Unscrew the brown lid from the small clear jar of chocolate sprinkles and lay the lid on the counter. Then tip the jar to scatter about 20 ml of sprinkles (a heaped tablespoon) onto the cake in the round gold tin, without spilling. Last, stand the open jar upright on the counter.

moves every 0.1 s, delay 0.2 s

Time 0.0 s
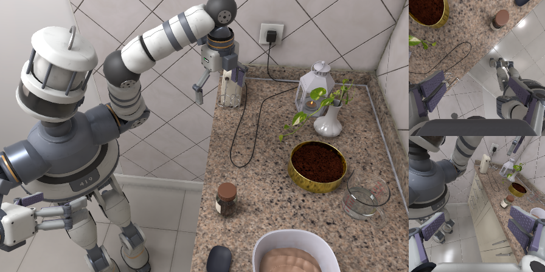C547 R429651347545554572589475463120e342646321 L513642426500600500421500438120e455617418

hold
R503502501500501500500 L500501498500503500500
R507504504501503500500 L501503495500507500460e501504493
R515509508503507499500 L501507489500514500460e501507488
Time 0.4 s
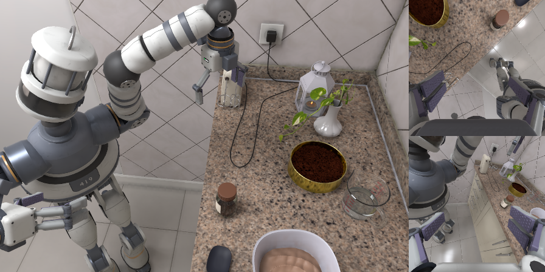C547 R429651347545553571589475462120e342646321 L513642425500600500420500440120e454617418

R524514511504511498500 L502512483500522500465e501510484
R532519515506515497500 L502516477500530500500e499510483
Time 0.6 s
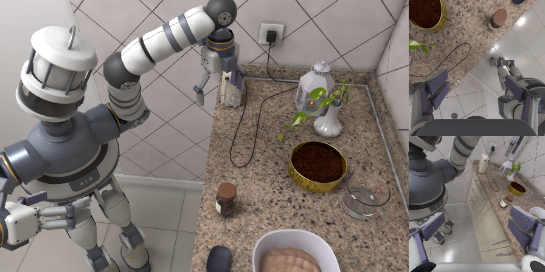C547 R432652349548552570587475458120e342647321 L514644423500600500415500447087e455619416

R539523519507518497500 L503517472500537500500e497508487
R542525521508520497500 L504519470500540500500e495505491
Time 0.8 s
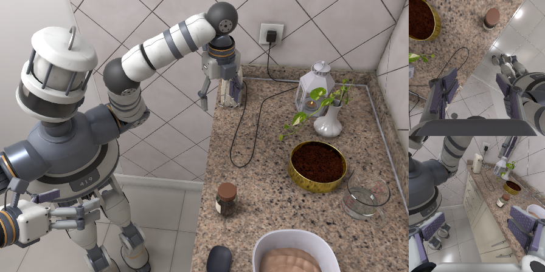C547 R438656352556549567583475449120e342647321 L514647419500600500406500465079e455621412

R543527521508521497500 L504521469500541500500e496504493
R544525521507521496500 L503519469499541500500e496503495
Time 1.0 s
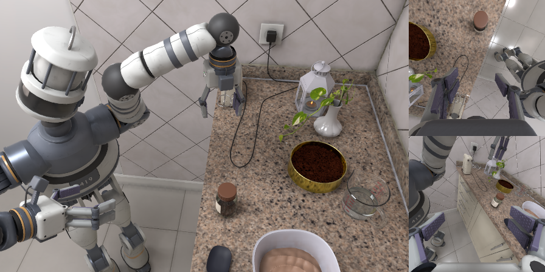C547 R447662356565544562575477437120e343647320 L515651413500600500400500493076e454622410

R544526521508521496500 L503520469499541500500e498503495
R543525520508520496500 L503520470500540500500e499503495
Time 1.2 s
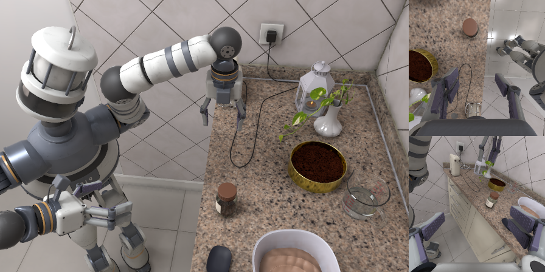C547 R456667361574540554564479426120e346645321 L515655406500600500403500523076e453623409

R543525520508520496500 L504519470500540500500e501503496
R542526521507521497500 L504519470499541500500e503504496
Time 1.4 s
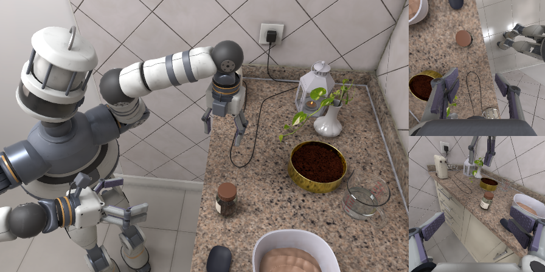C547 R465672365582535545553482417120e353642322 L516659400499600500413499550076e453624408

R542526521507521497500 L504520470499541500500e504504496
R543526520507521497500 L503519472499538500500e504504496
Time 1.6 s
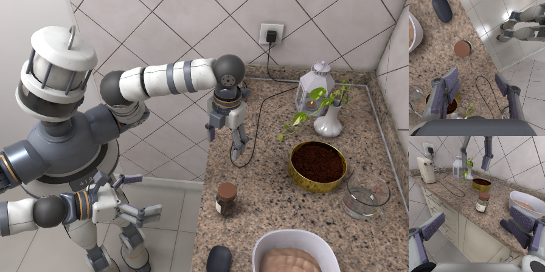C547 R474677369588531535540486410120e364636326 L517663393499600500431499573076e454625407

R543526519508521497500 L503516475499533500500e506501501
R540525519507520497500 L502512481499525500500e506498504
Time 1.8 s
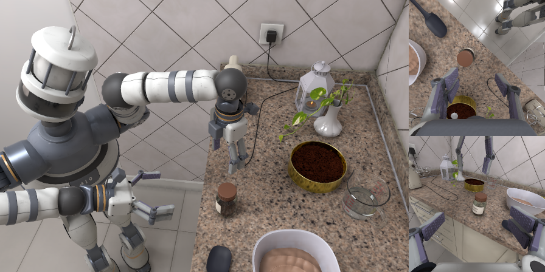C547 R483682374593528523527490404120e377632333 L518667387499600500454499589076e455625406

R534522517506517497500 L502507488499517499500
R525516513504513497500 L501503493499509499500
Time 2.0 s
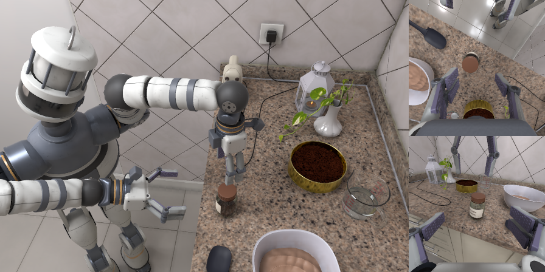C547 R491688377596525511513496401120e391633341 L518670383499600501473499596076e456626406

R517512509503509498500
R510506505501505499500
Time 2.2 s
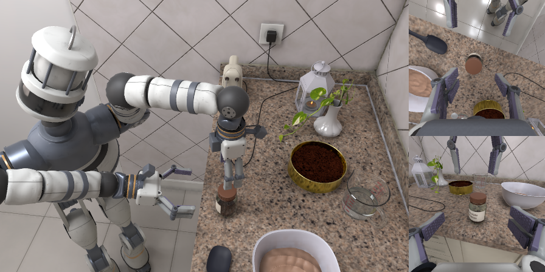C547 R497691380597523503503499400120e400635347 L518671382500600500481500598076e457625406

hold
L499499500500500500500
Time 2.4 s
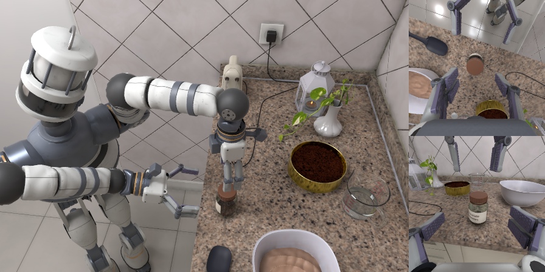C547 R499693381597522499499500400120e403636350 L518671381500600500481500598076e457625406

hold
L500500500
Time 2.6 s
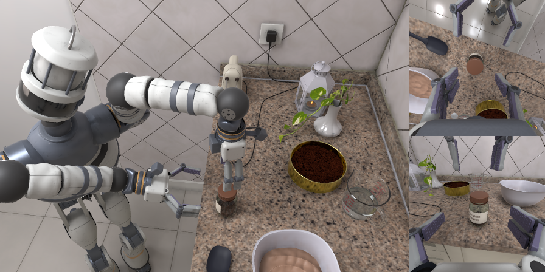C547 R500693382597522499499500400120e403636350 L518671381500600500481500598076e457625406

R501501500500500500464 L501501501500500500496
R505503500 L500505500
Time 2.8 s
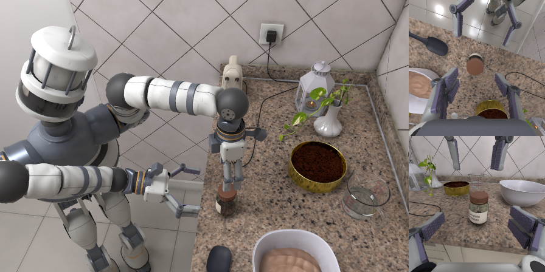C547 R500693382597522499499500400120e403636350 L518671381500600500481500598076e457625406

R511507499 L500510499e499499502
R519512498 L500516497e499498503
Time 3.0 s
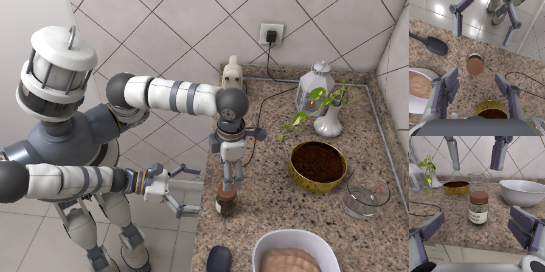C547 R500693382597522499499500400120e404637350 L518672381500600500481500598076e457625406

R526516497 L500521497
R530518497e519526500 L500523498e499499500
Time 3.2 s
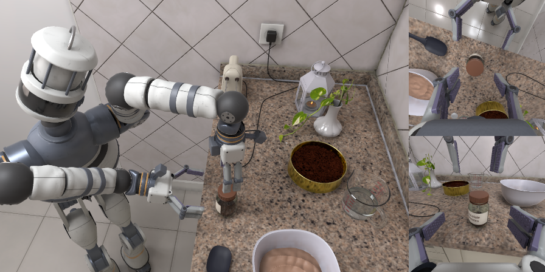C547 R504696381597522499499500400105e407640350 L518675381500600500481500598072e457625407

R530518498e518531496 L500523498e501498503
R527514498e515528498 L500520499e502497505
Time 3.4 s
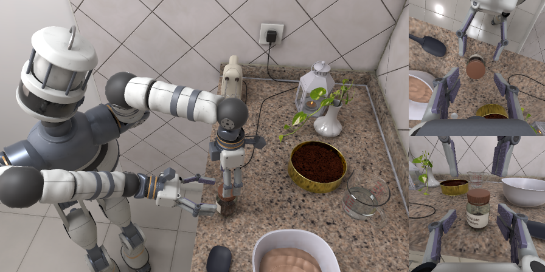C547 R510699381597522499499500400084e411645350 L518680380500600500481500598072e456625407

R522509499e511523499 L500518500e503497505
R515505500e507516498 L500513500e502498503
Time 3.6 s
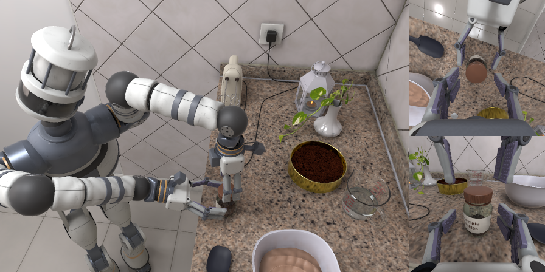C547 R516703380597522499499500400084e414651350 L518684380500600500481500598072e457624408

R509502499e504511498 L500508500
R504501499e501505498 L500504500
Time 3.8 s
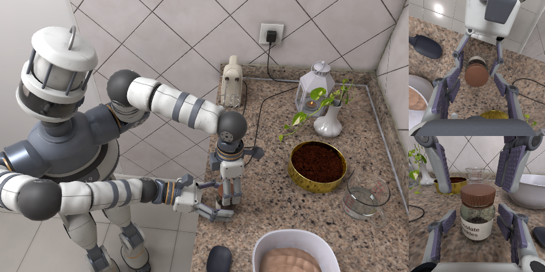C547 R520704380597522499499499400084e416655350 L518687380500600500481500598072e457624408

Re500502499
hold
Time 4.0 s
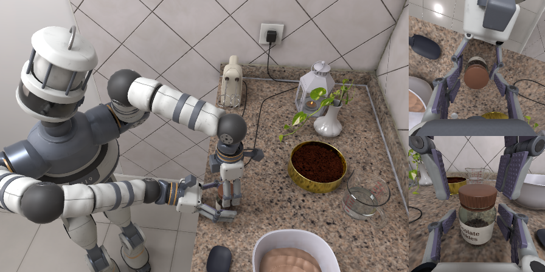C547 R521704380597522499499500400084e416656349 L518688380500600500481500598072e457624408

R500500500501500500460 L500500500500500500460
R500501500501500500460 L500501500500500500460
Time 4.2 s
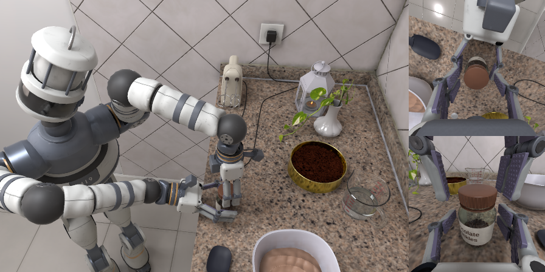C547 R521704380597522499499499400084e416656349 L518688380500600500481500598072e457624408

R500500500500500500460 L500500500500500500460
hold
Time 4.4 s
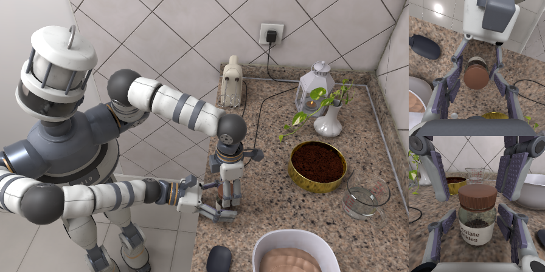C547 R521704380597522499499500400084e416656349 L518689380500600500481500598072e457624408

L500500500500500500460
R500500500500500500460 L500500500500500500460
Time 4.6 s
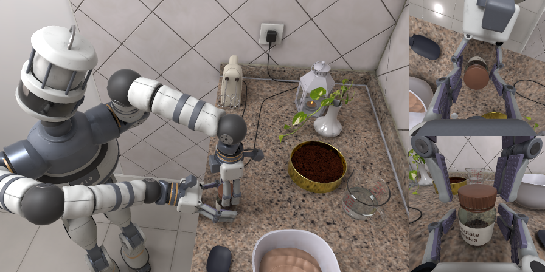C547 R521704380597522499499500400075e416656349 L518688380500600500481500598049e457624408

R500500500500500500460 L500500500500500500490
R500500500500500500490 L500500500500500500490
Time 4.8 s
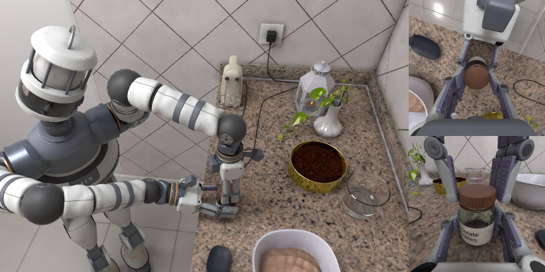C547 R521704380597522499499500400057e416656349 L518688380500600500481500598049e457624408

R500500500500500500490 L500500500500500500490
R500500500500500500490
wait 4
L500500500500487500500
L500500500500473500500
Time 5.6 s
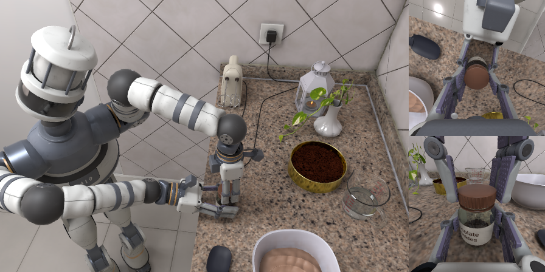C547 R521704380597522499499500400057e416656349 L518688380500600500481500598049e457624408

R500500499500502500500 L500500499500458500500
L500500499500450499500e492510486
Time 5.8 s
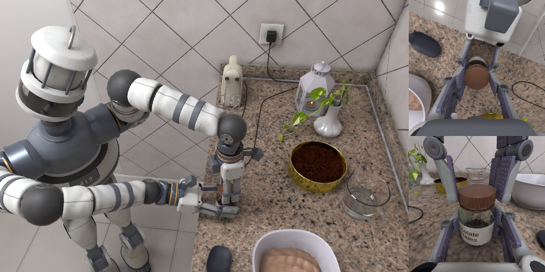C547 R521704380597522501501500400057e416656348 L518688380500600500466500594049e457625407

L500500500500446499500
L500500500500445499500
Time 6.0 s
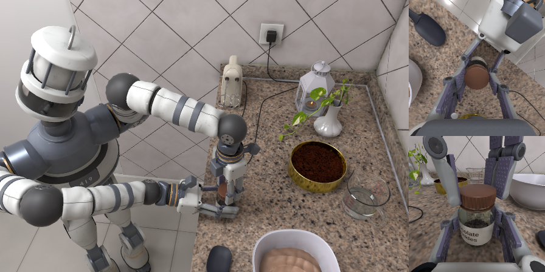C547 R521704380597522500500500400057e416656349 L518688380499600500436500577049e456626405

L500500500500446499500
L500500500500446500500e497505495
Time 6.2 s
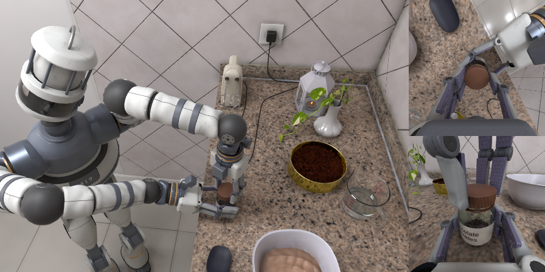C547 R521704380598522499499500400057e416656349 L518688380500600500411500546049e455628402

L500500500501446500500e499502498
L500500500501447500500e500500500
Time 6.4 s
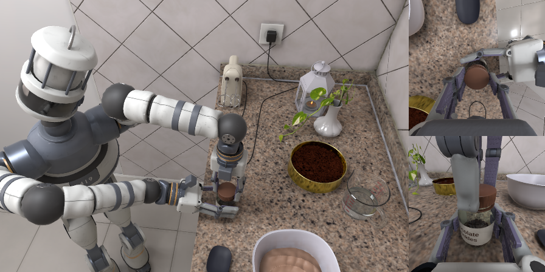C547 R521704380598522499499500400057e416656349 L518688380500600499400500509049e454629401

L500500500501446499500
L500500500501447499500e499500500
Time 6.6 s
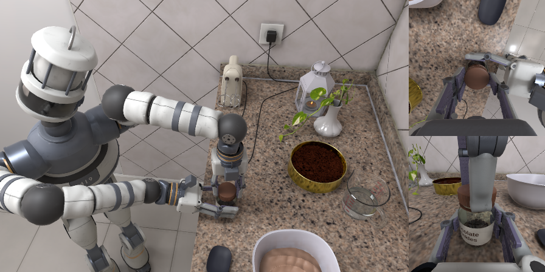C547 R521704380598522499499500400057e416656349 L518688380500600500404499472049e454629401

L500500501501447500500
L500500501500446500500e500500500
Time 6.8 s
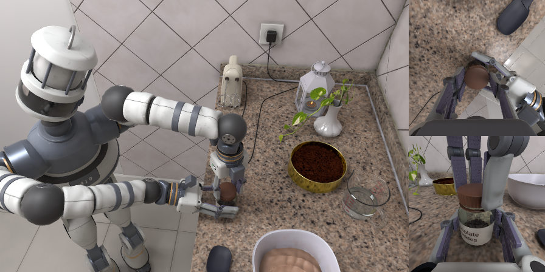C547 R521704380598522499499501400057e416656349 L518688380500600500422500438049e454630401

L500500500501446500500e500499502
L499500500501446500500
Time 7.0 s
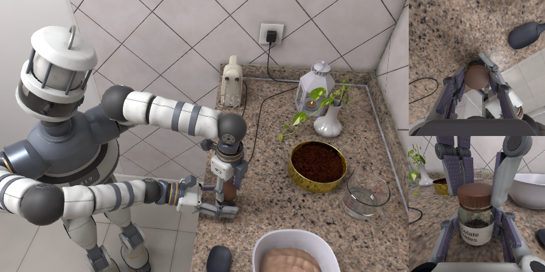C547 R521704380597522499499500400057e416656349 L518688380500600499450499413049e454630401

L500500500501447500500e500501499
L499500500501447500500e500500500
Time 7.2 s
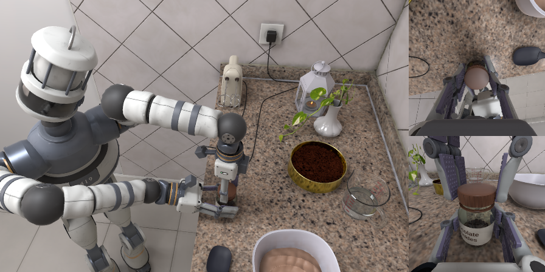C547 R521704380597522499499501400057e416656349 L518688380500600499487499401049e454630401

L500500500501447500500
L499500501501446501500e501501499
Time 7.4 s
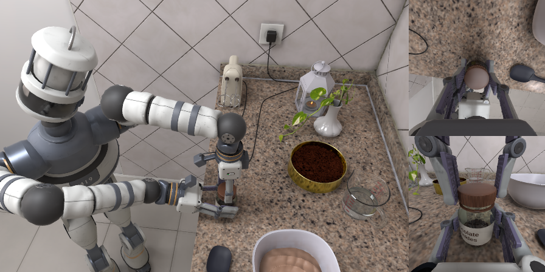C547 R521704380597522499499501400057e416656349 L518688380500600499524499403049e454629401

L499500500501446501500e501500500
L499500500501446501500e502500500
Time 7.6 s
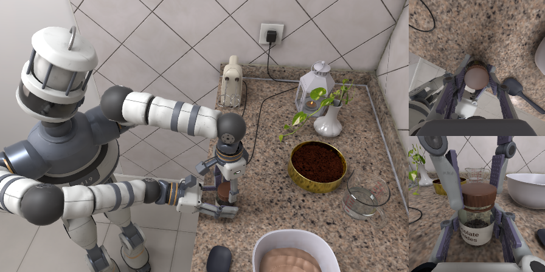C547 R521704380597523499499501400057e416656349 L518688380500600499559499419049e454630400

L499500500500446501500e501501500
L499500500500447500500e500501499
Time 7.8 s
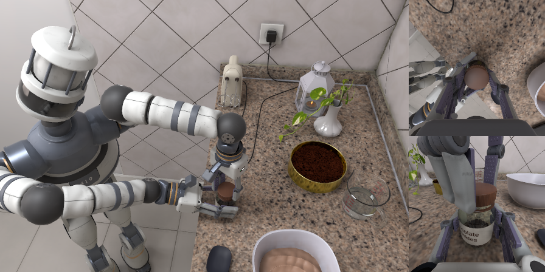C547 R521704380597523499499501400057e416656349 L518688380500600500585499447049e454630401

L499500500500447501500e501500500
L500500500500446501500e502500500
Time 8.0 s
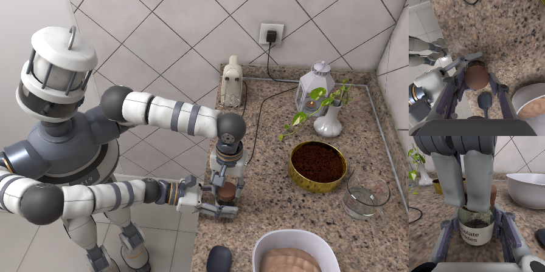C547 R521704380597523499499500400057e416656349 L518688380501600500599499483049e453630400

L500500500500447501500e502500500
L499500500500447501500
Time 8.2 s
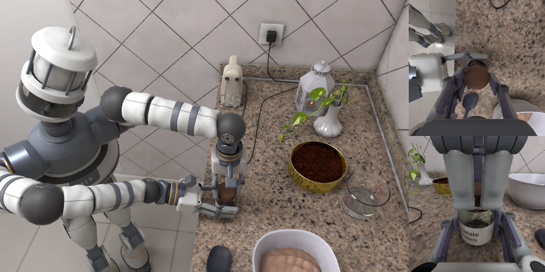C547 R521704380597523499499500400057e416656349 L518688380500600500598500521049e453630400

L500500500500453500500e499504496
L500500500501461500500
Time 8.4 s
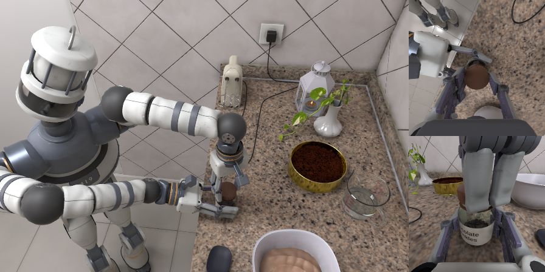C547 R521704380597522499499500400057e416656349 L518687380500600500583500555049e454630400

L500497500500477500500e500500500
L500495500500491500500
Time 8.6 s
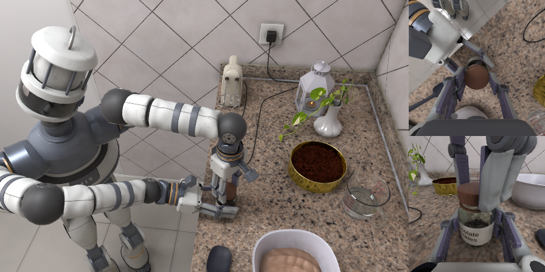C547 R521704380597522499499500400057e416656349 L518688380500600500564500577049e454631399

L500493500
L500494500
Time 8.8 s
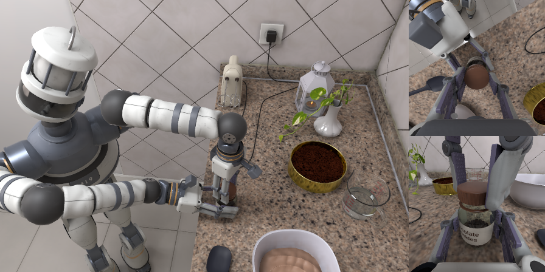C547 R521704380597522499499500400057e416656349 L518686380500600500557500582049e454631399

hold
L500498500
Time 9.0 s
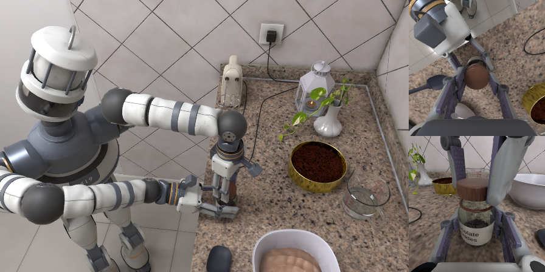C547 R521704380597522499499500400057e416656349 L518685380500600500557500582049e454631400

hold
hold
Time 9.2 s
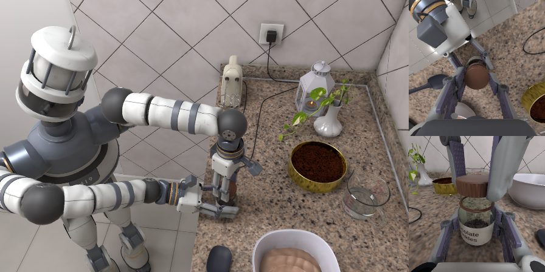C547 R521704380597522499499500400057e416656349 L518685380500600500557500582049e454631400

hold
R500500500500500500531 L502500501500504500500
L505499501500509500500
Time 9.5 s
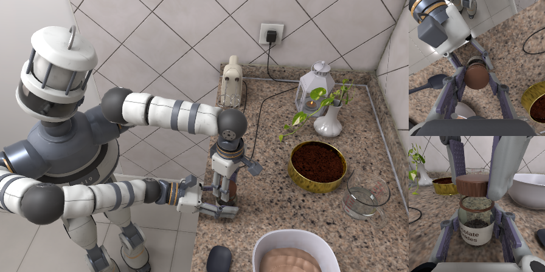C547 R521704380597522499499500400057e416656349 L518685380500600500557500582049e454631400

L510498502500516500500
L514498504500522500500
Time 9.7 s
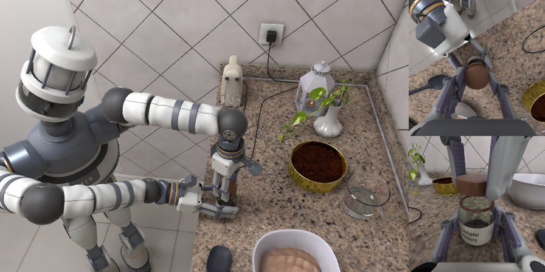C547 R521704380597522499499500400059e416656349 L519684380500600500562500578049e455630400

L519499505500528500500
R499500500 L522500506499531500500
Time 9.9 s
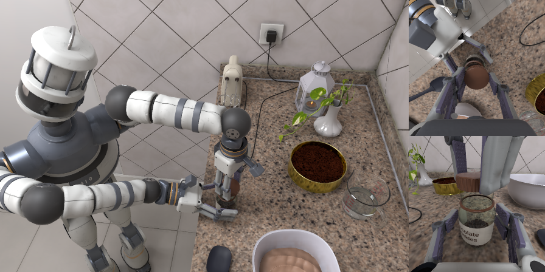C547 R521704380597522499499500400088e416656349 L522684381500600500573500568049e458630402

R491498500 L525501506499534500500
R479495500 L526502507499535499500
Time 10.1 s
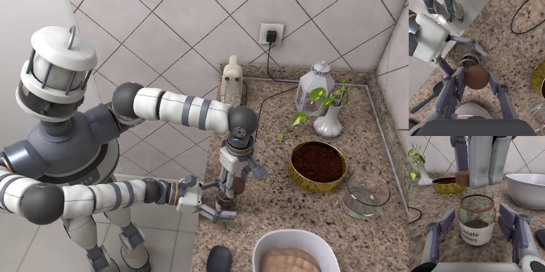C547 R521704380597523499499500400088e416656349 L526684382499600500586500550049e463629404

R463492497500499502500 L525503507500535499500
R450489493500498504500 L523506506500535499500
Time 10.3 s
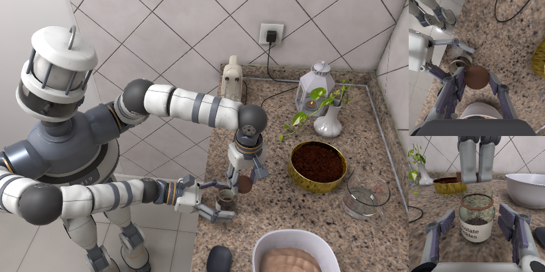C547 R517703380597522499499500400088e414654347 L532684384499600500596501527049e469629407

R440487485499497507500 L519511504500535500500
R434487478499496510500e443458479 L515516504500535500500
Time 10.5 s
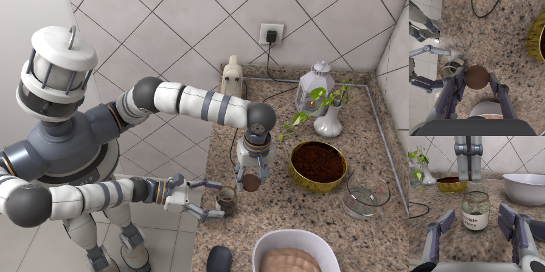C547 R507701379597525500500500400088e408649343 L537685385500600500600500502049e474630409

R432487473498495513500 L510522503500535499500
R431487470498494515500 L505527502499535499500
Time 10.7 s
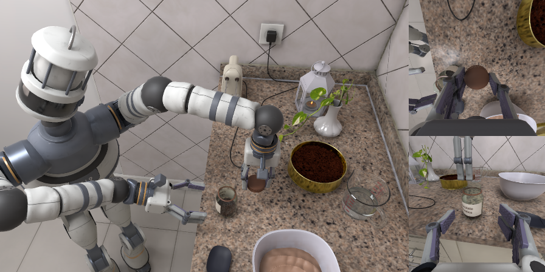C547 R493698374595531502503499400088e397641338 L540689386499600500597501477049e478631411

R431487469498494515500 L502529500500533500500
R434487471499494515500 L501528500500529500500
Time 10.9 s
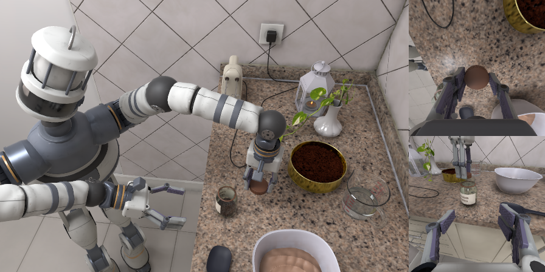C547 R479695368591540505507498400088e381633335 L541694386500600500588500453049e479631412

R451490479500495512500 L501520500500520500500
R471494487500497508500e464489512 L500510501499511500500
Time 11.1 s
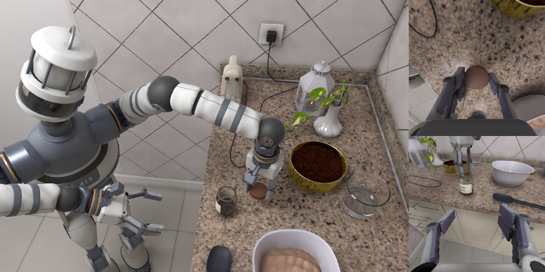C547 R465693362587549509511498401088e363627336 L542700386499600501576501435049e480632412

R482498490499499505500e476500501 L501506501500506500500
R483497491499499504500e477507494 L500506500500505500500
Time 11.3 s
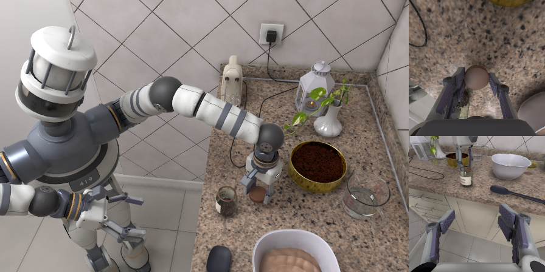C547 R458691359584553511514499401088e355624338 L542703386500600500570500429049e481632412

R482496492499499504500e476511491 L500505499500505500500
R483496493499498505500e477512491 L500505500500505500500
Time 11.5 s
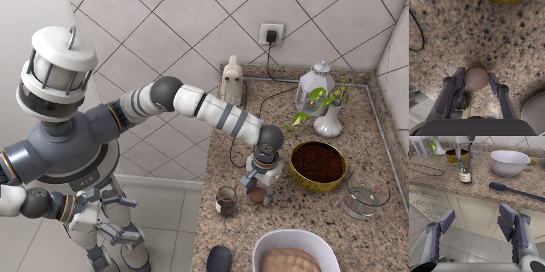C547 R455691357582556511514498401088e350626336 L542704386499600500567500426049e481633412

R483498493500498505500e478515491 L500507500500505500500
R480497491500498505500e473524485 L500507500500505499500
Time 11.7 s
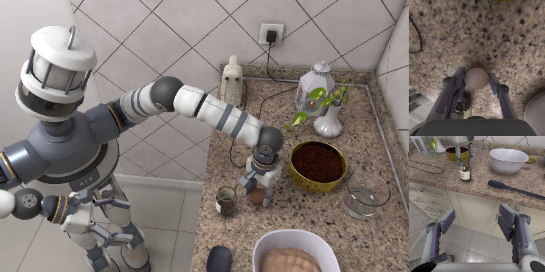C547 R451690356581558511515498401088e345629334 L542705386499600500565500424049e482633412

R465494485499497508500e460547474 L500508500500506499500
R452491479499495511500e454559475 L500510500500506500500
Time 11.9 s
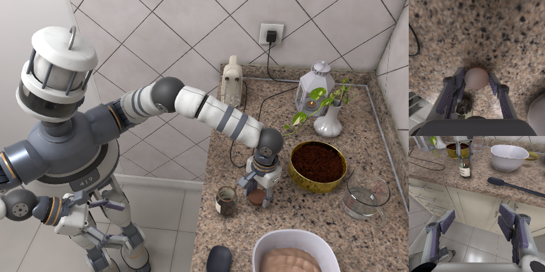C547 R447689354579560512517499401088e340633332 L542707386500600500562500421049e482633412

R455492480499495510500e462548486 L500509500
R469495486500497507500e478531494 L500506500500501500523
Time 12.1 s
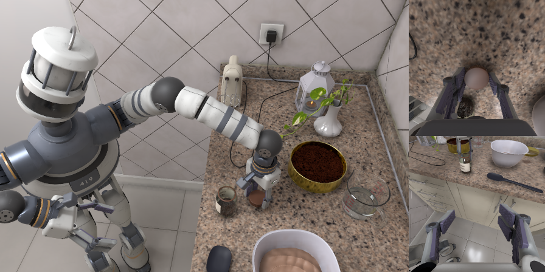C547 R438687350574566514520499402088e330645326 L542708386500600500558500419049e482633412

R485498494500499504500
L500501500
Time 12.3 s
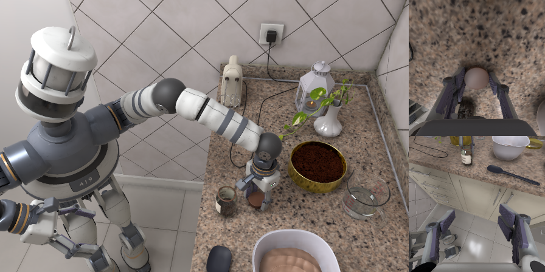C547 R431685347571569516522500403088e324652325 L542710386500600500557500418049e482634412

hold
R500500499500500501500
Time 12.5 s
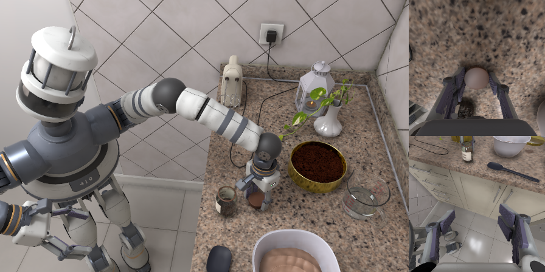C547 R429685346570570516522500403088e323653325 L542710386500600500557500418053e482634412

R500500499
hold
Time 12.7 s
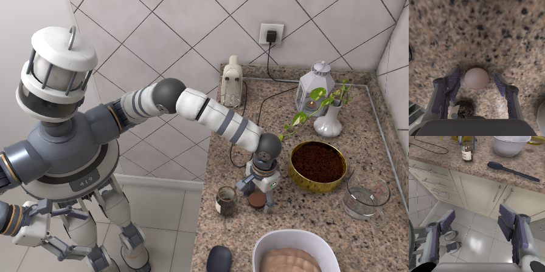C547 R429685346569570516523500403088e324653325 L542710386500600500557500418072e482634412

hold
L500499500
L500495500
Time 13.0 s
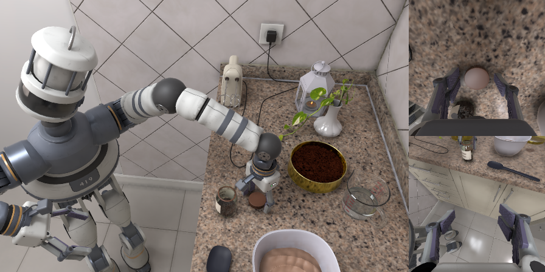C547 R429686346569571516523500403088e324653325 L542710386500600500557500418072e482634412

L500488500
L499478500500501500500
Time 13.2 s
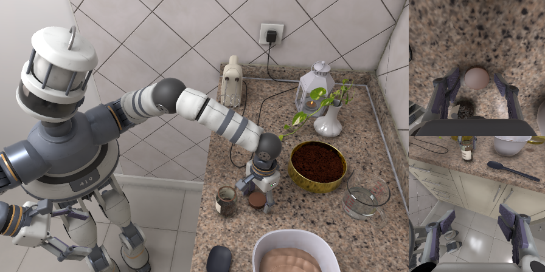C547 R429686346569571516522500403088e324653325 L542709386500600500557500418072e482633412

L498468499
L496459498500502500500
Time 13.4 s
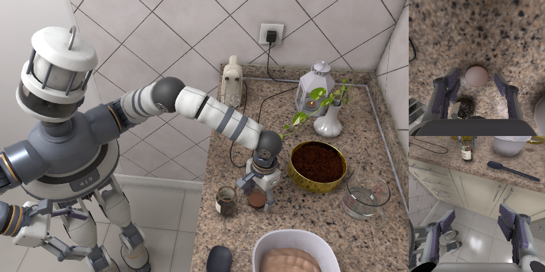C547 R430686346569571516522500403088e324653325 L542705386500600500557500418072e482632413

L495456498500503500500
L496470499e501492512
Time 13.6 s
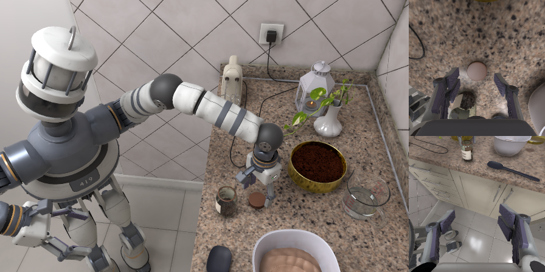C547 R429686346569571516522500403088e324653325 L541697386500600500556500417072e480630414

Le509494519
Le515497523
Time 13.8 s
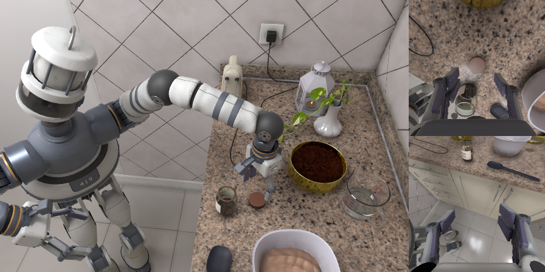C547 R429685346569571516523500403088e324653325 L540689386501600500554500416072e480628416

Le515498524
L500500500500500500500e517501524
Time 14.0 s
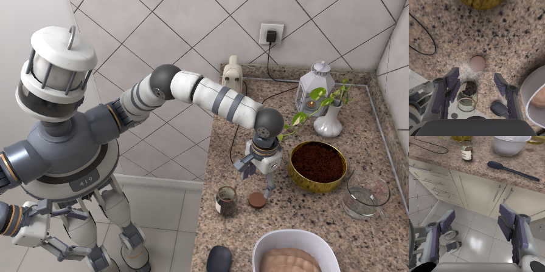C547 R430686346569571516523500403088e324653325 L540690386500600500554500416072e482628421

Le518503524
L500501500e518506521
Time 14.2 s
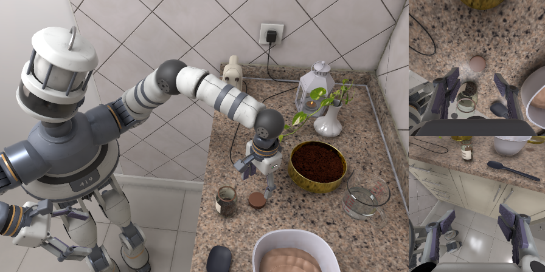C547 R429685346569570516523500403088e324653325 L540689386500600500554500416072e486627426

Le518507521
Le519510519
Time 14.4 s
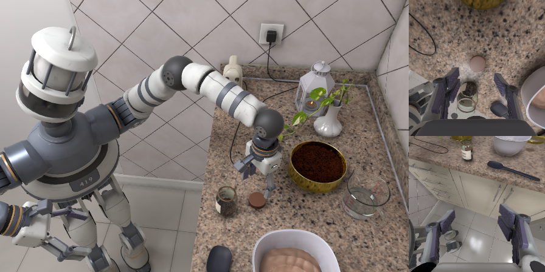C547 R429686346569571516522500403088e324653325 L540690386500600500555500416072e489629430

Le519513517
Le519515515
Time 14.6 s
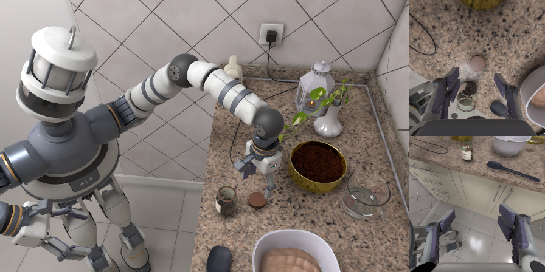C547 R429685346569570516522500403088e324653325 L540689386500600500555500416072e493631434

Le519517514
Le518518512
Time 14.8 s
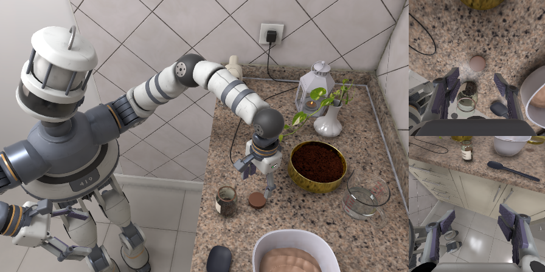C547 R429686346569571516522500403088e324653325 L540689386500600500555500416072e497634438

L499498499500500499536e515517509
L494487497502501496500e503504502
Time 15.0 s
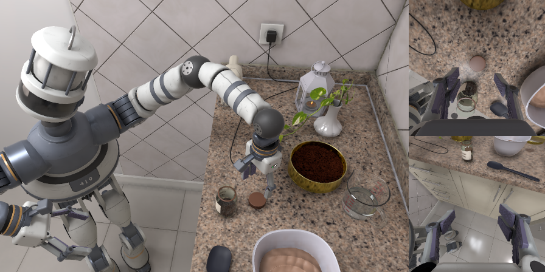C547 R429685346569570516522500403088e324653325 L540689386500600500555500416072e501637440

L487474495505502492500e490488494
L479472493509503485500
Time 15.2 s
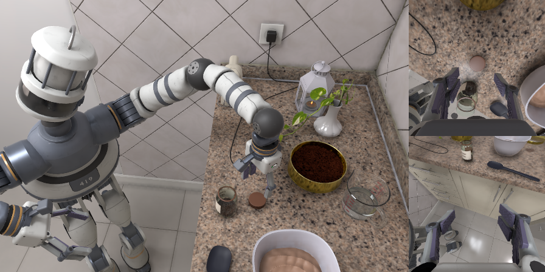C547 R430686346569571516522500403088e324653325 L539688385502600501554500416072e502639441

L474479491512503479500
L471487490514502476500
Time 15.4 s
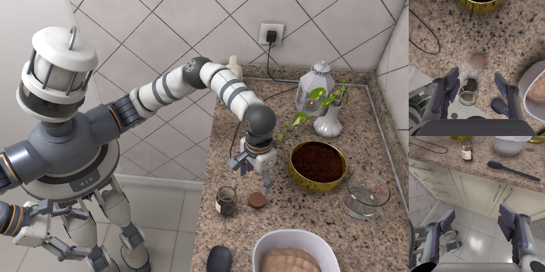C547 R429685346569571516522500403088e324653325 L535681384512599507553499415089e498634440

L469490489515502474500
L469498489516502474500e466483472
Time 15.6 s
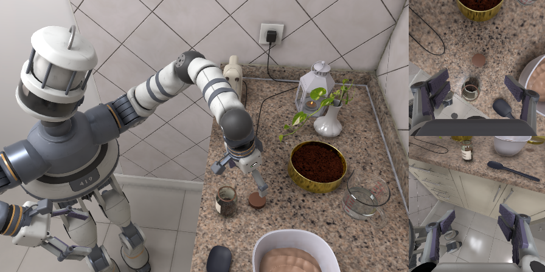C547 R430686346569571516523500403088e324653325 L529678382530594516551499414108e492628437

L470507490515501474500
L472520490514501476500
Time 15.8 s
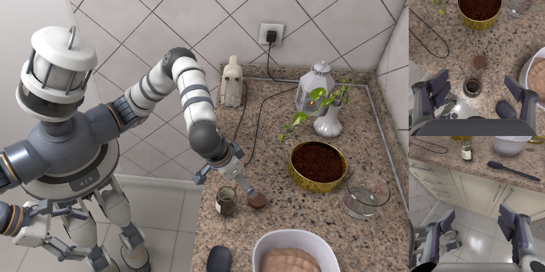C547 R429686346569571516523500403088e324653325 L523677380547584526550499413108e484624431

L473528491513502477500
L476532491512502480500e473511456
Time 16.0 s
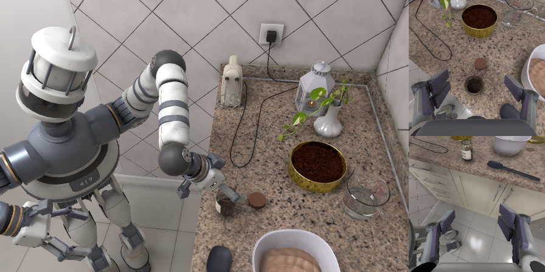C547 R429686346569571516522500403088e324653325 L517681378562571533549499413108e477623424

L480530493510501484500
L486523495507500489500
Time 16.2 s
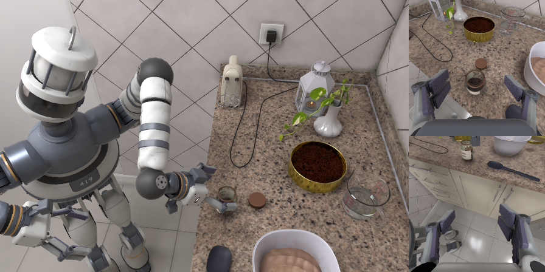C547 R429686346569571516522500403088e324653325 L512688376572557538547499412108e471625414

L491515497504500493500
L495507498
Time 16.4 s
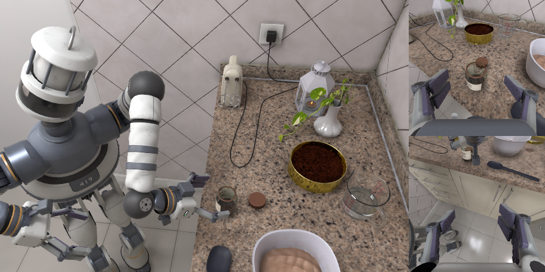C547 R430686346569571516522500403088e324653325 L509693375577548541547500412108e467628407

hold
hold
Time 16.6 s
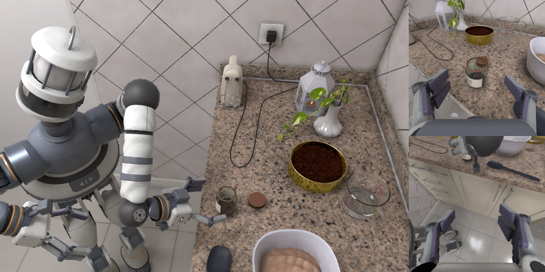C547 R429685346569571516522500403088e324653325 L507695374579545542547500412108e465629405

hold
L504503502500500500476
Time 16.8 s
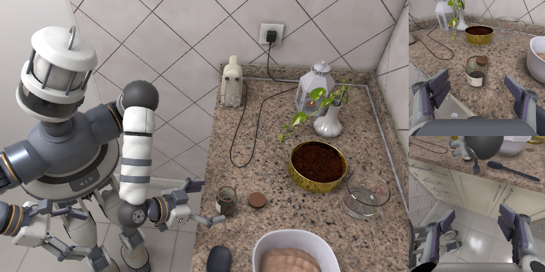C547 R429685346569571516522500403088e324653325 L507695374579546542547500412108e465629405

L509507505
L517513509
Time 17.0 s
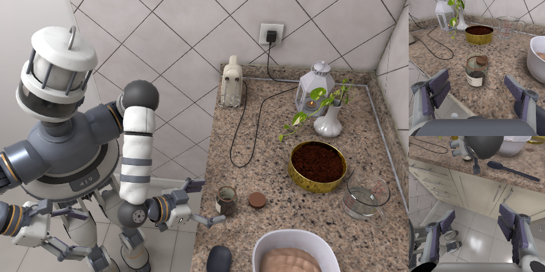C547 R429685346569571516522500403088e324653325 L508695374579546542547500412108e466629405

L522518512e516505503
L523518512e517506503
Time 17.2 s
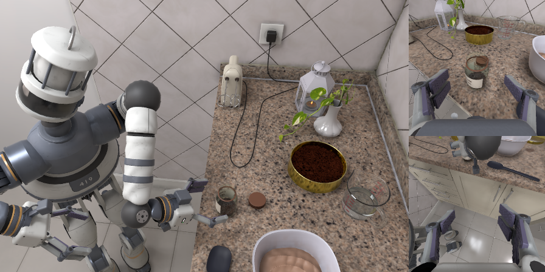C547 R429686346569571516522500403088e324653325 L511697376579546542547500412108e467630405

L520515511e514505503
L514509508
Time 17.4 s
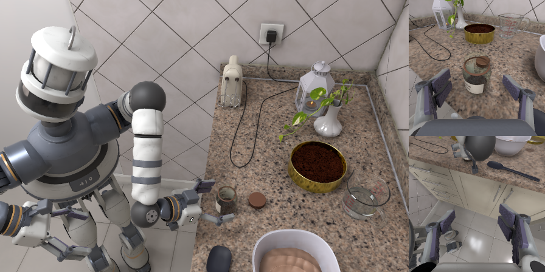C547 R429686346569571516522500403088e324653325 L516701379579545542547500412084e471631406

L508505505
hold
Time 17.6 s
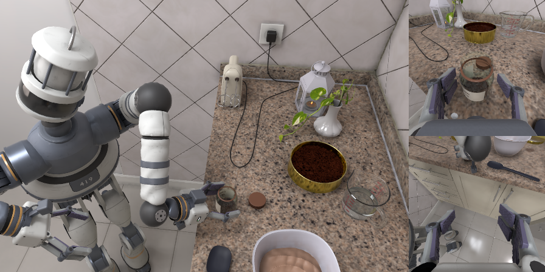C547 R429686346569571516522500403088e324653325 L519704381579546542547500412084e473632406

hold
hold
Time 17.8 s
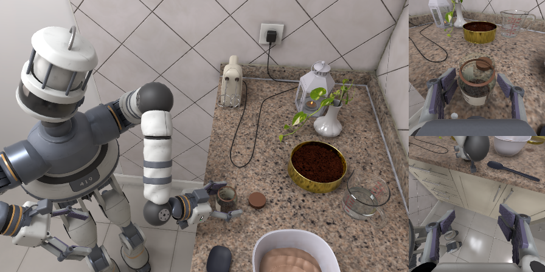C547 R429685346569571516522500403088e324653325 L520704381579546542547500412084e474632406

L500500500500500500460
L500500500500500500460
L500500500500500500460
hold
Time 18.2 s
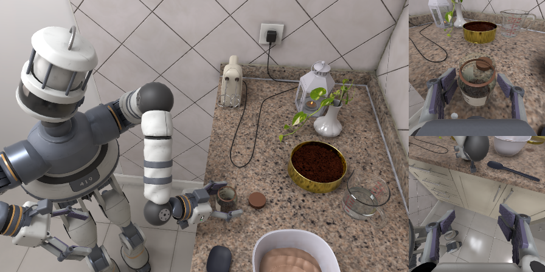C547 R429686346569571516522500403088e324653325 L520704381579546542547500412084e474632406

hold
L500500500500500500460
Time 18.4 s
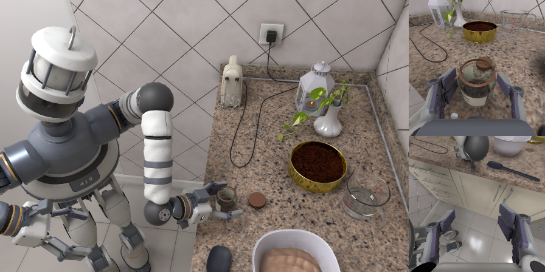C547 R429686346569571516522500403088e324653325 L520704381579546542547500412067e474632407

L500500500500500500490
L500500500500500500490
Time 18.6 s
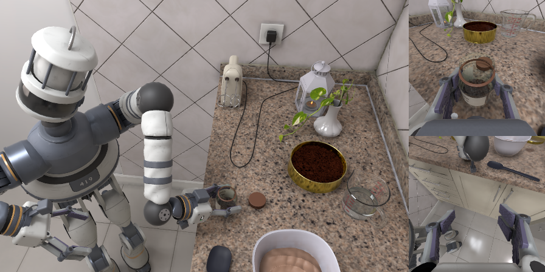C547 R429686346569571516522500403088e324653325 L520704381579546542547500412057e474632407

L500500500500500500490
hold
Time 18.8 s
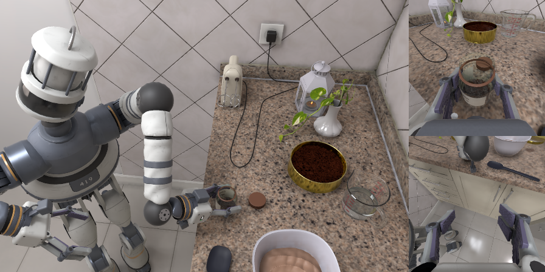C547 R429686346569571516522500403088e324653325 L520704381579546542547500412057e474632406

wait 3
L501495500
L501489500501501500500
L504479502502502501500
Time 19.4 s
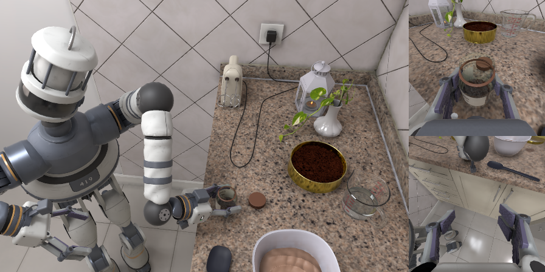C547 R429686346569571516522500403088e324653325 L520704381579546542547500412057e473632407

L509472505503503501500
L518467511505505502500e507484527
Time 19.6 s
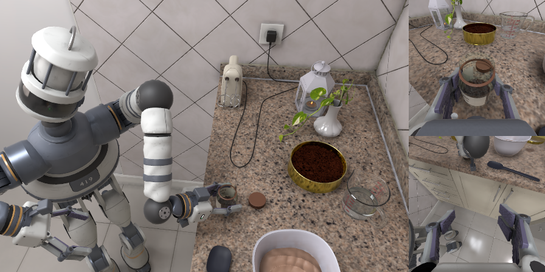C547 R429686346569571516522500403088e324653325 L521700381579545541546501411057e473630409

L527466515508508504500
L534471520512511505500
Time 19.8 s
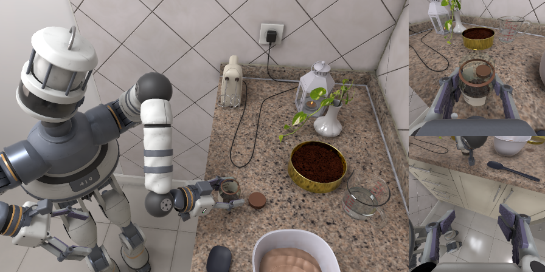C547 R429685346569571516523500403088e324653325 L524693383580545540543505410057e474626414

L539478523515513506500
L543484525517514506500e517495534
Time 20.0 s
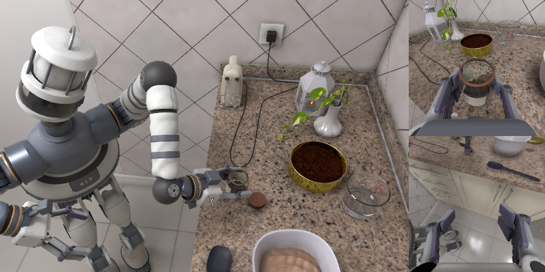C547 R429685346569571516523500403088e324653325 L531687387581546537535513407057e477623421

L545488526519515507500e519499535
L547492527521517507500e524504538
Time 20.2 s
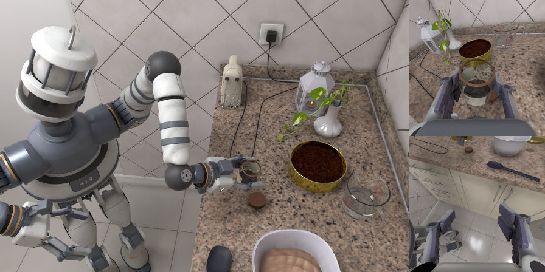C547 R429685346569570516523500403088e324653325 L540683392582546535525526407057e480622429

L547494527522518507500e534515545
L547495526523519506500e539524550
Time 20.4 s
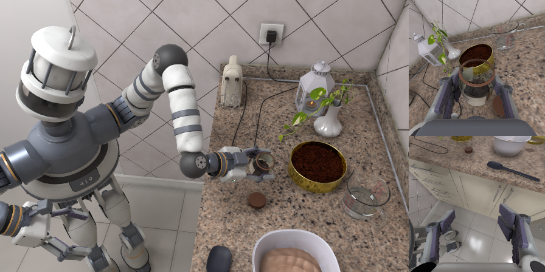C547 R429686346569571516523500403088e324653325 L549682398583546532512540409057e485623436

L547498527525519506500e538532549
L547499527526519505500e531535546
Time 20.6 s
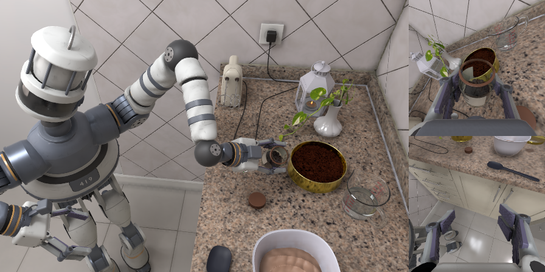C547 R429686346569570516522500403088e324653325 L559681403585545527498555416057e493628447

L547501527527519505500e526537542
L546502526527519504500e519534536
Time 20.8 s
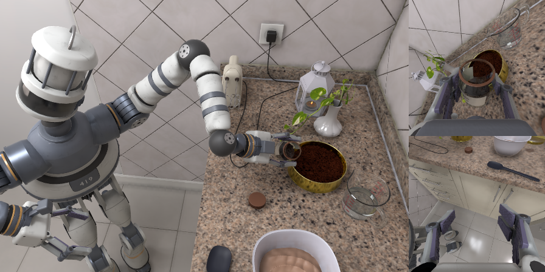C547 R429686346569570516523500403088e324653325 L569680409586544524484569429057e499634457

L544501526528519503500e514530529
L541503524529518502500e510527524
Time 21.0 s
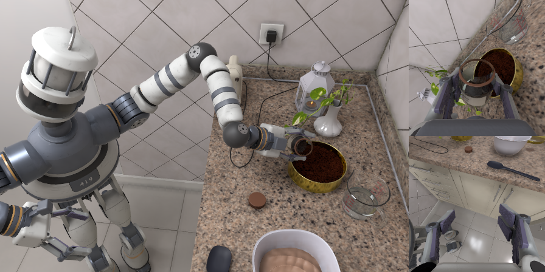C547 R430685346569570516522500403088e324653325 L579681414588543520473580446057e503642464

L537503521529518500500e507523519
L529503516528516500500e504516513
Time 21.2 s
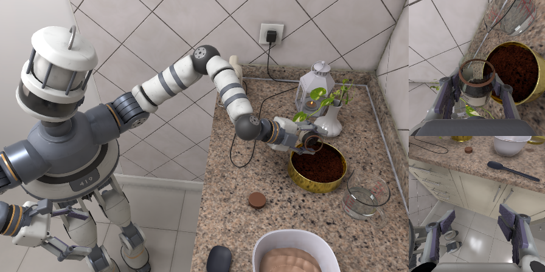C547 R429685346569570516522500403088e324653325 L587681419589542517465588468057e506647469

L520502511527514500500e503511508
L510500506524511499500e501506505
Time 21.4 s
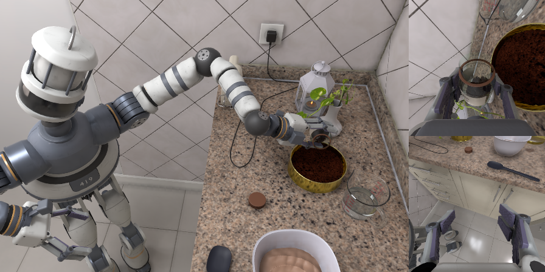C547 R430686346569571516522500403088e324653325 L594682423591539514462592490057e507651472

L504500502520508499500e500502502
L501501500515505500500e500502501
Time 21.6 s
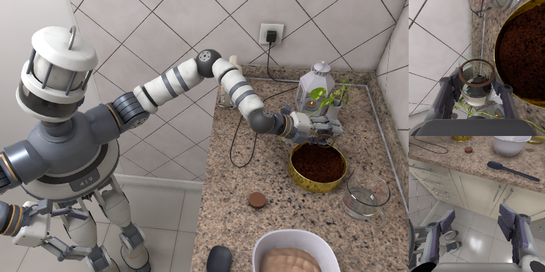C547 R430685346569570516522500403088e324653325 L596682425592536513463592510057e507652473

L500498500509503500500
L499500500504502500500
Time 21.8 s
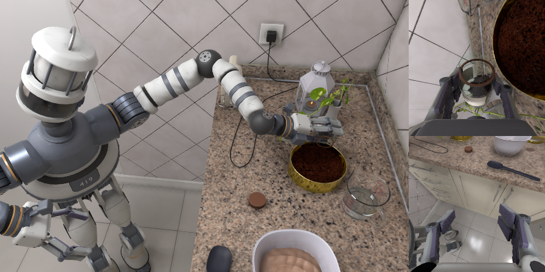C547 R430685346569571516522500403088e324653325 L597682425593534513464591522057e507653473

hold
hold
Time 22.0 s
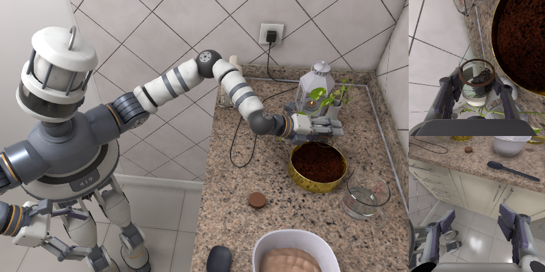C547 R429686346569571516522500403088e324653325 L596682425593534513464590526057e507653474

hold
hold
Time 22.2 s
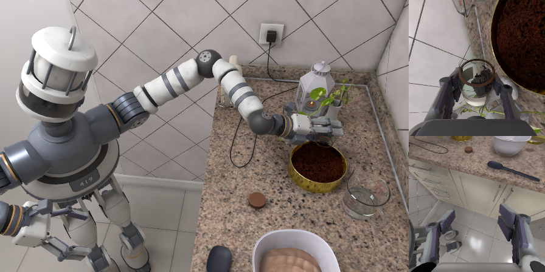C547 R429686346569571516522500403088e324653325 L596682425593534513464590526057e507653474

hold
hold
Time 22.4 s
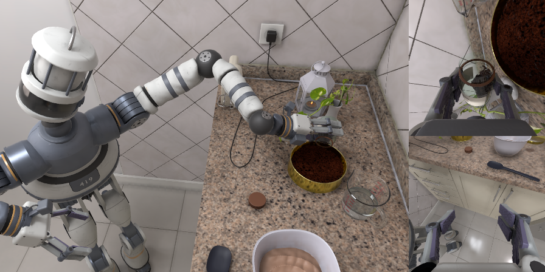C547 R429686346569571516522500403088e324653325 L596682425593534513464590526057e507653474

hold
hold
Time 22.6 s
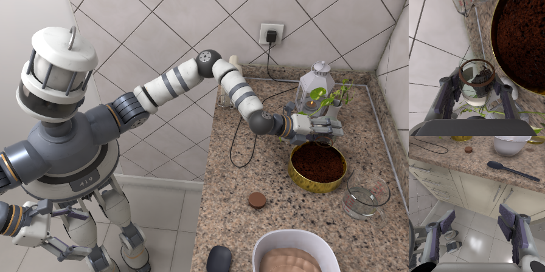C547 R429686346569571516522500403088e324653325 L596682425593534513464590526057e507653474

L501500500503501500500
L502500501506502500500
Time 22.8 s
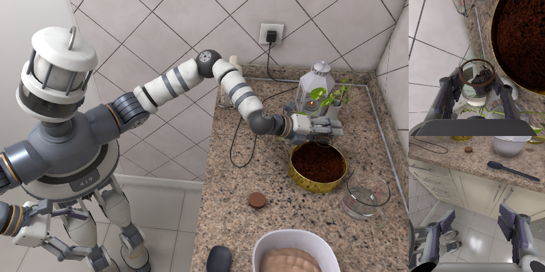C547 R429686346569571516522500403088e324653325 L596682425593534513464590526057e507653474

L503501501510503500500
L504502501513504500500
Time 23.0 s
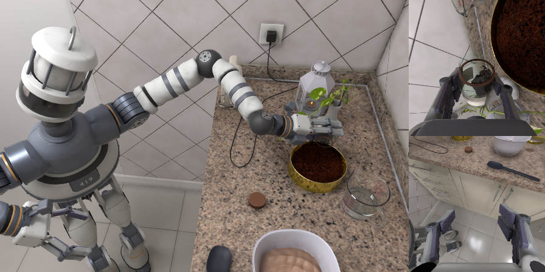C547 R429686346569571516522500403088e324653325 L597682425593533513464589530057e507652473

L505502501514505500500
L504502500515505500500
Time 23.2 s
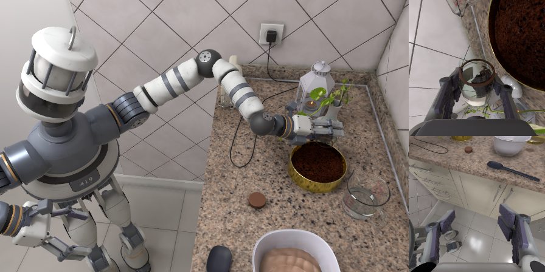C547 R429686346569571516522500403088e324653325 L598683425594532513465586538057e507652472

L503502499515505500500
L503502499515504500500
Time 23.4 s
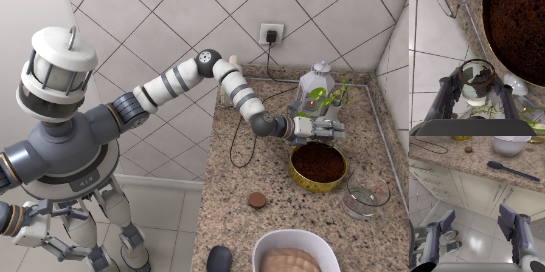C547 R430686346569571516522500403088e324653325 L599683425594531513467581549057e507651472

L502502497515504500500
L500502496516505500500
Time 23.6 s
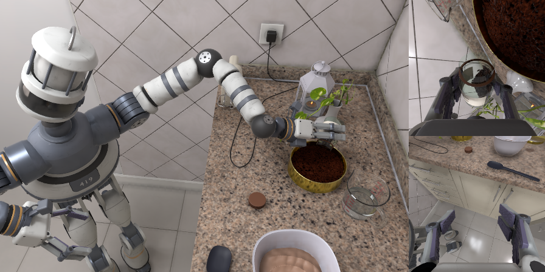C547 R429686346569571516522500403088e324653325 L599684425595529513469575558057e507650470

L499502495517505500500e500496493
L499501495516505501500e500496493
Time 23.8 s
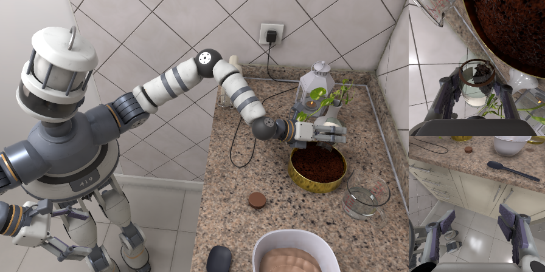C547 R430686346569571516522500403088e324653325 L600684424595528513471568567057e507649468

L500501495513504501500e500496493
L500500497509502501500
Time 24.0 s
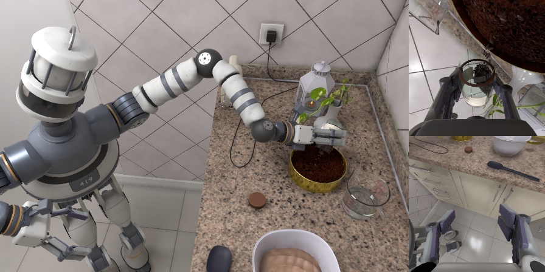C547 R430685346569571516522500403088e324653325 L599685423596526513473559576057e507648467

hold
hold
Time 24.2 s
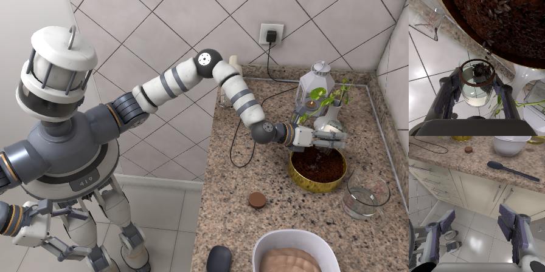C547 R430685346569571516522500403088e324653325 L600685422596526513474553581057e506647466

L499500500500501500500
hold
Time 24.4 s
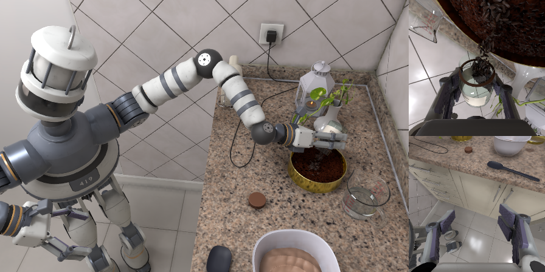C547 R430686346569571516522500403088e324653325 L600685422596526514474552581057e506647465

L500499500
hold
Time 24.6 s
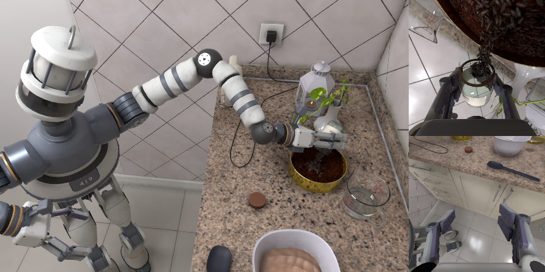C547 R429686346569571516522500403088e324653325 L599685422596526513475552581057e506647466

hold
hold
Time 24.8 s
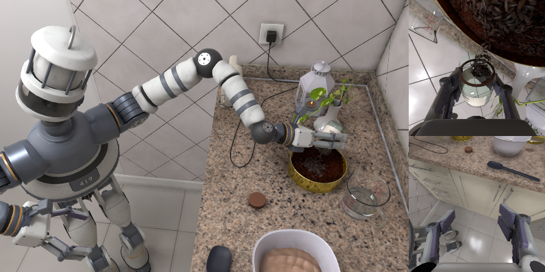C547 R430686346569571516522500403088e324653325 L599685422596526513475552581057e506647466

hold
hold
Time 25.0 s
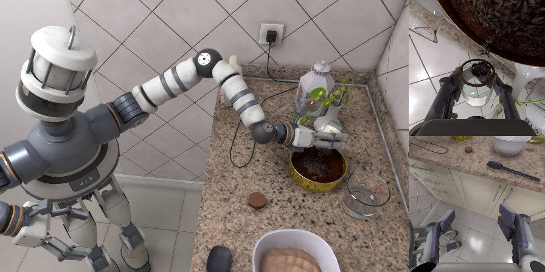C547 R429686346569571516522500403088e324653325 L599685422596526513475552581057e506647466

hold
hold
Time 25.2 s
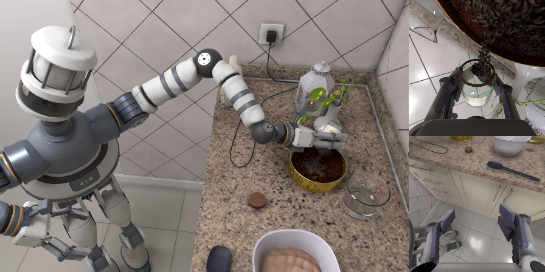C547 R429686346569571516522500403088e324653325 L599685422596526513475552581057e506647466

hold
hold
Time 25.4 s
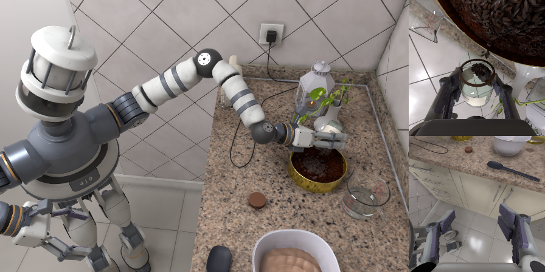C547 R429686346569571516522500403088e324653325 L599685422596526513475552581057e506647466

hold
hold
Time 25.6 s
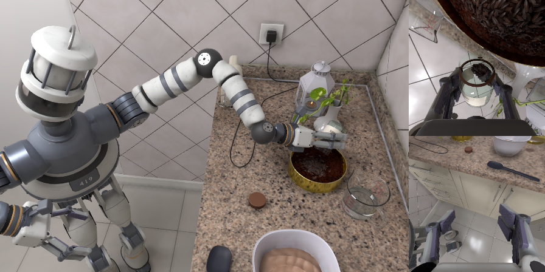C547 R429686346569571516522500403088e324653325 L599685422596526513475552581057e506647466

hold
hold
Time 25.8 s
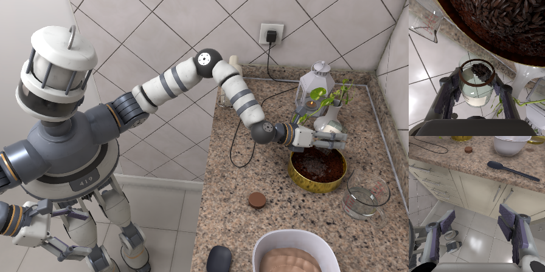C547 R429686346569571516522500403088e324653325 L599685422596526513475552581057e506647466

hold
hold
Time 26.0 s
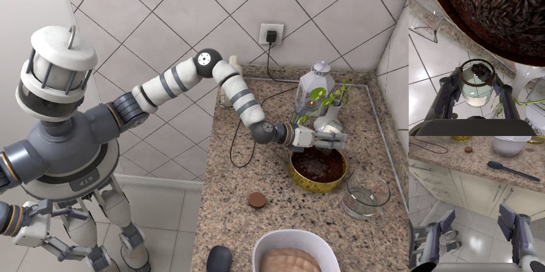C547 R429686346569571516522500403088e324653325 L599685422596526513475552581057e506647466

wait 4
L500500500496498500500
L500500500491497500500
L500499500483495499500
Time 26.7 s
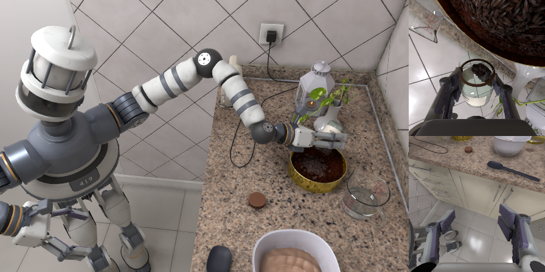C547 R429686346569571516522500403088e324653325 L599685422596526513474554580057e506647466

L499498499475492499500
L497498499468489499500
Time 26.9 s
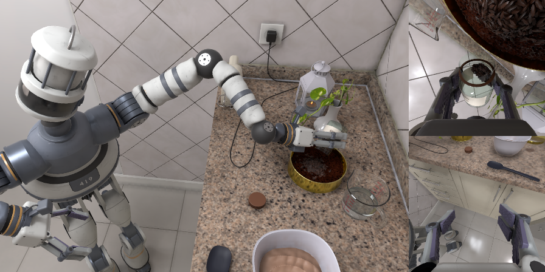C547 R430686346569571516522500403088e324653325 L599685422595527513472562573057e507648466

L494497497464488499500e503510507
L490497495463487499500e503509505
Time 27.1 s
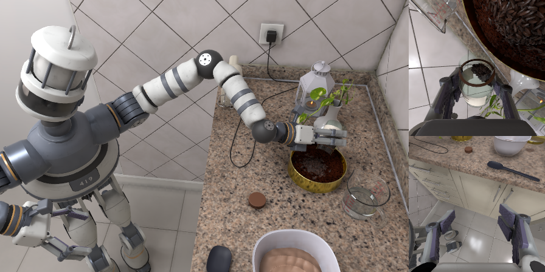C547 R430686346569571516522500403088e324653325 L599684422594530514467577555057e507649467

L486497493464486499500e502506503
L481496490465485498500
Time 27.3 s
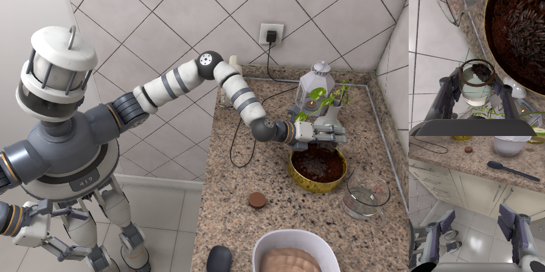C547 R429686346569571516522500403088e324653325 L597684421593533515464589529057e508651468

L476498487466484498500
L468499483468483498500
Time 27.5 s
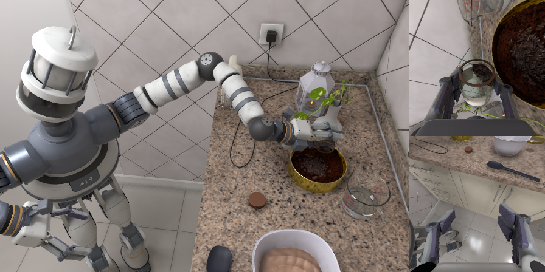C547 R429685346569571516522500403088e324653325 L593683419592536516463593502057e508652469

L461499479469482497500
L456500477471481497500
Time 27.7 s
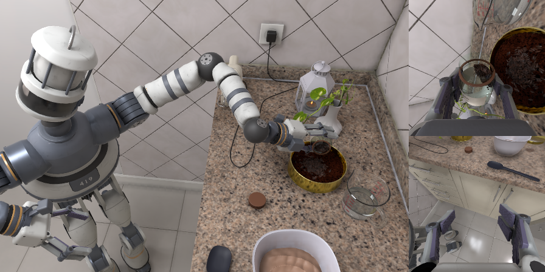C547 R430686346569571516522500403088e324653325 L587683416591539518466591475057e508651467

L453501475472481497500e500492475
L452501474473481496500
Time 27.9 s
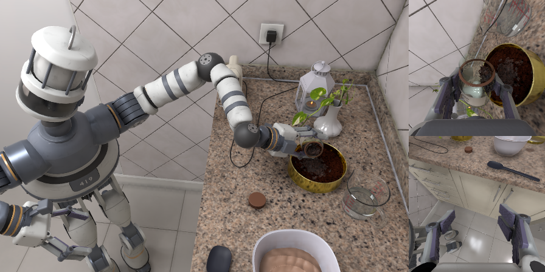C547 R429686346569571516522500403088e324653325 L578682411589540521473584452057e508649463

L451502474474481495500
L452503474475482495500
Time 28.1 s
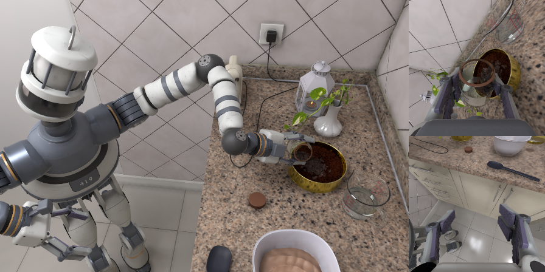C547 R430686346569571516522500403088e324653325 L568683406587542525484573434057e508648458

L451506474476482494500
L452508474477483493500e487485459
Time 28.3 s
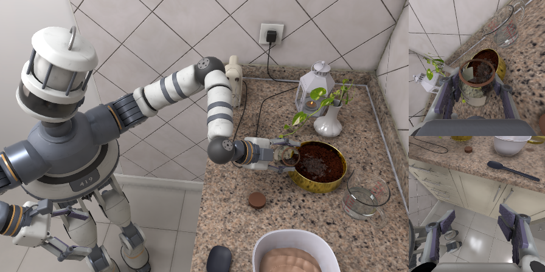C547 R429685346569571516522500403088e324653325 L558683401585544528496560420057e507645451

L451510474478483492500e479479455
L452511476479482492500e472477453
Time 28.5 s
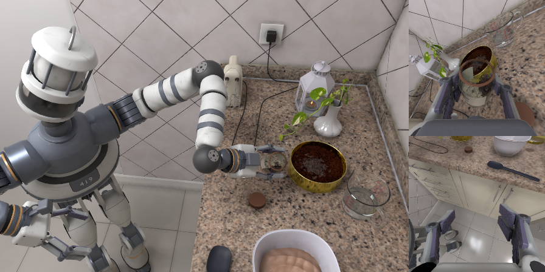C547 R430686346569571516522500403088e324653325 L548685396584544531509545411057e505643443

L454513477480483493500e467480452
L458519478482485493500e465485454
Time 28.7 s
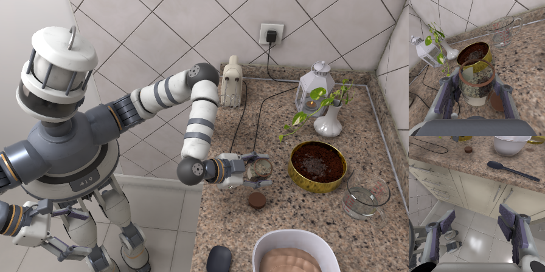C547 R429685346569571516522500403088e324653325 L538687391583544535523530408057e500638433

L463524481484486494500e465491456
L472527485487489495500e472498464
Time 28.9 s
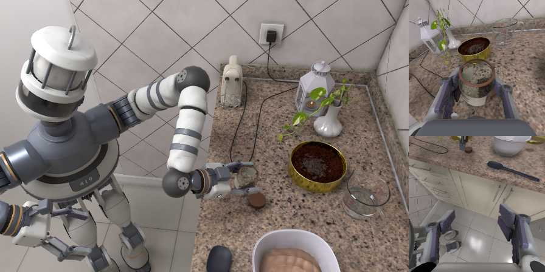C547 R430686346569571516522500403088e324653325 L529690386581544538535516408057e492635423

L480527490491493496500
L489525495495496498500
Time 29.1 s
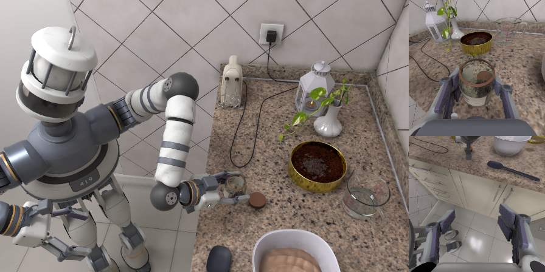C547 R429685346569571516522500403088e324653325 L523696383579545541543505410057e486634415

L495517497e495504490
L499510499e493499494
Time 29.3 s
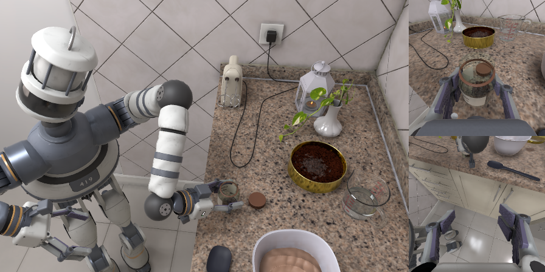C547 R429686346569571516522500403088e324653325 L520701381579545542546501411057e485636411

L499504500499500500500e494497497
L500502500e498499499
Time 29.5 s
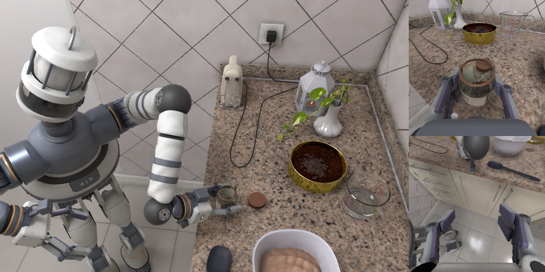C547 R429685346569571516522500403088e324653325 L520704381579545542547500412057e483636409

L500500500e499499500
Le500500500
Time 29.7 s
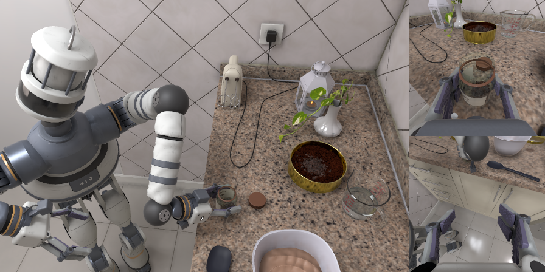C547 R429685346569570516522500403088e324653325 L520704381579545542547500412057e483636409

hold
hold
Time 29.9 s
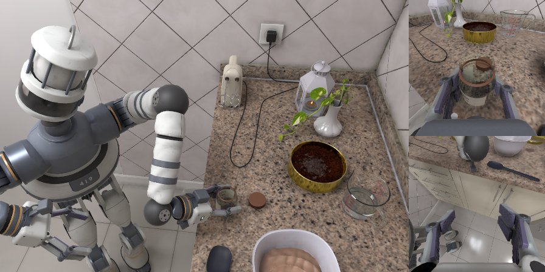C547 R430686346569571516522500403088e324653325 L520704381579545542547500412057e483636409

hold
L500500500500500500535
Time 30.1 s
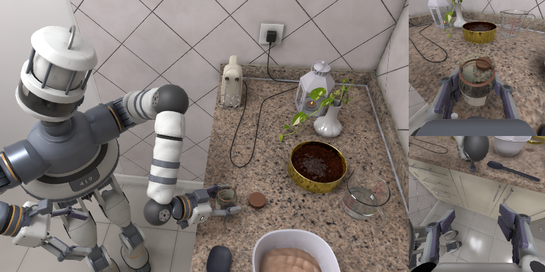C547 R429686346569571516522500403088e324653325 L520704381579545542547500412057e483636409

hold
hold
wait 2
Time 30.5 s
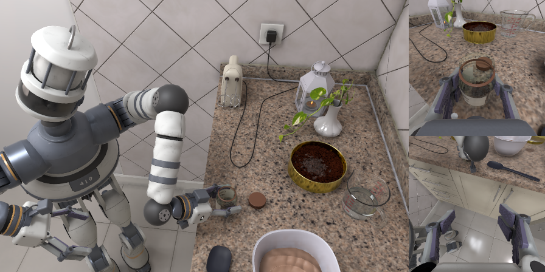C547 R429686346569571516522500403088e324653325 L520704381579545542547500412057e483636409

hold
hold
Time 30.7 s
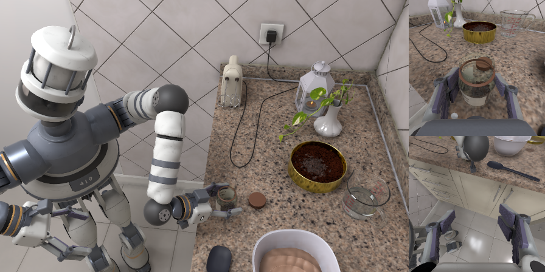C547 R429686346569571516522500403088e324653325 L520704381579545542547500412092e483636409

hold
L499499499
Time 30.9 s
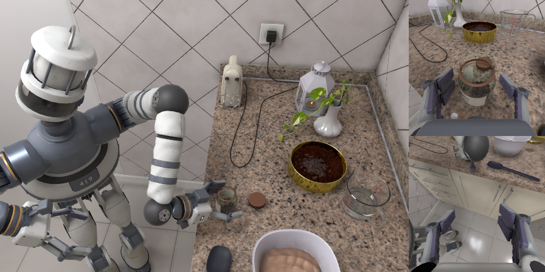C547 R429686346569571516522500403088e324653325 L520704381579545542547500412092e483636409

L495495497
L490488494
L482478491499500502500
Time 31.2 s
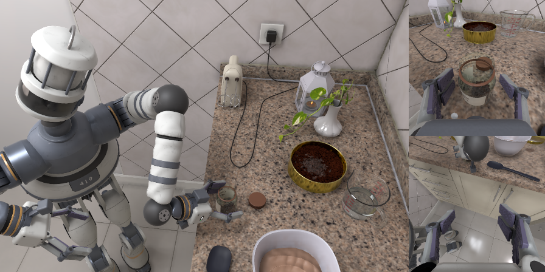C547 R430686346569571516522500403088e324653325 L519703381579545542547500412092e482636409

L477470488498500505500
L478464489495500510500
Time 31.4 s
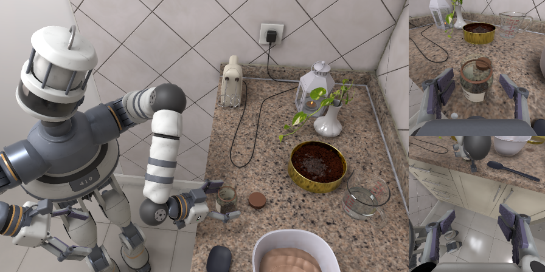C547 R430686346569571516522500403088e324653325 L516699379578546541547500412092e480634409

L484462492492500516500e502483525
L489461494490499520500e510486531
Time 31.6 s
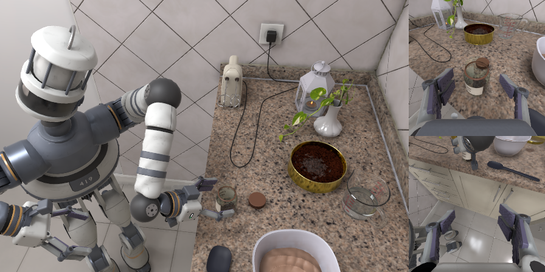C547 R429686346569571516523500403088e324653325 L511692376575552540547500412092e477630412

L492463496489499520500e511490528
L495470497491500516500
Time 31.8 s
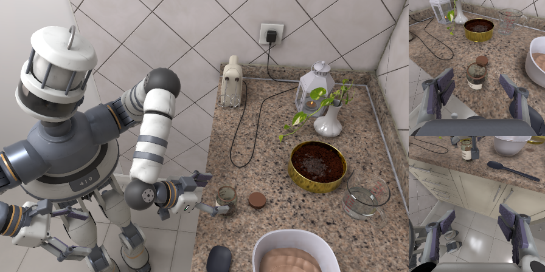C547 R429686346569571516523500403088e324653325 L508684375567565536547500412092e479627418

L497481498494500511500
L499491499497500506500
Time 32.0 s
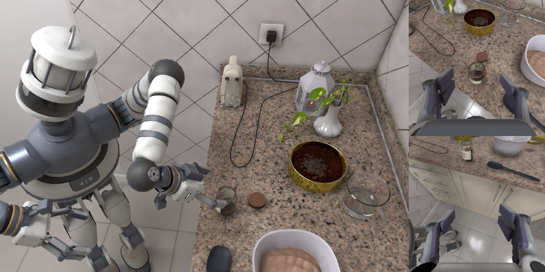C547 R429685346569571516522500403088e324653325 L507677374558575531547500412092e481625423

hold
hold
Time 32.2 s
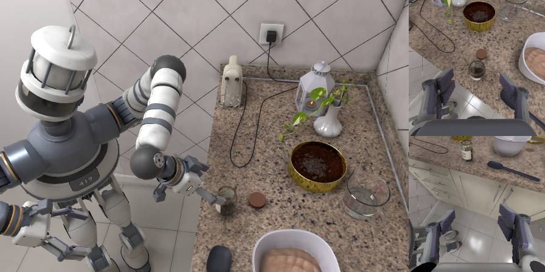C547 R429686346569571516522500403088e324653325 L507675374554579529547500412092e481625424

hold
hold
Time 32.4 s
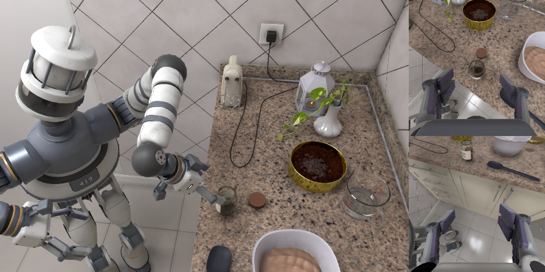C547 R429686346569571516522500403088e324653325 L507675374554579528547500412092e481625425

hold
hold
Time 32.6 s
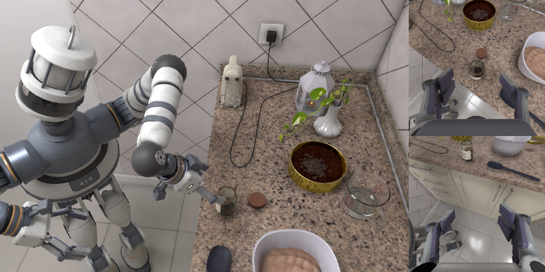C547 R429686346569571516522500403088e324653325 L507675374554579528547500412092e481625425

hold
hold
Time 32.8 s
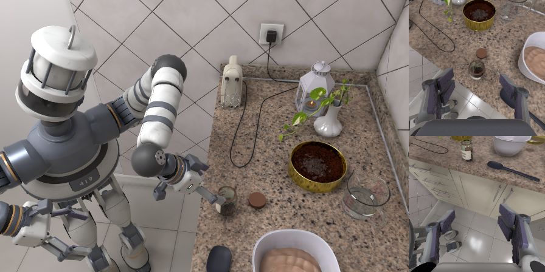C547 R429686346569571516522500403088e324653325 L507675374554579528547500412092e481625425

hold
hold
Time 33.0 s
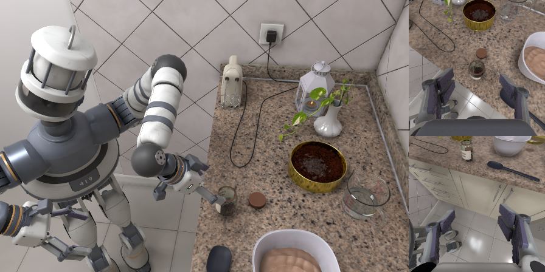C547 R429686346569571516522500403088e324653325 L507675374554579528547500412092e481625425

done
